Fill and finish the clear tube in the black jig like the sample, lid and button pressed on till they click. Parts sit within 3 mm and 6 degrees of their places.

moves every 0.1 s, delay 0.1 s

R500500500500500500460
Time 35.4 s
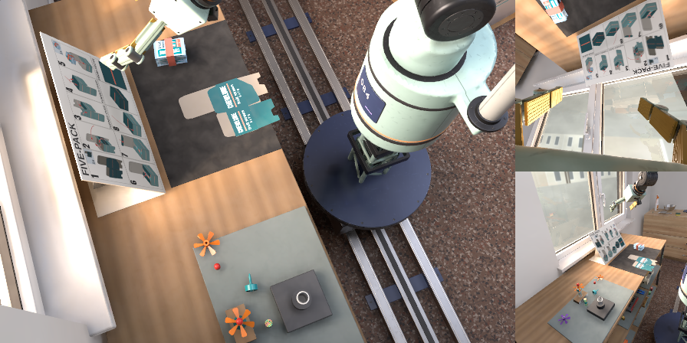C571 R423730410423563508483492402176e531567409

R504503494499502499460
R510508484497505497460
R516513473494508494460
R520517466492511492460
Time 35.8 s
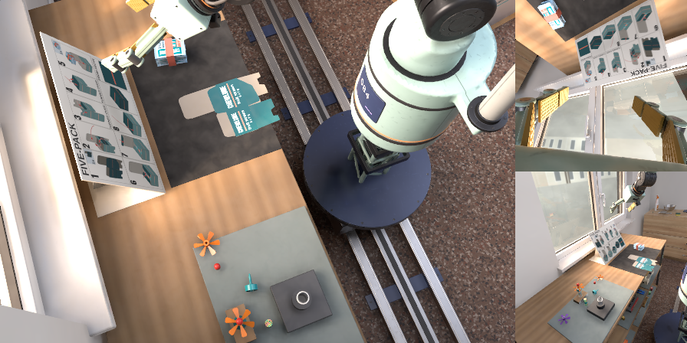C571 R425733406425565509479489403147e531567407

R522518462491512492460
R523519460490512491460
R523519461489513491460
R522519461488513491460
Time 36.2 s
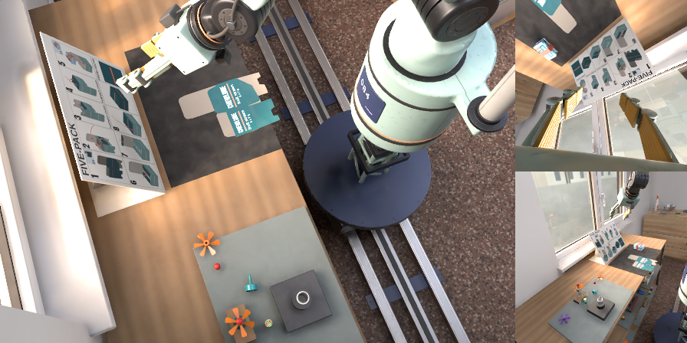C571 R434740391434574513460480411090e532568397

R522519461487513491460
R521518463487513491464
R521517464487514491500
R520517464487514491500
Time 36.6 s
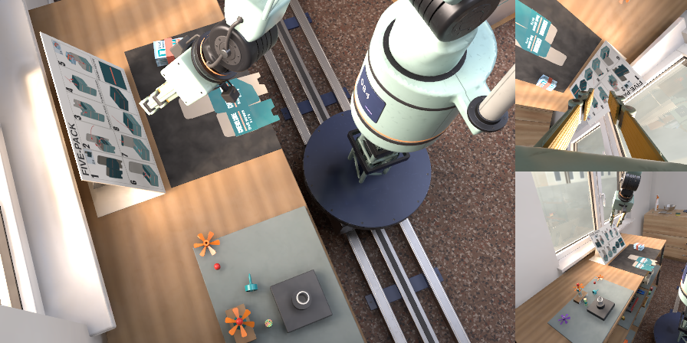C571 R444748375445583512440471425033e532570387

R519517465487513491500
R519517467487513491500
R518517467487514492500
R519516467486514492500
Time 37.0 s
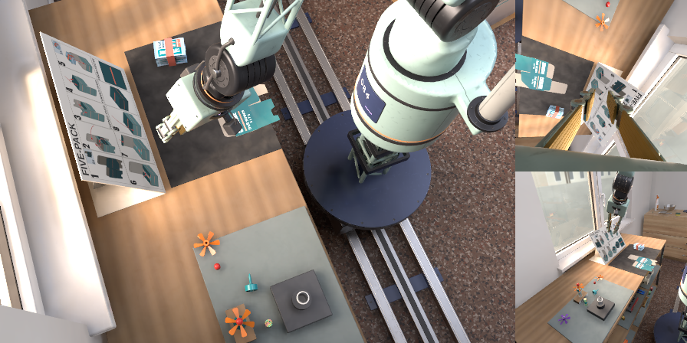C571 R452755361456590508423468445032e531572381

R519516468486514492500
R518516469487514492500
R518516468487514492500
R519516468487515492500
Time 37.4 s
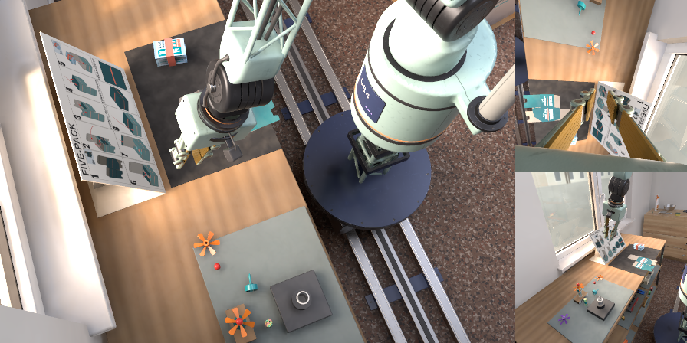C571 R459761347466594501411468468032e530574375

R519516468487515492500
R520518467488515492500
R520519468488515492500
R520518468488515493500
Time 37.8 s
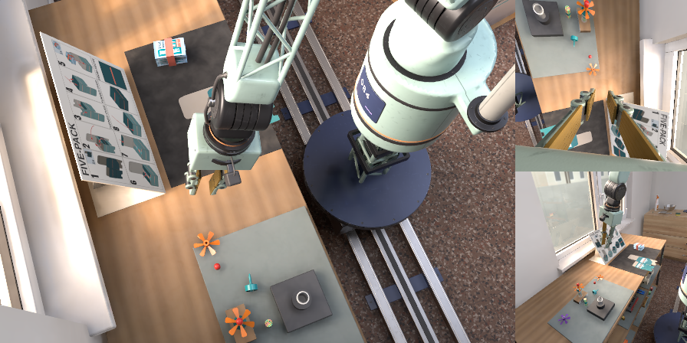C571 R467767333474596492404474494032e527577369

R520519467488516493500
R521521465489516493500
R522521464489516494500
R523521465490516495500
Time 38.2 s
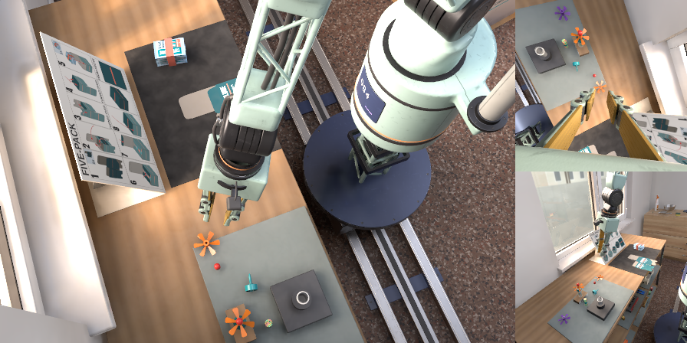C571 R475774318480597484404483520032e525581361

R523521464490517496500
R523522464491517497500
R524522463491517497500
R524522461492516498500
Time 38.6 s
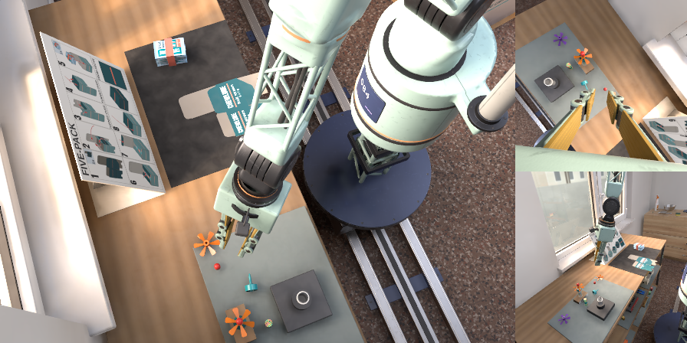C571 R484782303480595478411492545032e525587349

R522519462493515499500
R522518463493514499500
R521518462494514500500
R521517463494514501500
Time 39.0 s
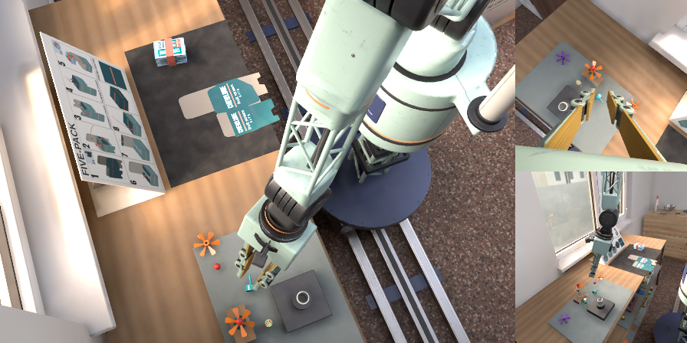C571 R493790288476594474423498564032e529595333

R522518462495514502500
R522520463495513503500
R518521469497511503500
R512521478498508502500
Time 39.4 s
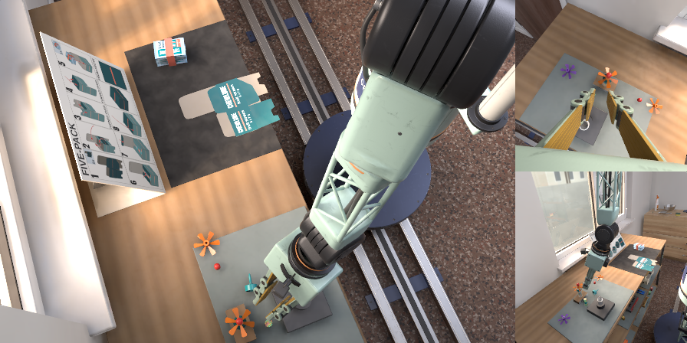C571 R502798272468591475438500578032e538603316

R506516488499504501500
R503507495
hold
hold
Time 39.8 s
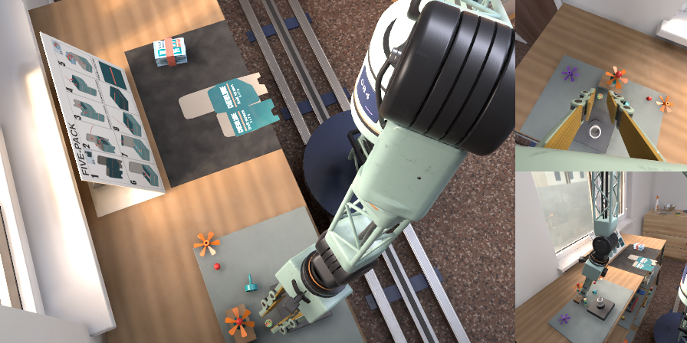C571 R505803268465591476442499582032e543610307

R499502500
R497511498
R495522496
R493529495
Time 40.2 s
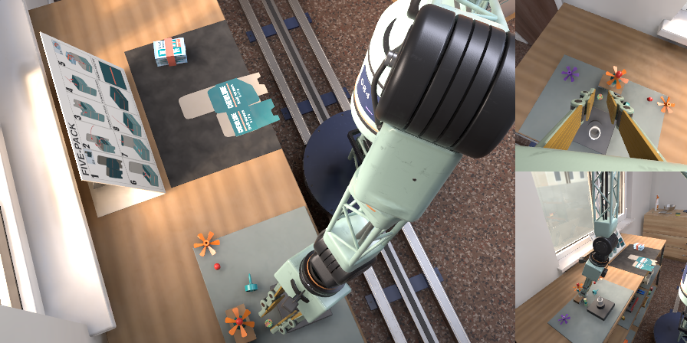C571 R504805268465591475442500581032e542611306

R493529496
R495524497
R498519498
R500510500
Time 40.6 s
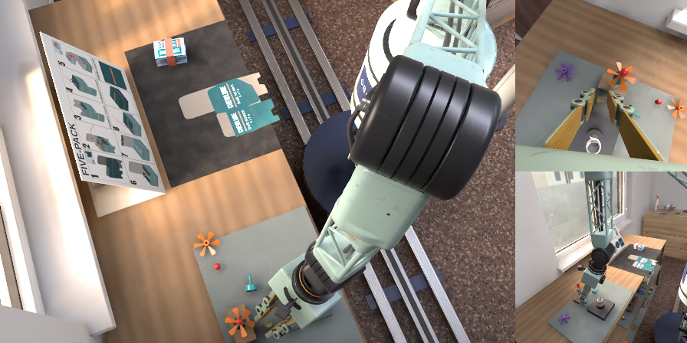C571 R501817266466591476442500581032e537622299

hold
hold
R500500500500500500468
hold
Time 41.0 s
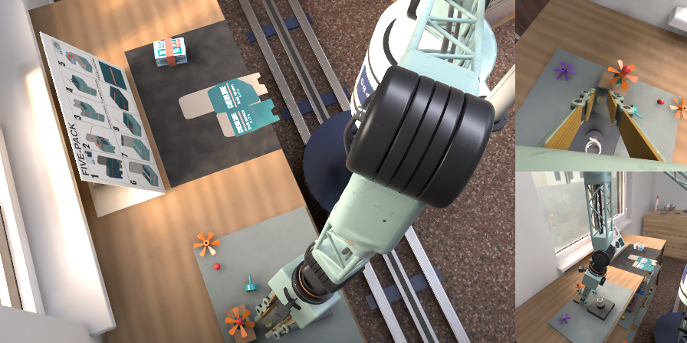C571 R502818266466591475442500581032e536624298

hold
hold
hold
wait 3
R501487500499500500500
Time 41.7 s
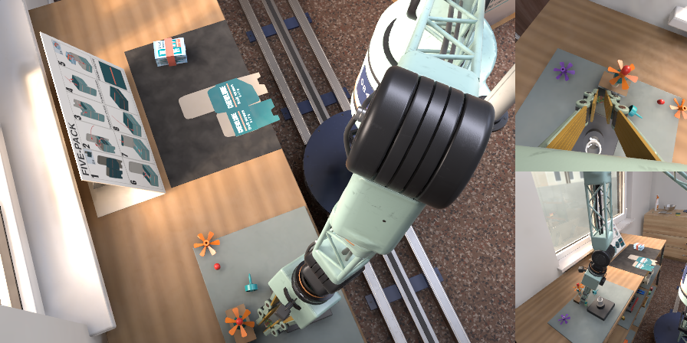C571 R501818266466591476442500581017e536624298

R502473501498499501500
R506460505498496501500
R511458508498492501500
R518462512499488501500
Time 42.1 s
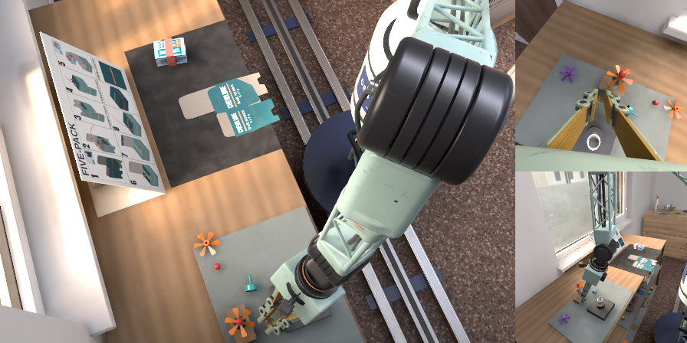C571 R503809267465590473440501580017e539616303

R523467516500484501500
R526474517501483500500
R527478518501483499500
R527483518501483499500
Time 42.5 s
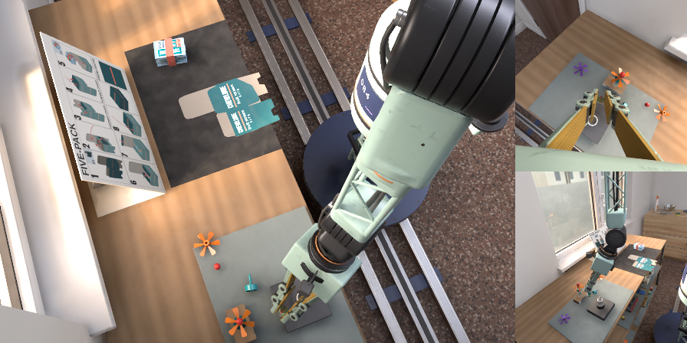C571 R511795273469589465425500566017e544603314

R525489517501483498500
R518502512502488497500
R510514507503492497500
R504515502
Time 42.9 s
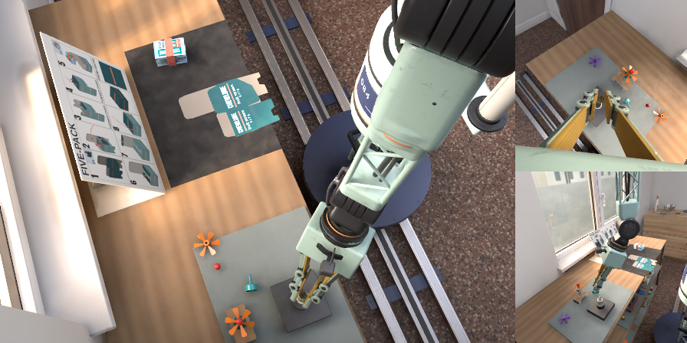C571 R521790279477589461413499549017e544597320

hold
hold
hold
hold
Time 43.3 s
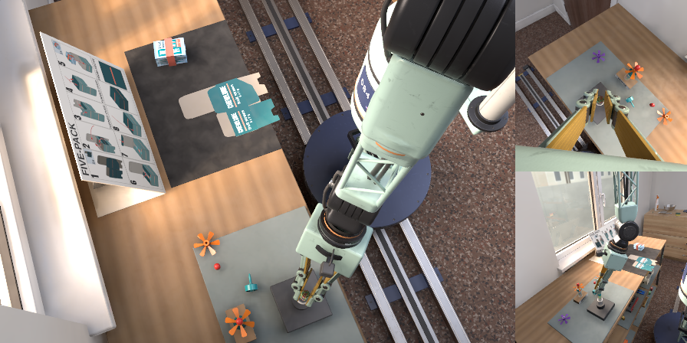C571 R522793280480590462411500546017e542599318

hold
R500505500
R500511500
R500519500
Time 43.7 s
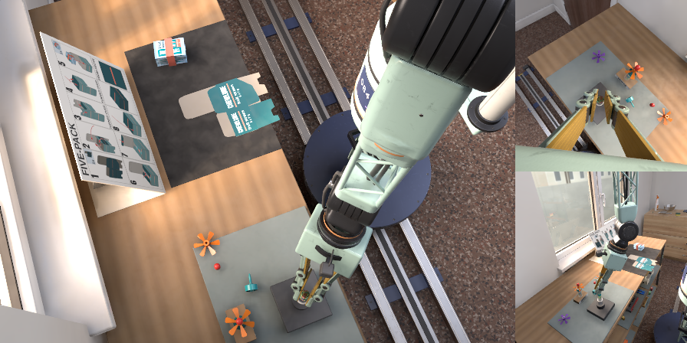C571 R522794280480590462411500546017e542600318

R500523500
R500524500
R500522500500500500514
R500514500
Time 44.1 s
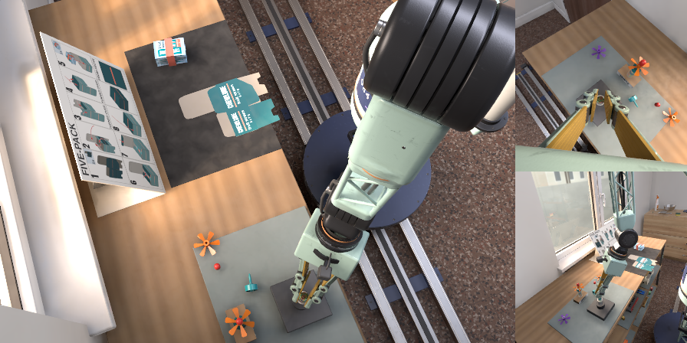C571 R522803280480590462411500546017e538608311

hold
hold
hold
hold
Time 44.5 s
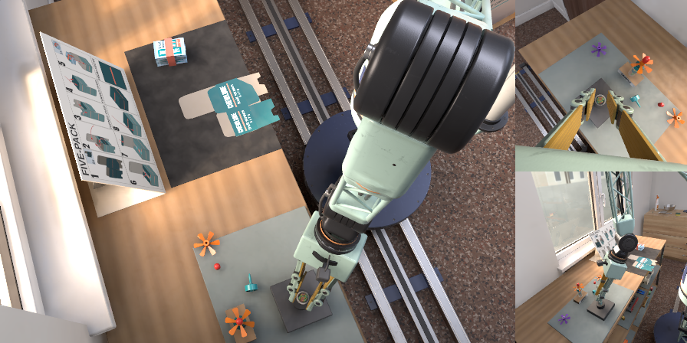C571 R522806280480590462411500546032e537612308

hold
R494491503498497501513
R487484505497492502500
R478488509496487501500
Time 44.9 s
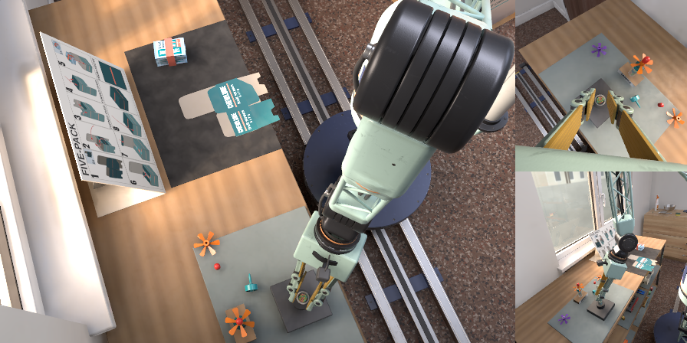C571 R521805280480590461411500545032e536611309

R471499509495484500500
R467508511494483500500
R468509513493482500500
R469509512492482500500
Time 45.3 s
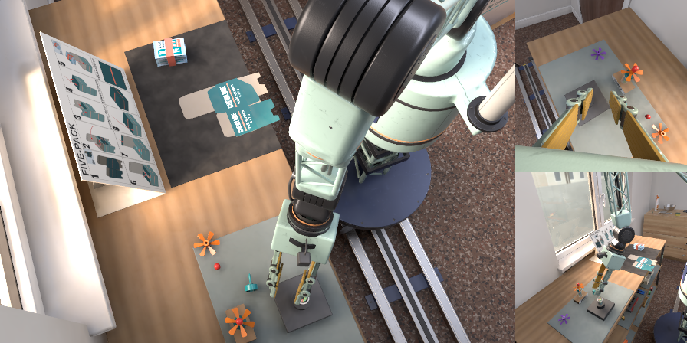C571 R511803284487587453403500526045e519612320

R467510512491483500500
R469512513490483500500
R469516512490483500500
R476521510492486500500
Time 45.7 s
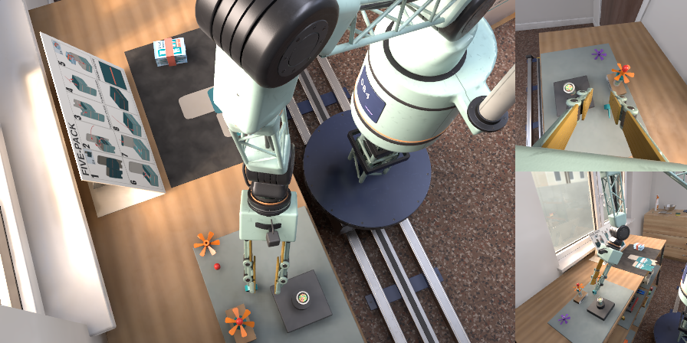C571 R498807289499582442400500502045e495620334

R485525506495491499500
R494521502497496499500
R497511501
hold
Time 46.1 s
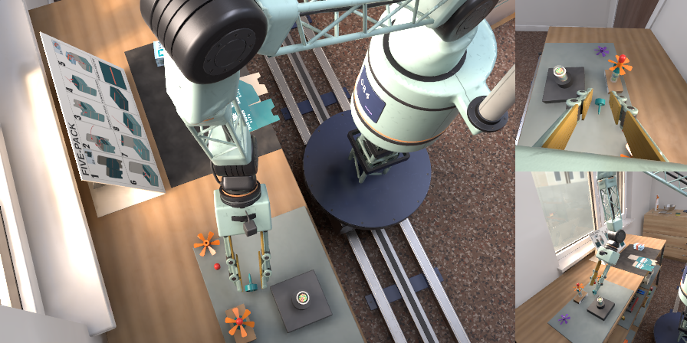C571 R491816291509577437401500487045e478633341

hold
R500509499
R500517499499500500500
R500520499
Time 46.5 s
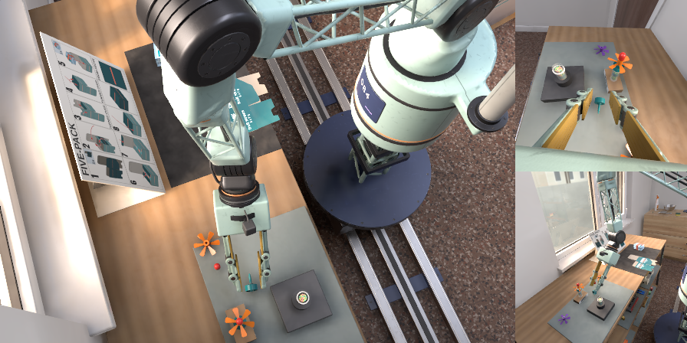C571 R491818292508577436401500487045e477635341

R500518500
R500516500
R499517500
R500510500
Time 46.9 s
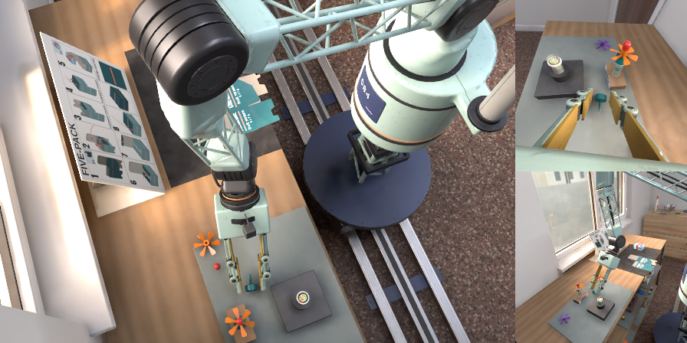C571 R491826291509576436401500487045e473644339

hold
hold
R500500500501500500460
R500501500501500500460
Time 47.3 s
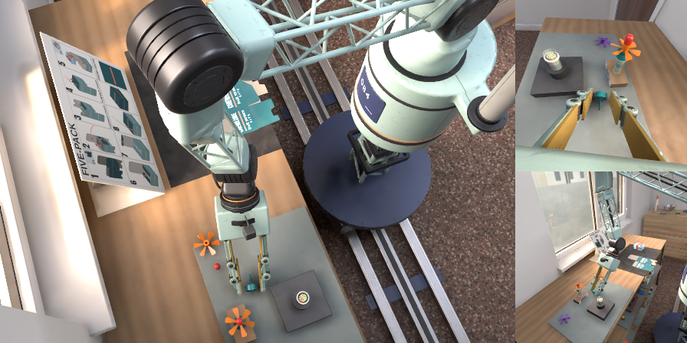C571 R491828291508576435401500487045e472647338

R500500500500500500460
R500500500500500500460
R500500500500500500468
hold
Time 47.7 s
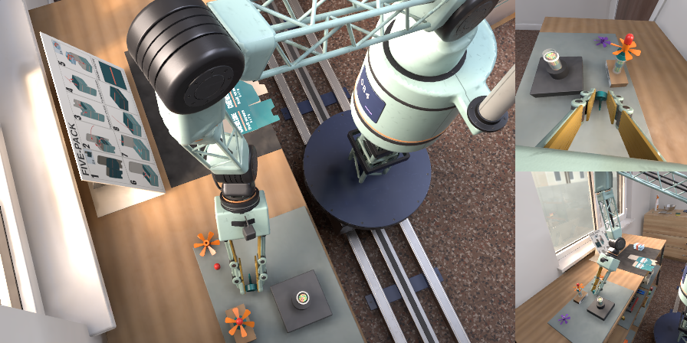C571 R490828291508576436401500487030e472647338

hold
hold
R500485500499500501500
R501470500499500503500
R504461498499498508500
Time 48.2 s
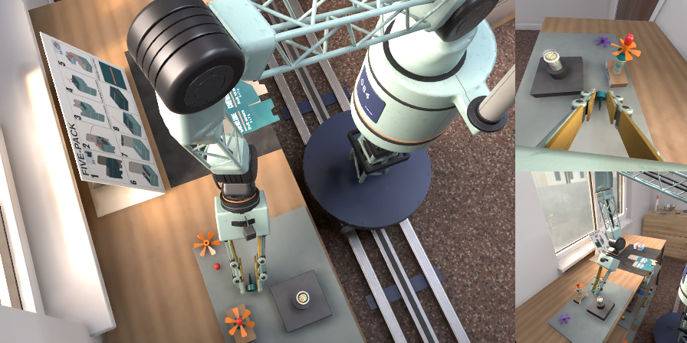C571 R490827291508576435401500487029e472645338

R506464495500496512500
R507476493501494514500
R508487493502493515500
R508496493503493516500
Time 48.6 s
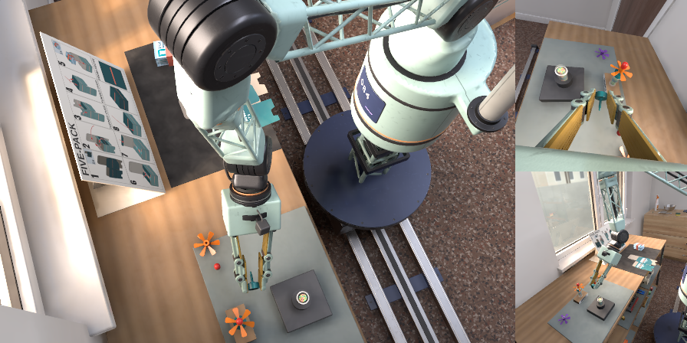C571 R493812290500577436403485482030e483630337

R509496494504493516500
R510495495505493516500
R509497494506492516500
R510497494506492516500
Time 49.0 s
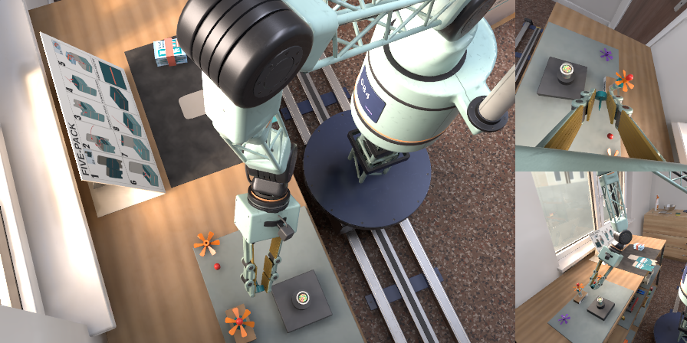C571 R496810287490579439411466470029e493627329

R510496494506492517500
R510495494507491517500
R510495495508491517500
R511496496508491516500
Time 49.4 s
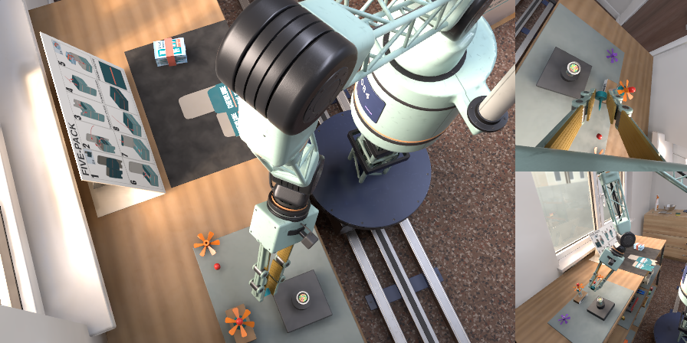C571 R500809285480580443425450456029e505624319

R511497496508491516500
R511497496509491516500
R511496496509491516500
R510496496510491516500
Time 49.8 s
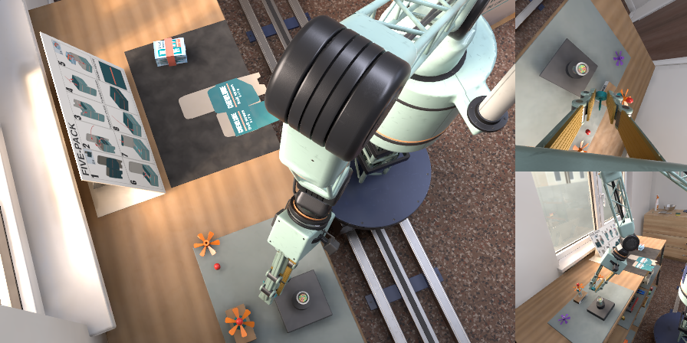C571 R504807284470581449445442440029e518623310

R510496496510491516500
R511496497510491516500
R511496497510491516500
R511496497511491515500
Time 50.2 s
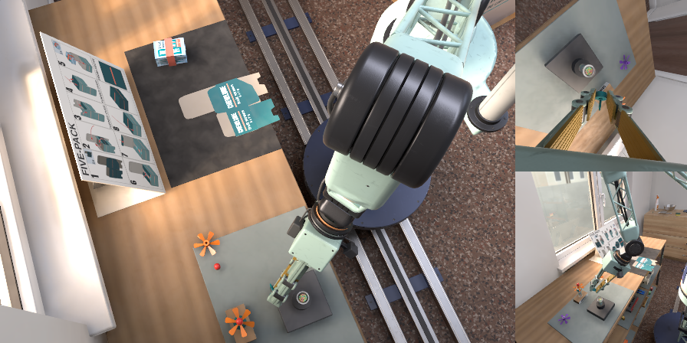C571 R509805282460580454467441426029e532622302

R511496497511491515500
R512496498511491515500
R512496498511492515500
R512497498512492514500
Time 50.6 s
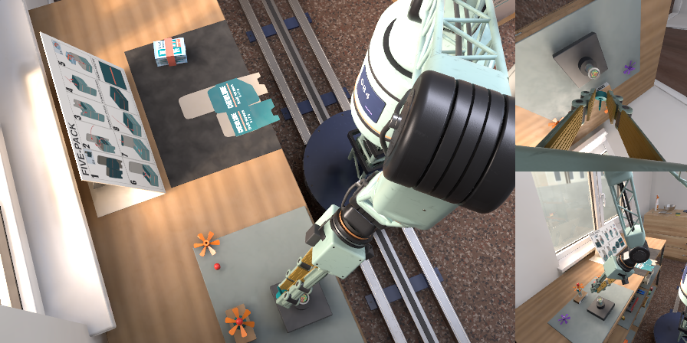C571 R513803281451577460490449415029e547623295

R511497498513492514500
R511497499513492514500
R513496499513493514500
R513496499513493514500
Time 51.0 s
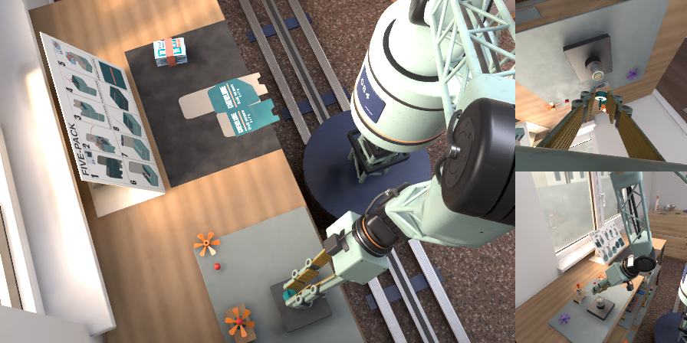C571 R518802281441573466510464407029e562624289

R513496499514493514500
R513499499514493514500
R513504499514494513500
R509514499511496509500
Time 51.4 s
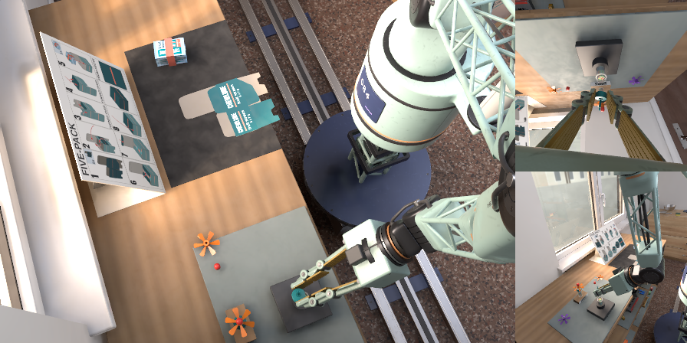C571 R523800281432568472525486404029e578627284

R505521500508498505500
R502517500
R501507500
hold
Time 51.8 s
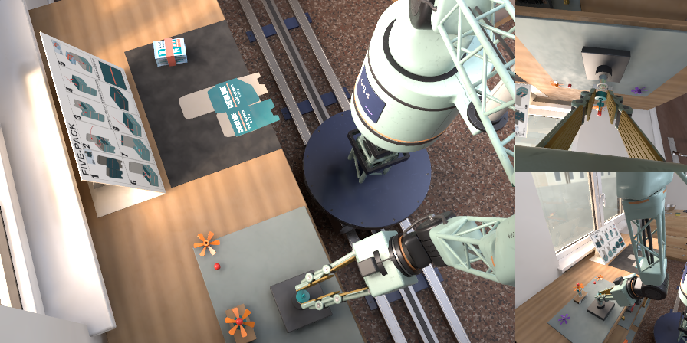C571 R526807281427564477530500405029e586637277

hold
R500500500500500500500
hold
R500501500
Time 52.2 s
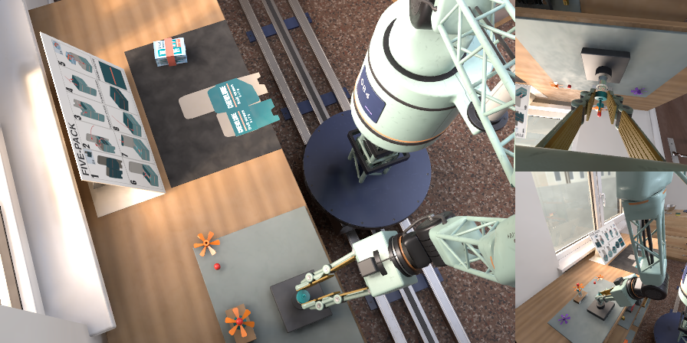C571 R526807281427564477530500405030e586637277

R500504500
R501506500500500501500
R501507500
R501506500
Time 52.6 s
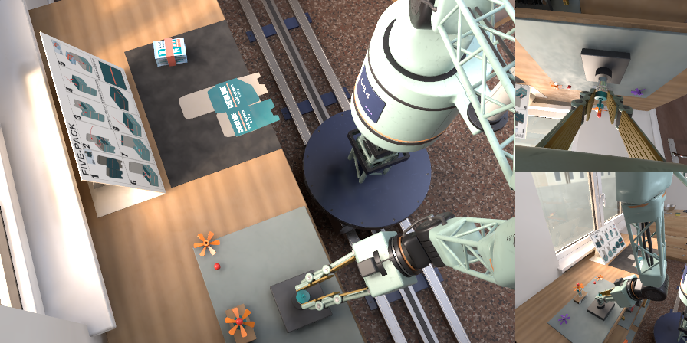C571 R526808281427564477530500405030e586639276

hold
hold
hold
hold
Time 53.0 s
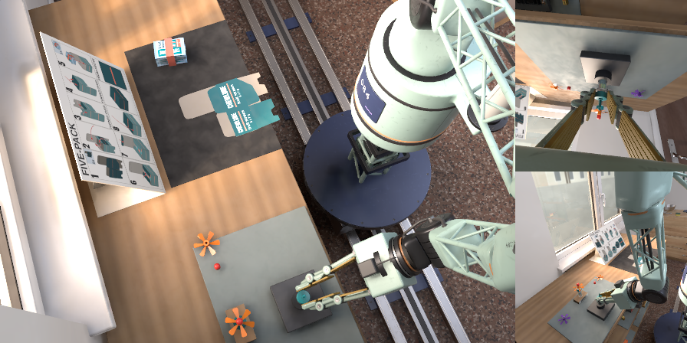C571 R526810281426564477530500405030e587641275

R500503500
R500505500
R499507500
R499506500
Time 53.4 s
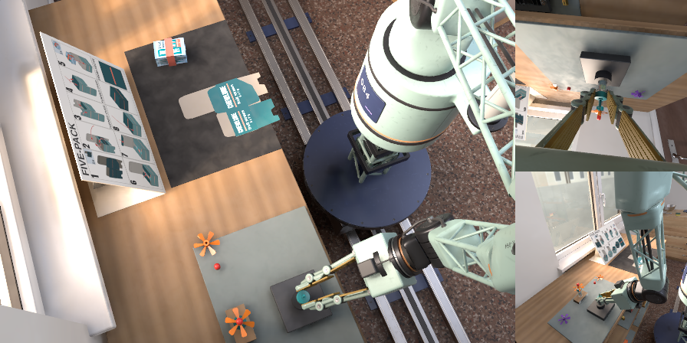C571 R526811281426564477530500405030e587642274

hold
hold
R500501500
R500499500
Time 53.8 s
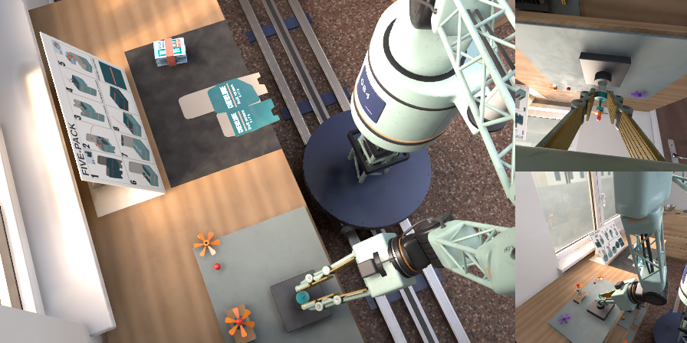C571 R526812281426563477530500405031e587644273

R500497500
R500495500
hold
hold
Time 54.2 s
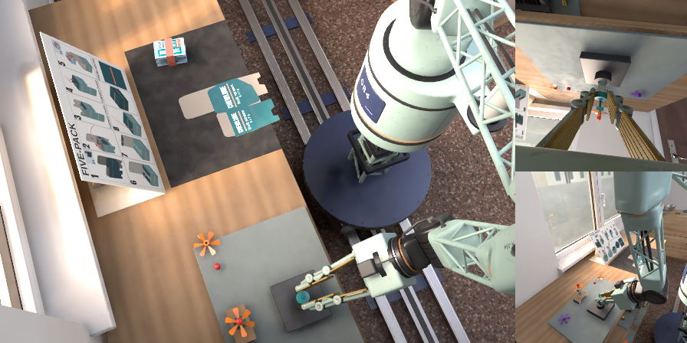C571 R526810281426564477530500405030e587642274

R500500500
hold
hold
R500503500
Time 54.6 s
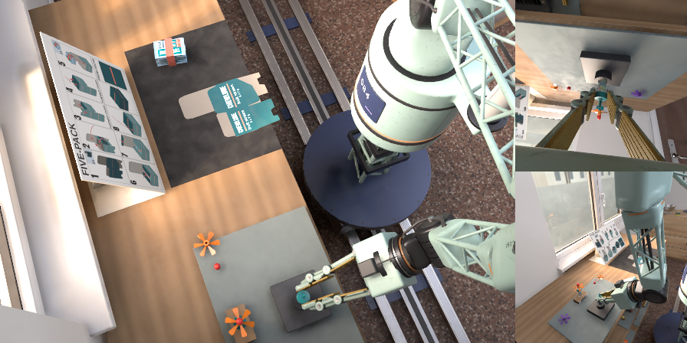C571 R526810281426564477530500405030e587641275

R500504500500500500514
R500504500
hold
hold
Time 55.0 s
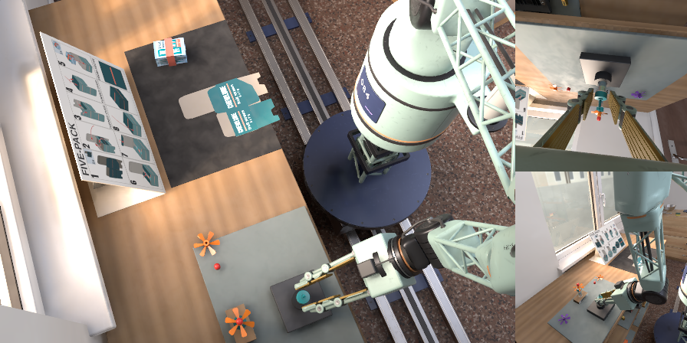C571 R526811281426564477530500405044e587642274

hold
hold
R500485500499500500500
R500470500497501500484
R498456502493503498500
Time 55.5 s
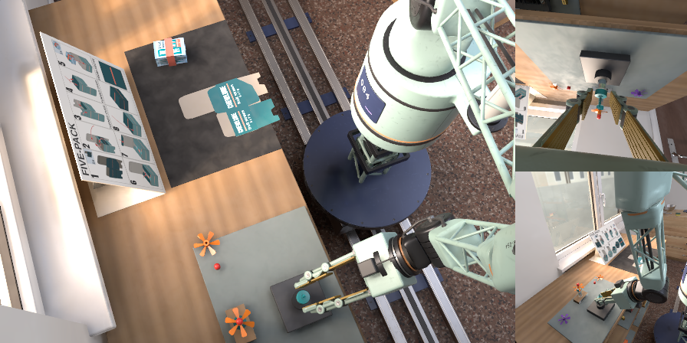C571 R526808281426563476530499405045e587641275

R494456503490505496500
R488470506488508494500
R486489508488511492500
R484502508488512491500
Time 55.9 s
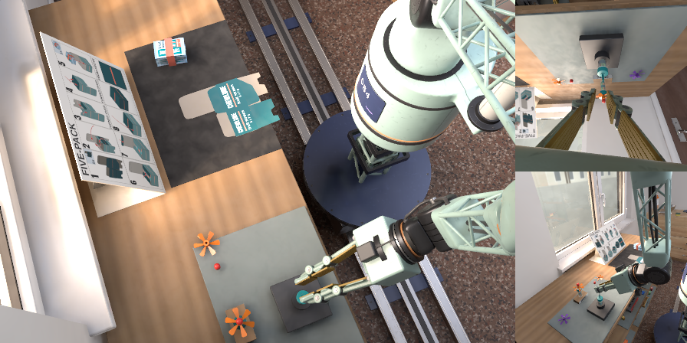C571 R523793283428565473521484404029e583622286

R484505509487513491500
R484506510488513491500
R484507509488513491500
R484506509488513490500
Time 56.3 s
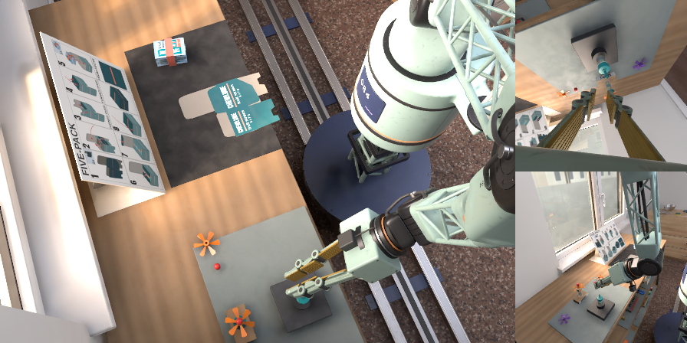C571 R517795286432569475500465406029e572620289

R485506509489513490500
R485506509489513490500
R485506509489514491500
R484506509489514491500
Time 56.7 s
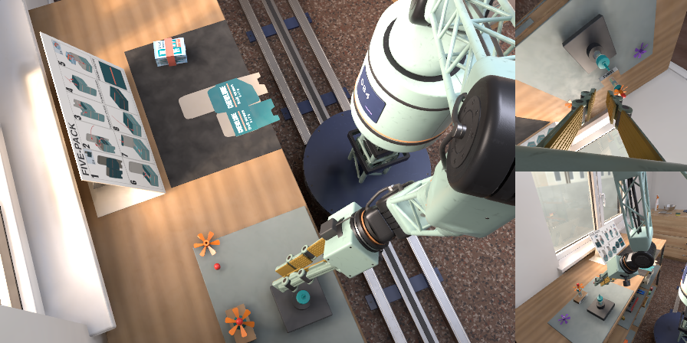C571 R510798290437573475477452416029e560619293

R484506508489514491500
R485505508489514491500
R485506509489514491500
R485506509490514491500
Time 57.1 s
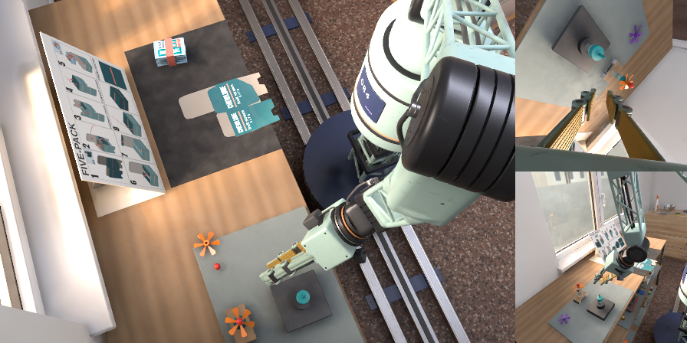C571 R504800293441577476454444431029e549618297

R484506509490514491500
R485505508490514491500
R485506509490515491500
R485506509490515491500
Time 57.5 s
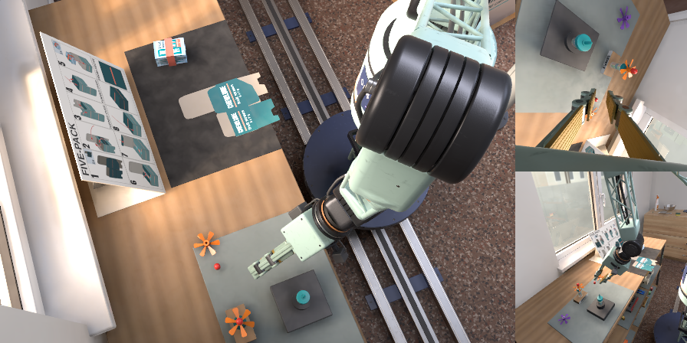C571 R498803297445580476435442452029e538618302

R485506509490515491500
R484505509490515492500
R484506509490515492500
R484506509490515491500
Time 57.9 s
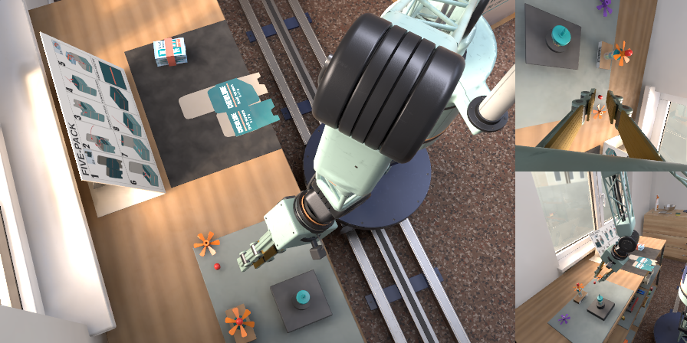C571 R491805301450583476420445476029e528618308

R484506509491515491500
R484505509491515492500
R484506509491515492500
R484507509491516492500
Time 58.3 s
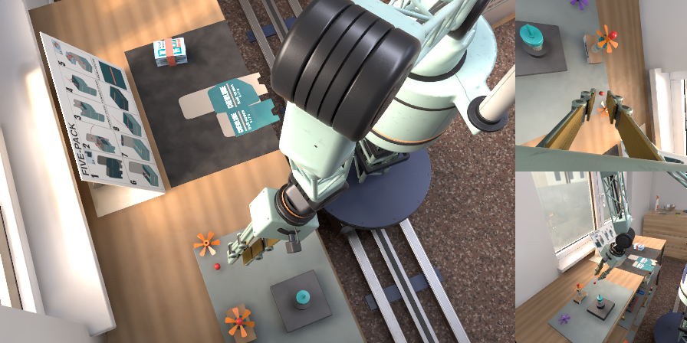C571 R485808304454585476412453502029e517618315

R485506509491516492500
R485506509491515492500
R484506510492515492500
R484506509492515492500
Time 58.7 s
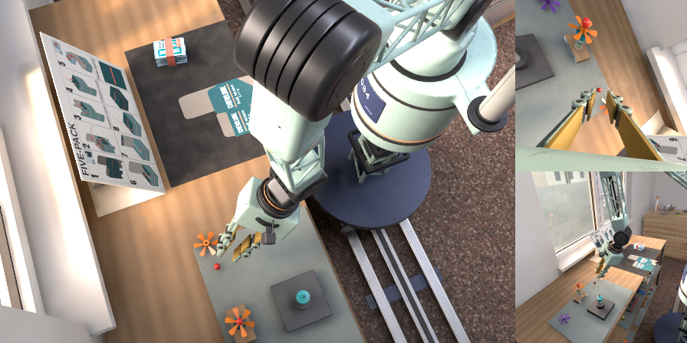C571 R478810308458587475411465528029e508619321

R484506508492515492500
R484506510492515492500
R484506509492515492500
R484506509493515492500
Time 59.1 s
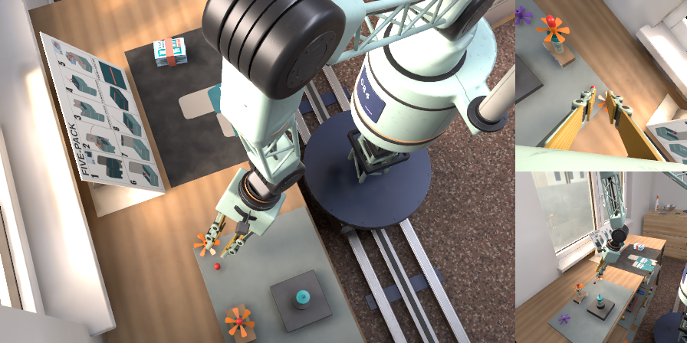C571 R472813312462589473416479551029e500620329

R484506509493515493500
R484507509493515493500
R485508509494514493500
R488512507496511494500
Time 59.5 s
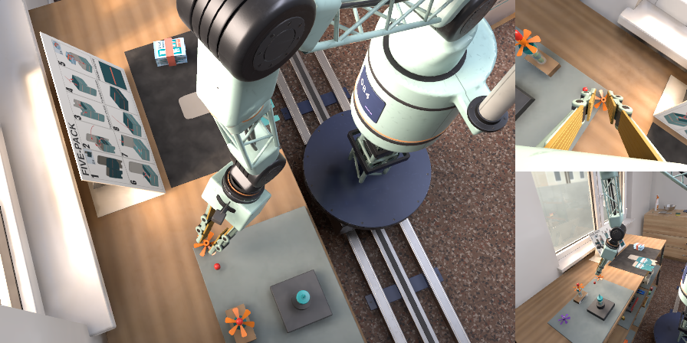C571 R465816316466590473428494569029e492622336

R492515505497508495500
R496511502
hold
hold
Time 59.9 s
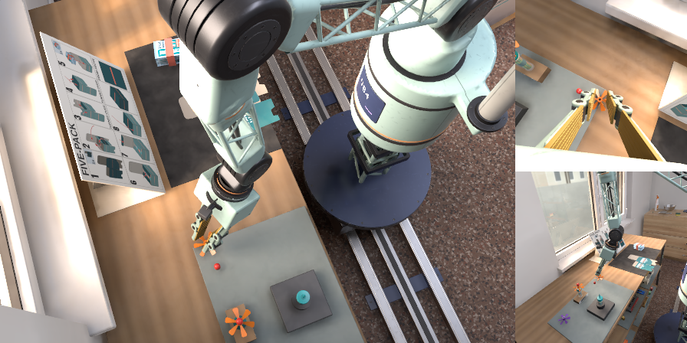C571 R462820318468591472435500576029e486626338

hold
R500508499
R500515499
R499519499
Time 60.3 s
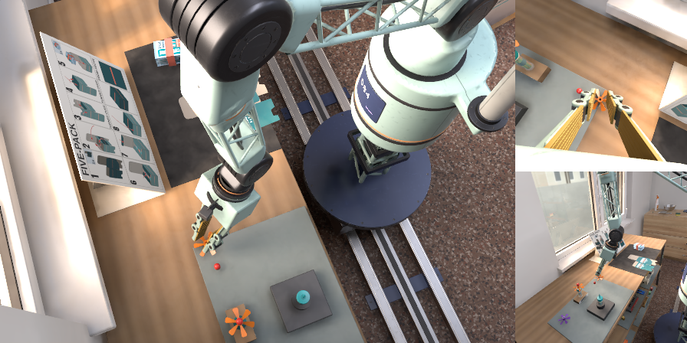C571 R462822317468591472435500576029e486626338

R500515500
R500508500
hold
hold
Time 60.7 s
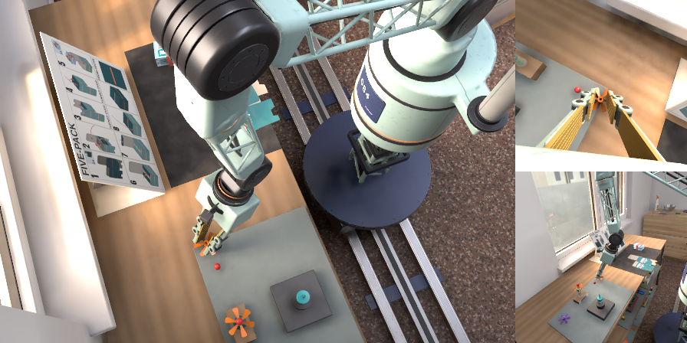C571 R462827317468591472435500576029e483633336

R500499500500500500471
R500500500
hold
hold
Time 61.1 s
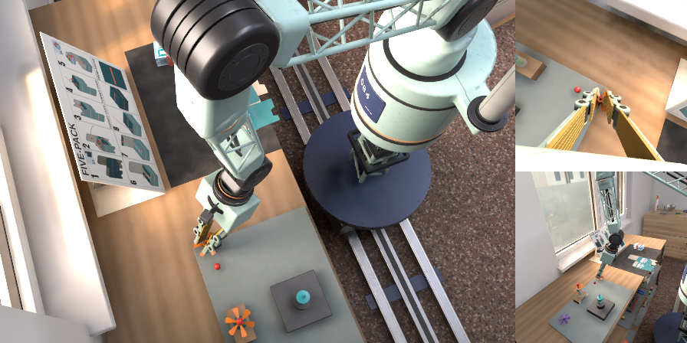C571 R462827317468591472435500576015e483633336

hold
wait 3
R506487497
R513474492499498501500
R526467485500496501500
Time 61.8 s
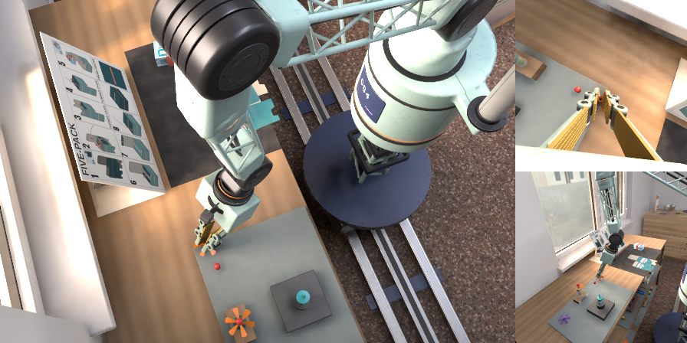C571 R463826317468591472435500576013e484631336

R536470478500494500500
R543473473501493499500
R545473472501492499500
R545475472500491499500
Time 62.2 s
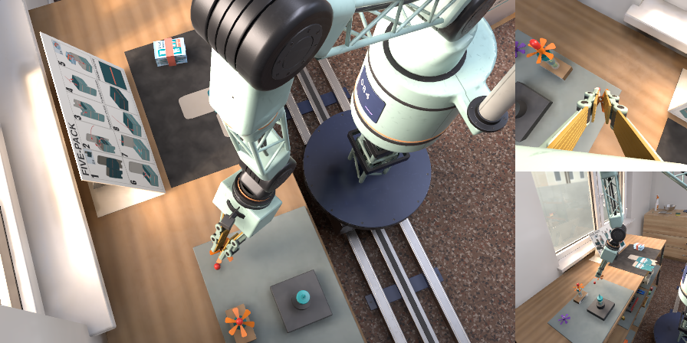C571 R476813309469590470430499571013e499619331

R545476472499491499500
R544475472499491499500
R544475472499491499500
R545474473499491499500
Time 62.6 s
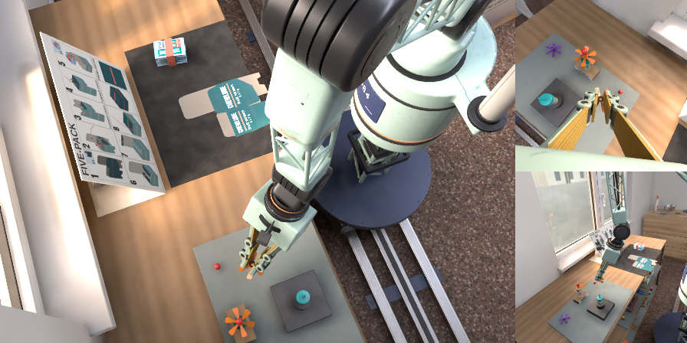C571 R494803297472590467422498562013e518608325

R544475472498491499500
R545478472498491499500
R543483473498491499500
R533498480500493498500
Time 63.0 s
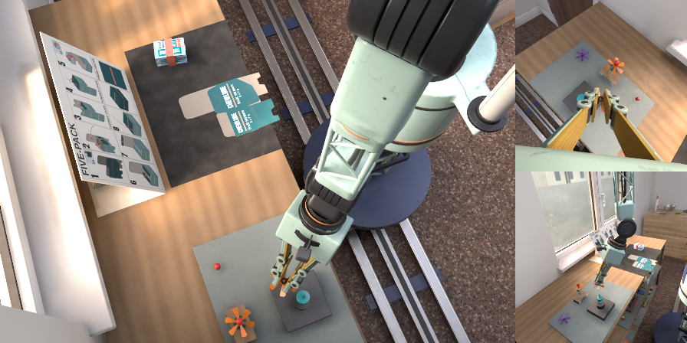C571 R513792286476590464415498553013e537599323

R519512488501495497500
R507514494
R502507498
hold
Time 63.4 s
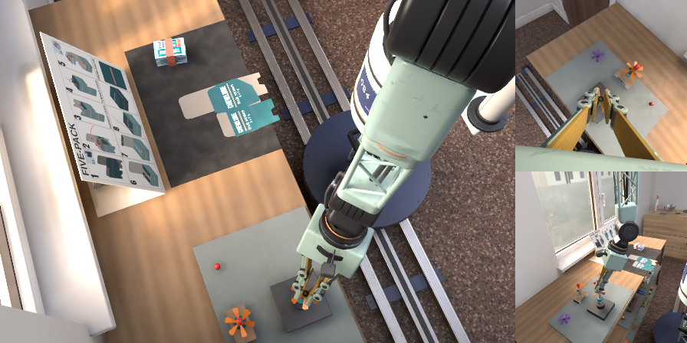C571 R522794280480591463412499547013e543600318

hold
hold
hold
R499503500500500499500
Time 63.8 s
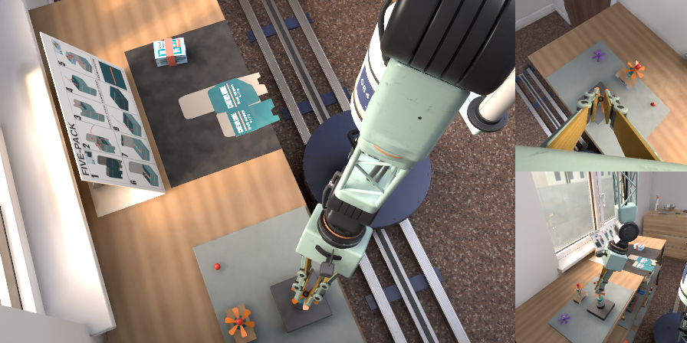C571 R522794280481591462411500546013e542600318

R499507500500500498500
R499508500
R499507500
R500506500
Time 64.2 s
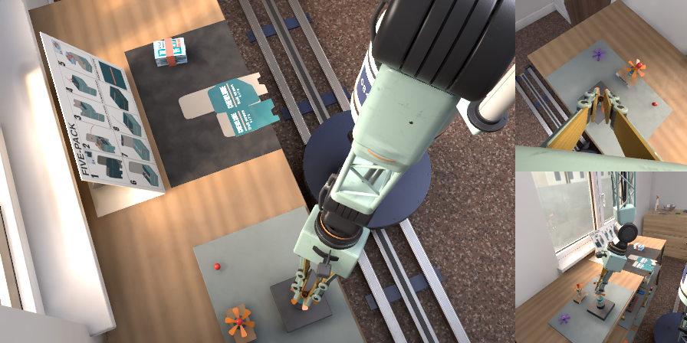C571 R522797280482591462412502547013e540602317

R500506499
R500504499
R500504500500500500500
hold
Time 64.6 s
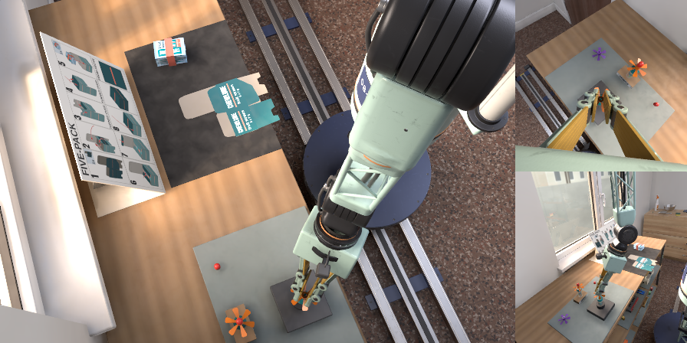C571 R522798280482591462412502547013e539603316

hold
hold
R500496500
R500492500
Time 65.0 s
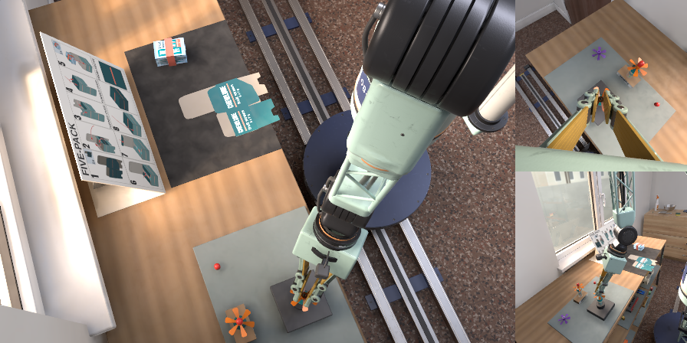C571 R522799280482591462412502547013e539604315

hold
R500497500
hold
hold
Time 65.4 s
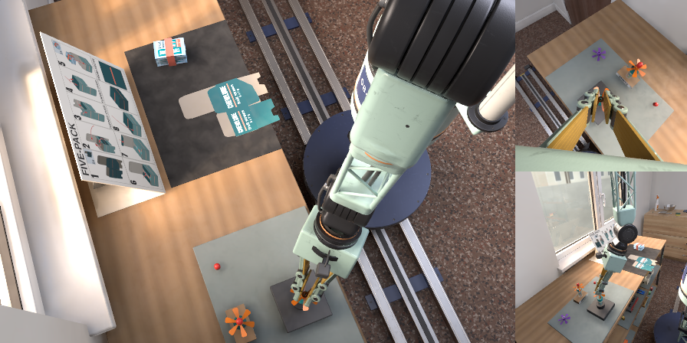C571 R522797280482591462412502547013e539602317

hold
R499501499504500500500
R500501498507500499500
R500502498508500499500
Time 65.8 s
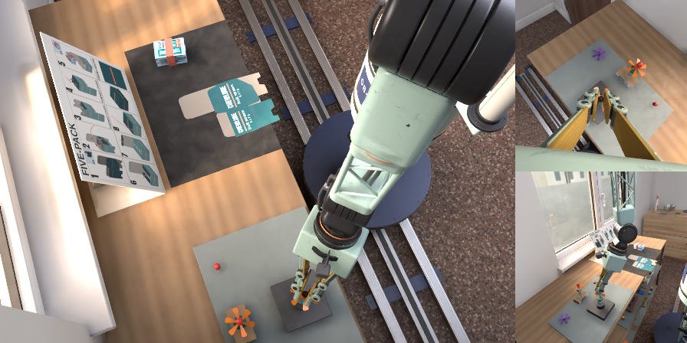C571 R522797280482591463411501546013e540602317

R500502499507500499500
R500504499
R500505500
R500504500
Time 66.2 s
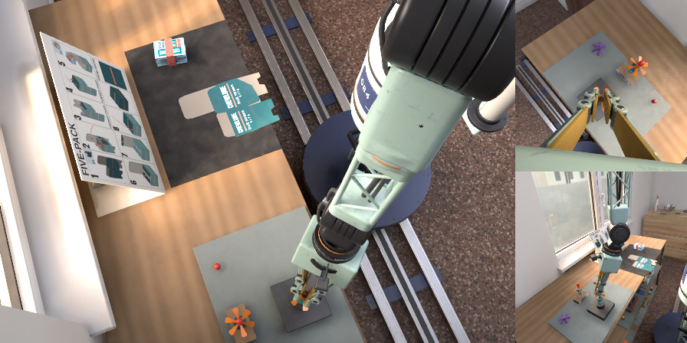C571 R522798279484595472411499546013e542601316

hold
hold
R500504500
R500507500
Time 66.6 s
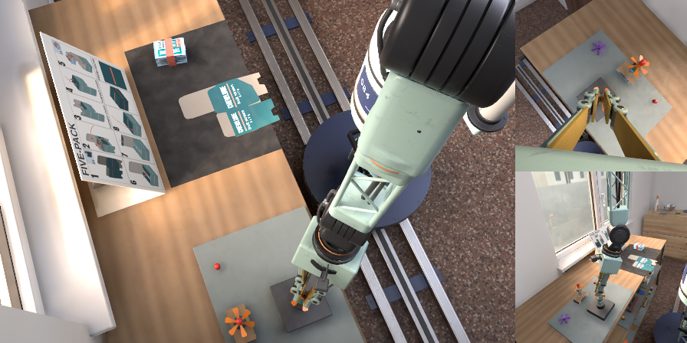C571 R522799279484594472411499546013e542602316

R500510500
R500509500500500500515
hold
R500502500
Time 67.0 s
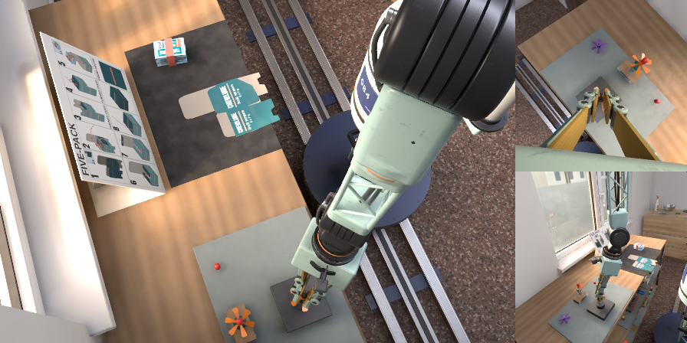C571 R522802279484595472411499546013e541605313

hold
hold
hold
hold
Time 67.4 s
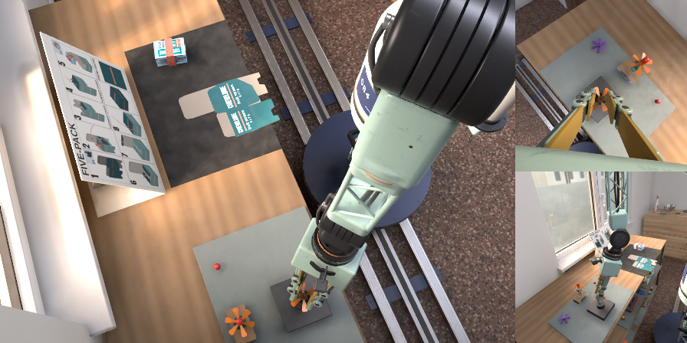C571 R522803279484594472411499546028e541606313

hold
R497486501498501501500
R491475504497502502500
R476481511497505502500
R461499516497508501500
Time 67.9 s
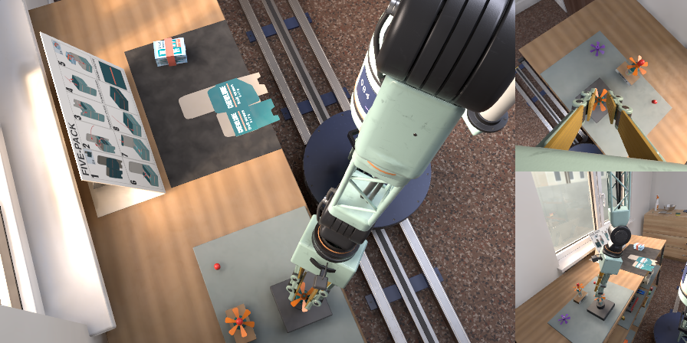C571 R520798280482594470412498548028e542601317

R453515519498510500500
R453519521499510501500
R453522521499510502500
R453524521499511502500
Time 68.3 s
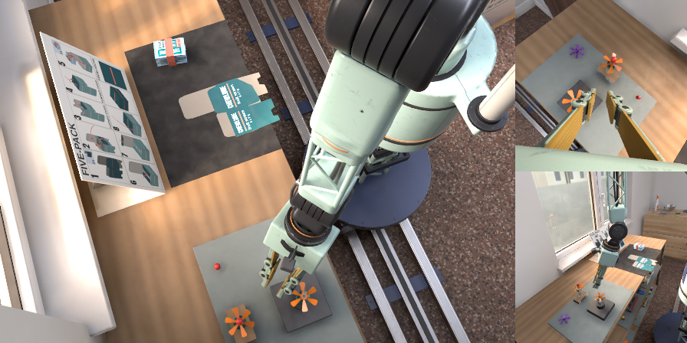C571 R503800287478593469418500558028e528605321

R453523521498511502500
R454523520498510502500
R454524520499509503500
R456524519499509503500
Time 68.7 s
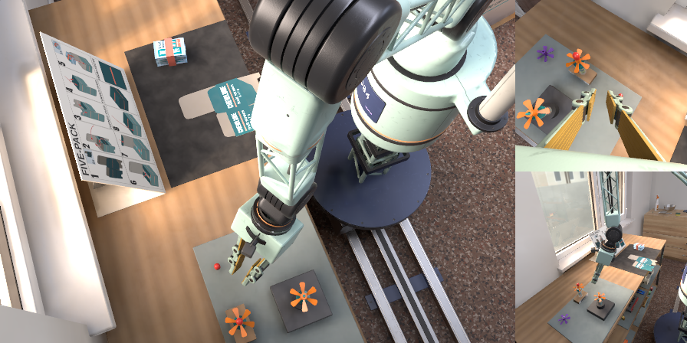C571 R484810296473592470427501569028e510615324

R466524515499508502500
R478523510500505502500
R491514504
R497506501
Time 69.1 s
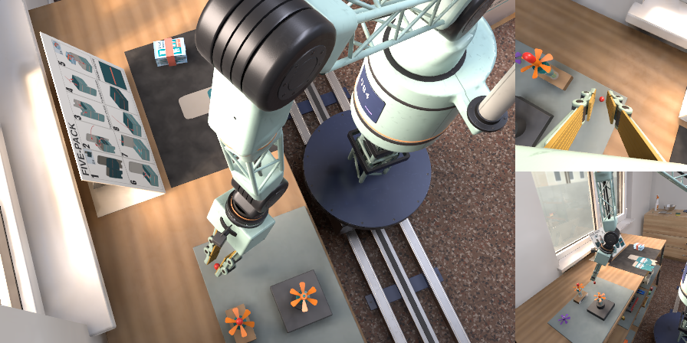C571 R470819302469591472434501575028e497625327

R500500500500501501500
hold
hold
R500509499
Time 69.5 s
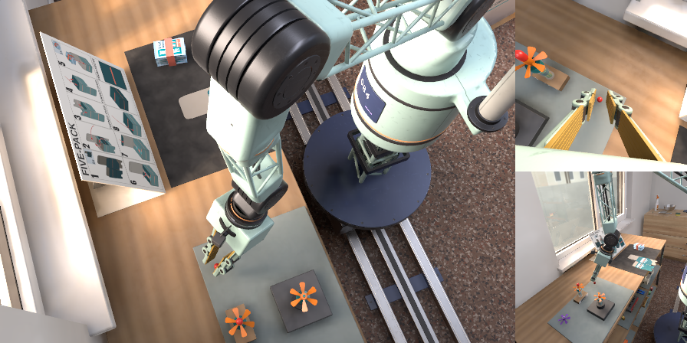C571 R469821303468591472435500576028e496626326

R500517499
R500522499
R500517500
R500510500
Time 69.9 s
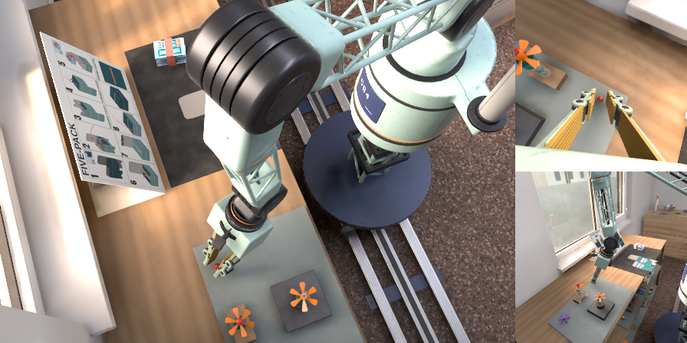C571 R469827302468591473435500576028e494632323

hold
hold
R500500499500500500471
hold
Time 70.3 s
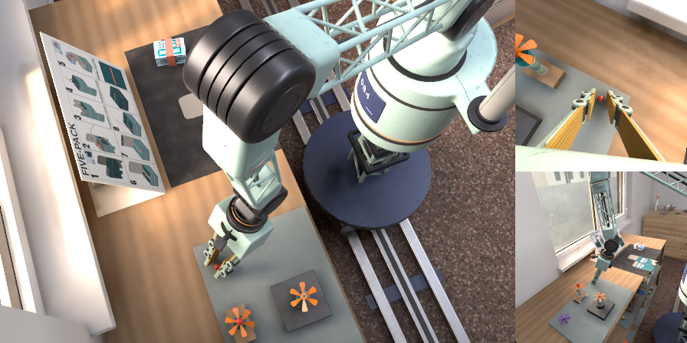C571 R469829302468591472435500576028e493635322

hold
hold
hold
hold
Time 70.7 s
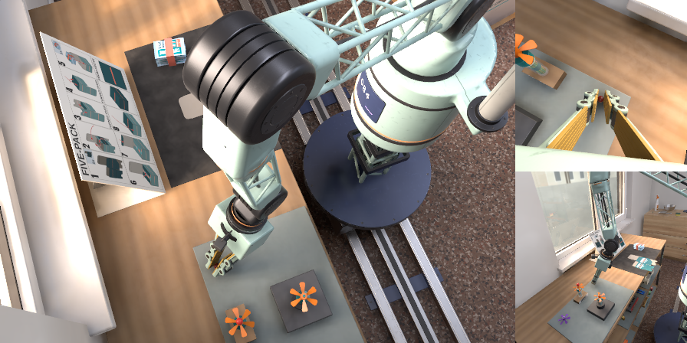C571 R469829302468591472435500576015e493635322

hold
hold
R505486498500499500500
R513473495499497501500
R526465490500495501500
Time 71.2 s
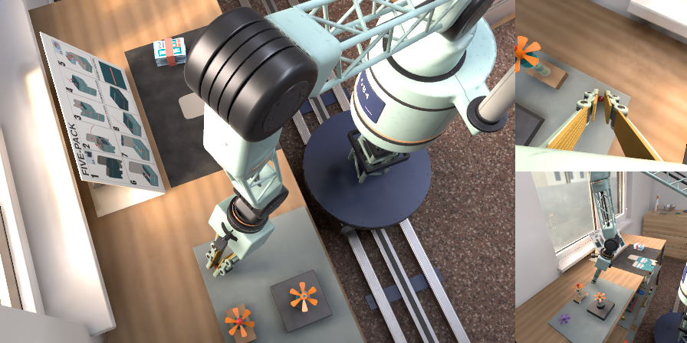C571 R470826302468590472434500575015e494633322

R537467484500493500500
R544469481501492499500
R546469481500491499500
R546471481500490499500
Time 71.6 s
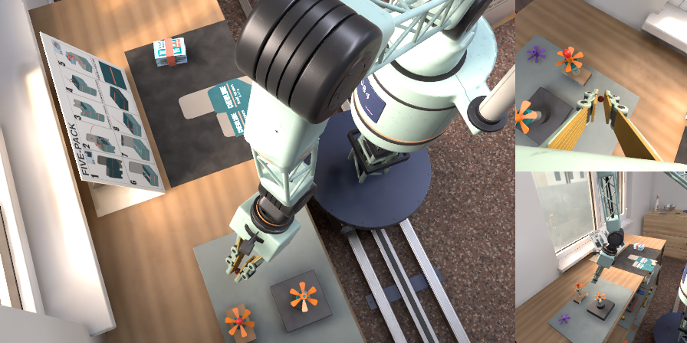C571 R486812295469590469427499569015e508619321

R545472480499490499500
R547471481499490499500
R546472480499489499500
R547473480499489499500
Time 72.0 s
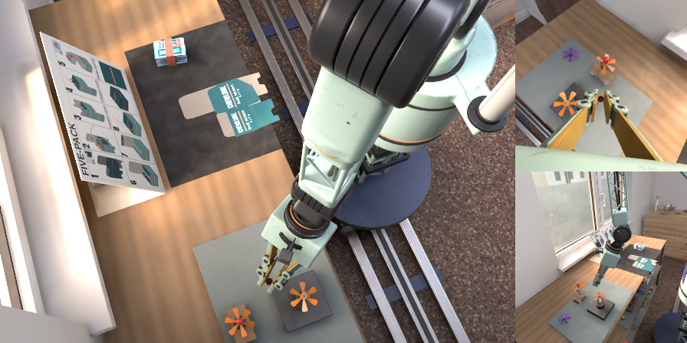C571 R505800287473590465419499559015e526607319

R545477481499489499500
R534494485500492498500
R521510491501495497500
R508513495501497497500
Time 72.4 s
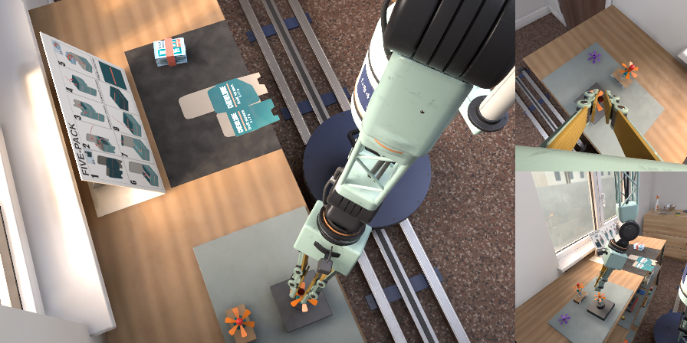C571 R521793281478590462413498548015e542599319

R503507499
hold
hold
hold
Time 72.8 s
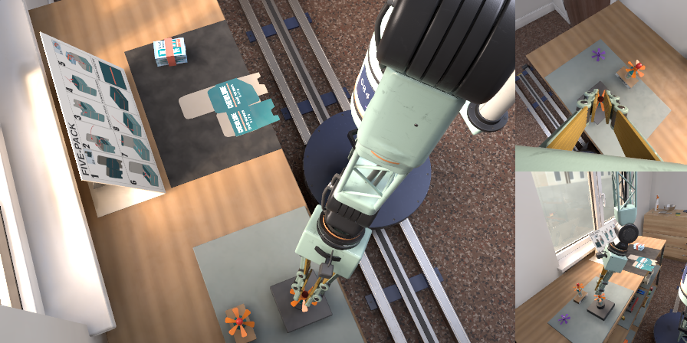C571 R522796280480591463411500547015e541602316

hold
R500503500
R500506500
R500507499
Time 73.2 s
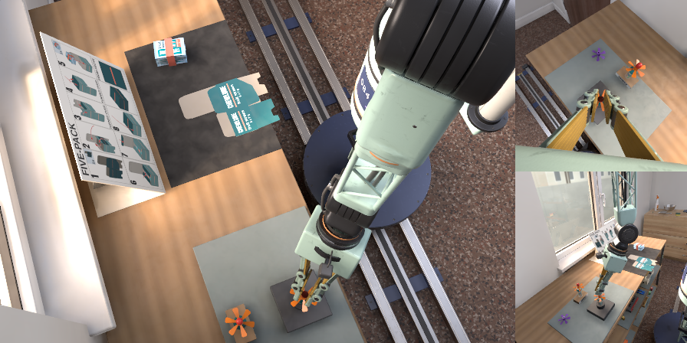C571 R522797280480591463411500547015e541602316

R500506500
R500505500
R500505500
R500505500
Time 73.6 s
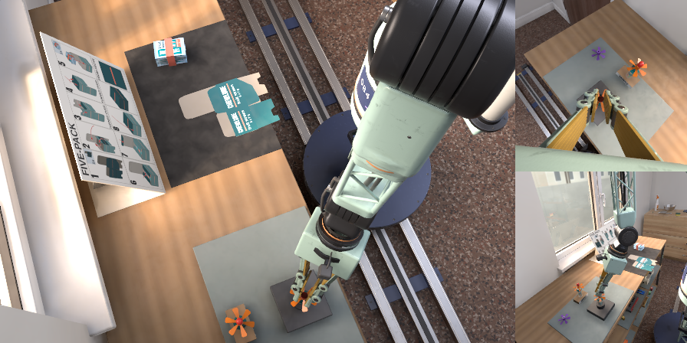C571 R522799280480591462411500547015e540605314

R500504500
hold
hold
R500502500
R500500500
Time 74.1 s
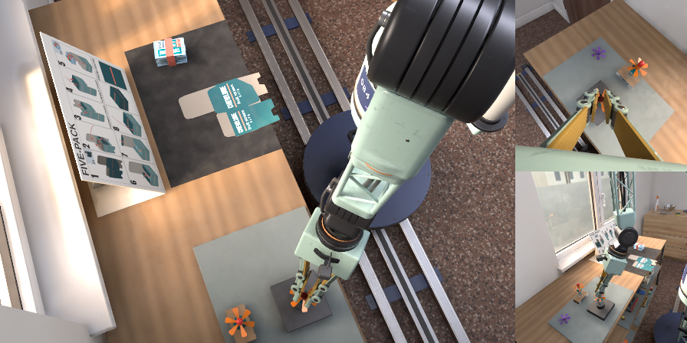C571 R522800280480591462411500547015e540605313

R500498500
R500496500
hold
hold
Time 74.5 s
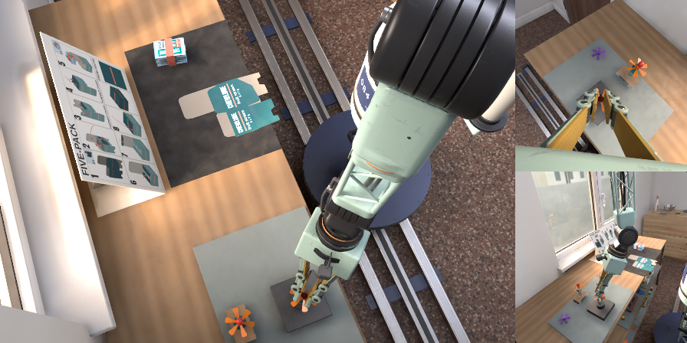C571 R522799280480591462412500547015e540605314

R500500500
hold
hold
R500502500
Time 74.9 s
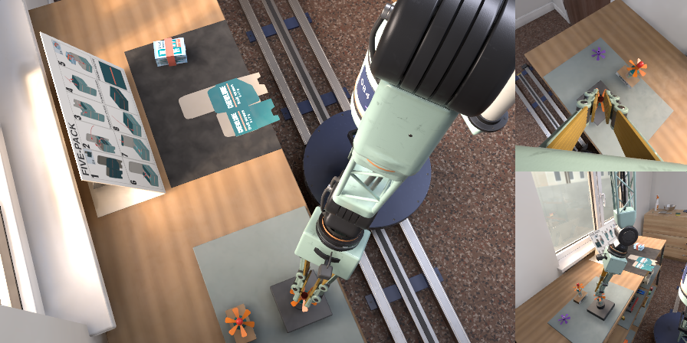C571 R522799280480591462412500547015e540604314

R500504500500500500515
R500504500
hold
hold
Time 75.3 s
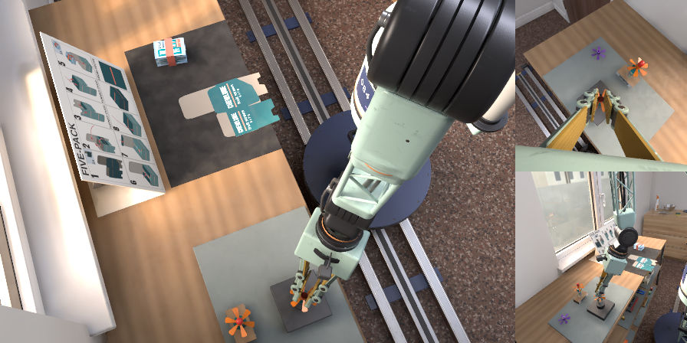C571 R522800280480591463412500547021e540605313

hold
hold
R500498500500500500540
R500488501
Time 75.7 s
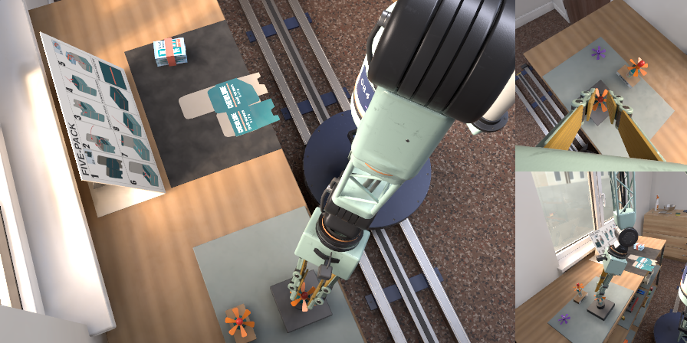C571 R522800280480591462412500547033e540605313

R501475502
R503462506
R505457509
R505462510
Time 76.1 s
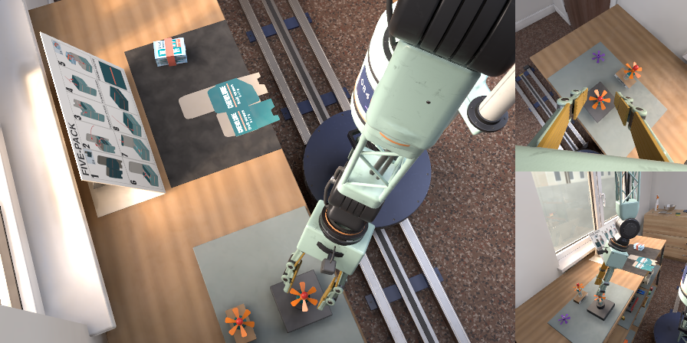C571 R523789281480590462412500547070e544597321

R505472509
R502486504
hold
hold
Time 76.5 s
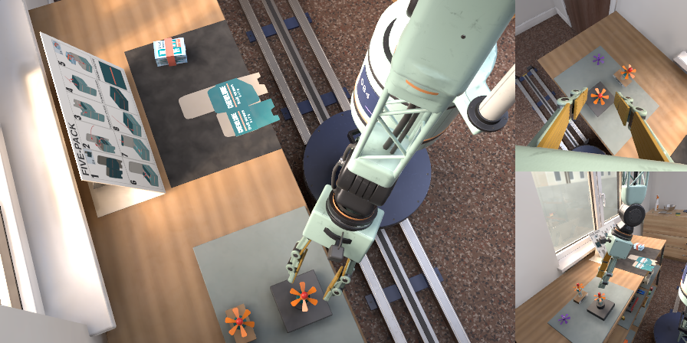C571 R524778284480590462412500547070e550586333

hold
hold
R500500500
hold
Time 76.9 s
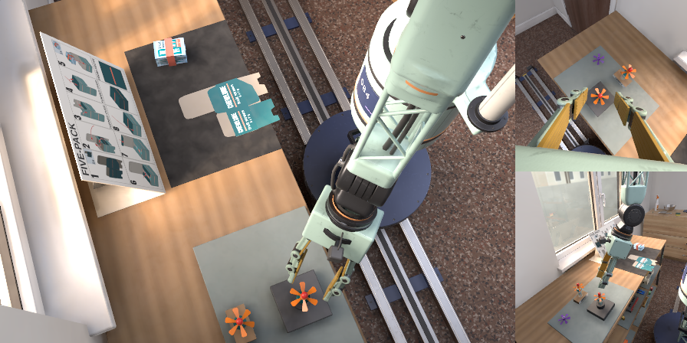C571 R524779284480591463412500547070e550586333

hold
hold
hold
hold
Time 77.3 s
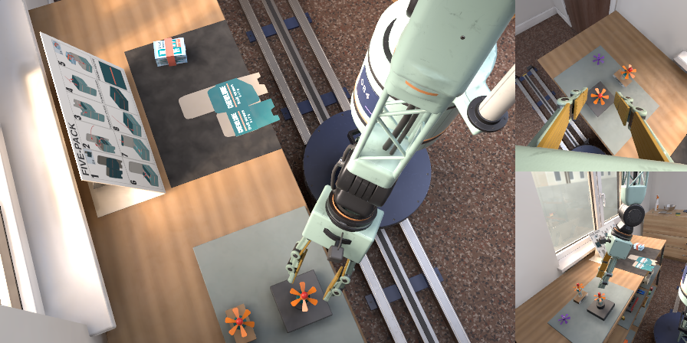C571 R524779284480591462412500547070e550586333

hold
hold
hold
hold
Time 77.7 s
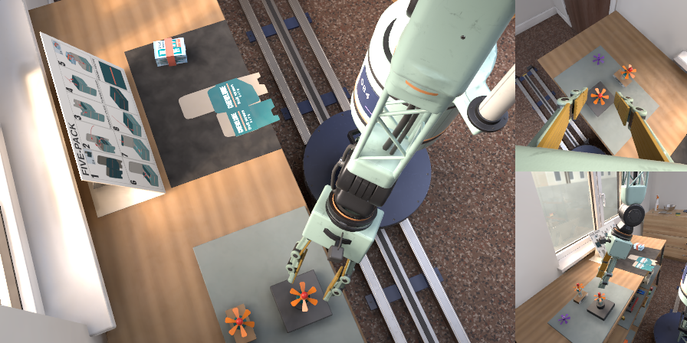C571 R524779284480591462412500547070e550586333

done
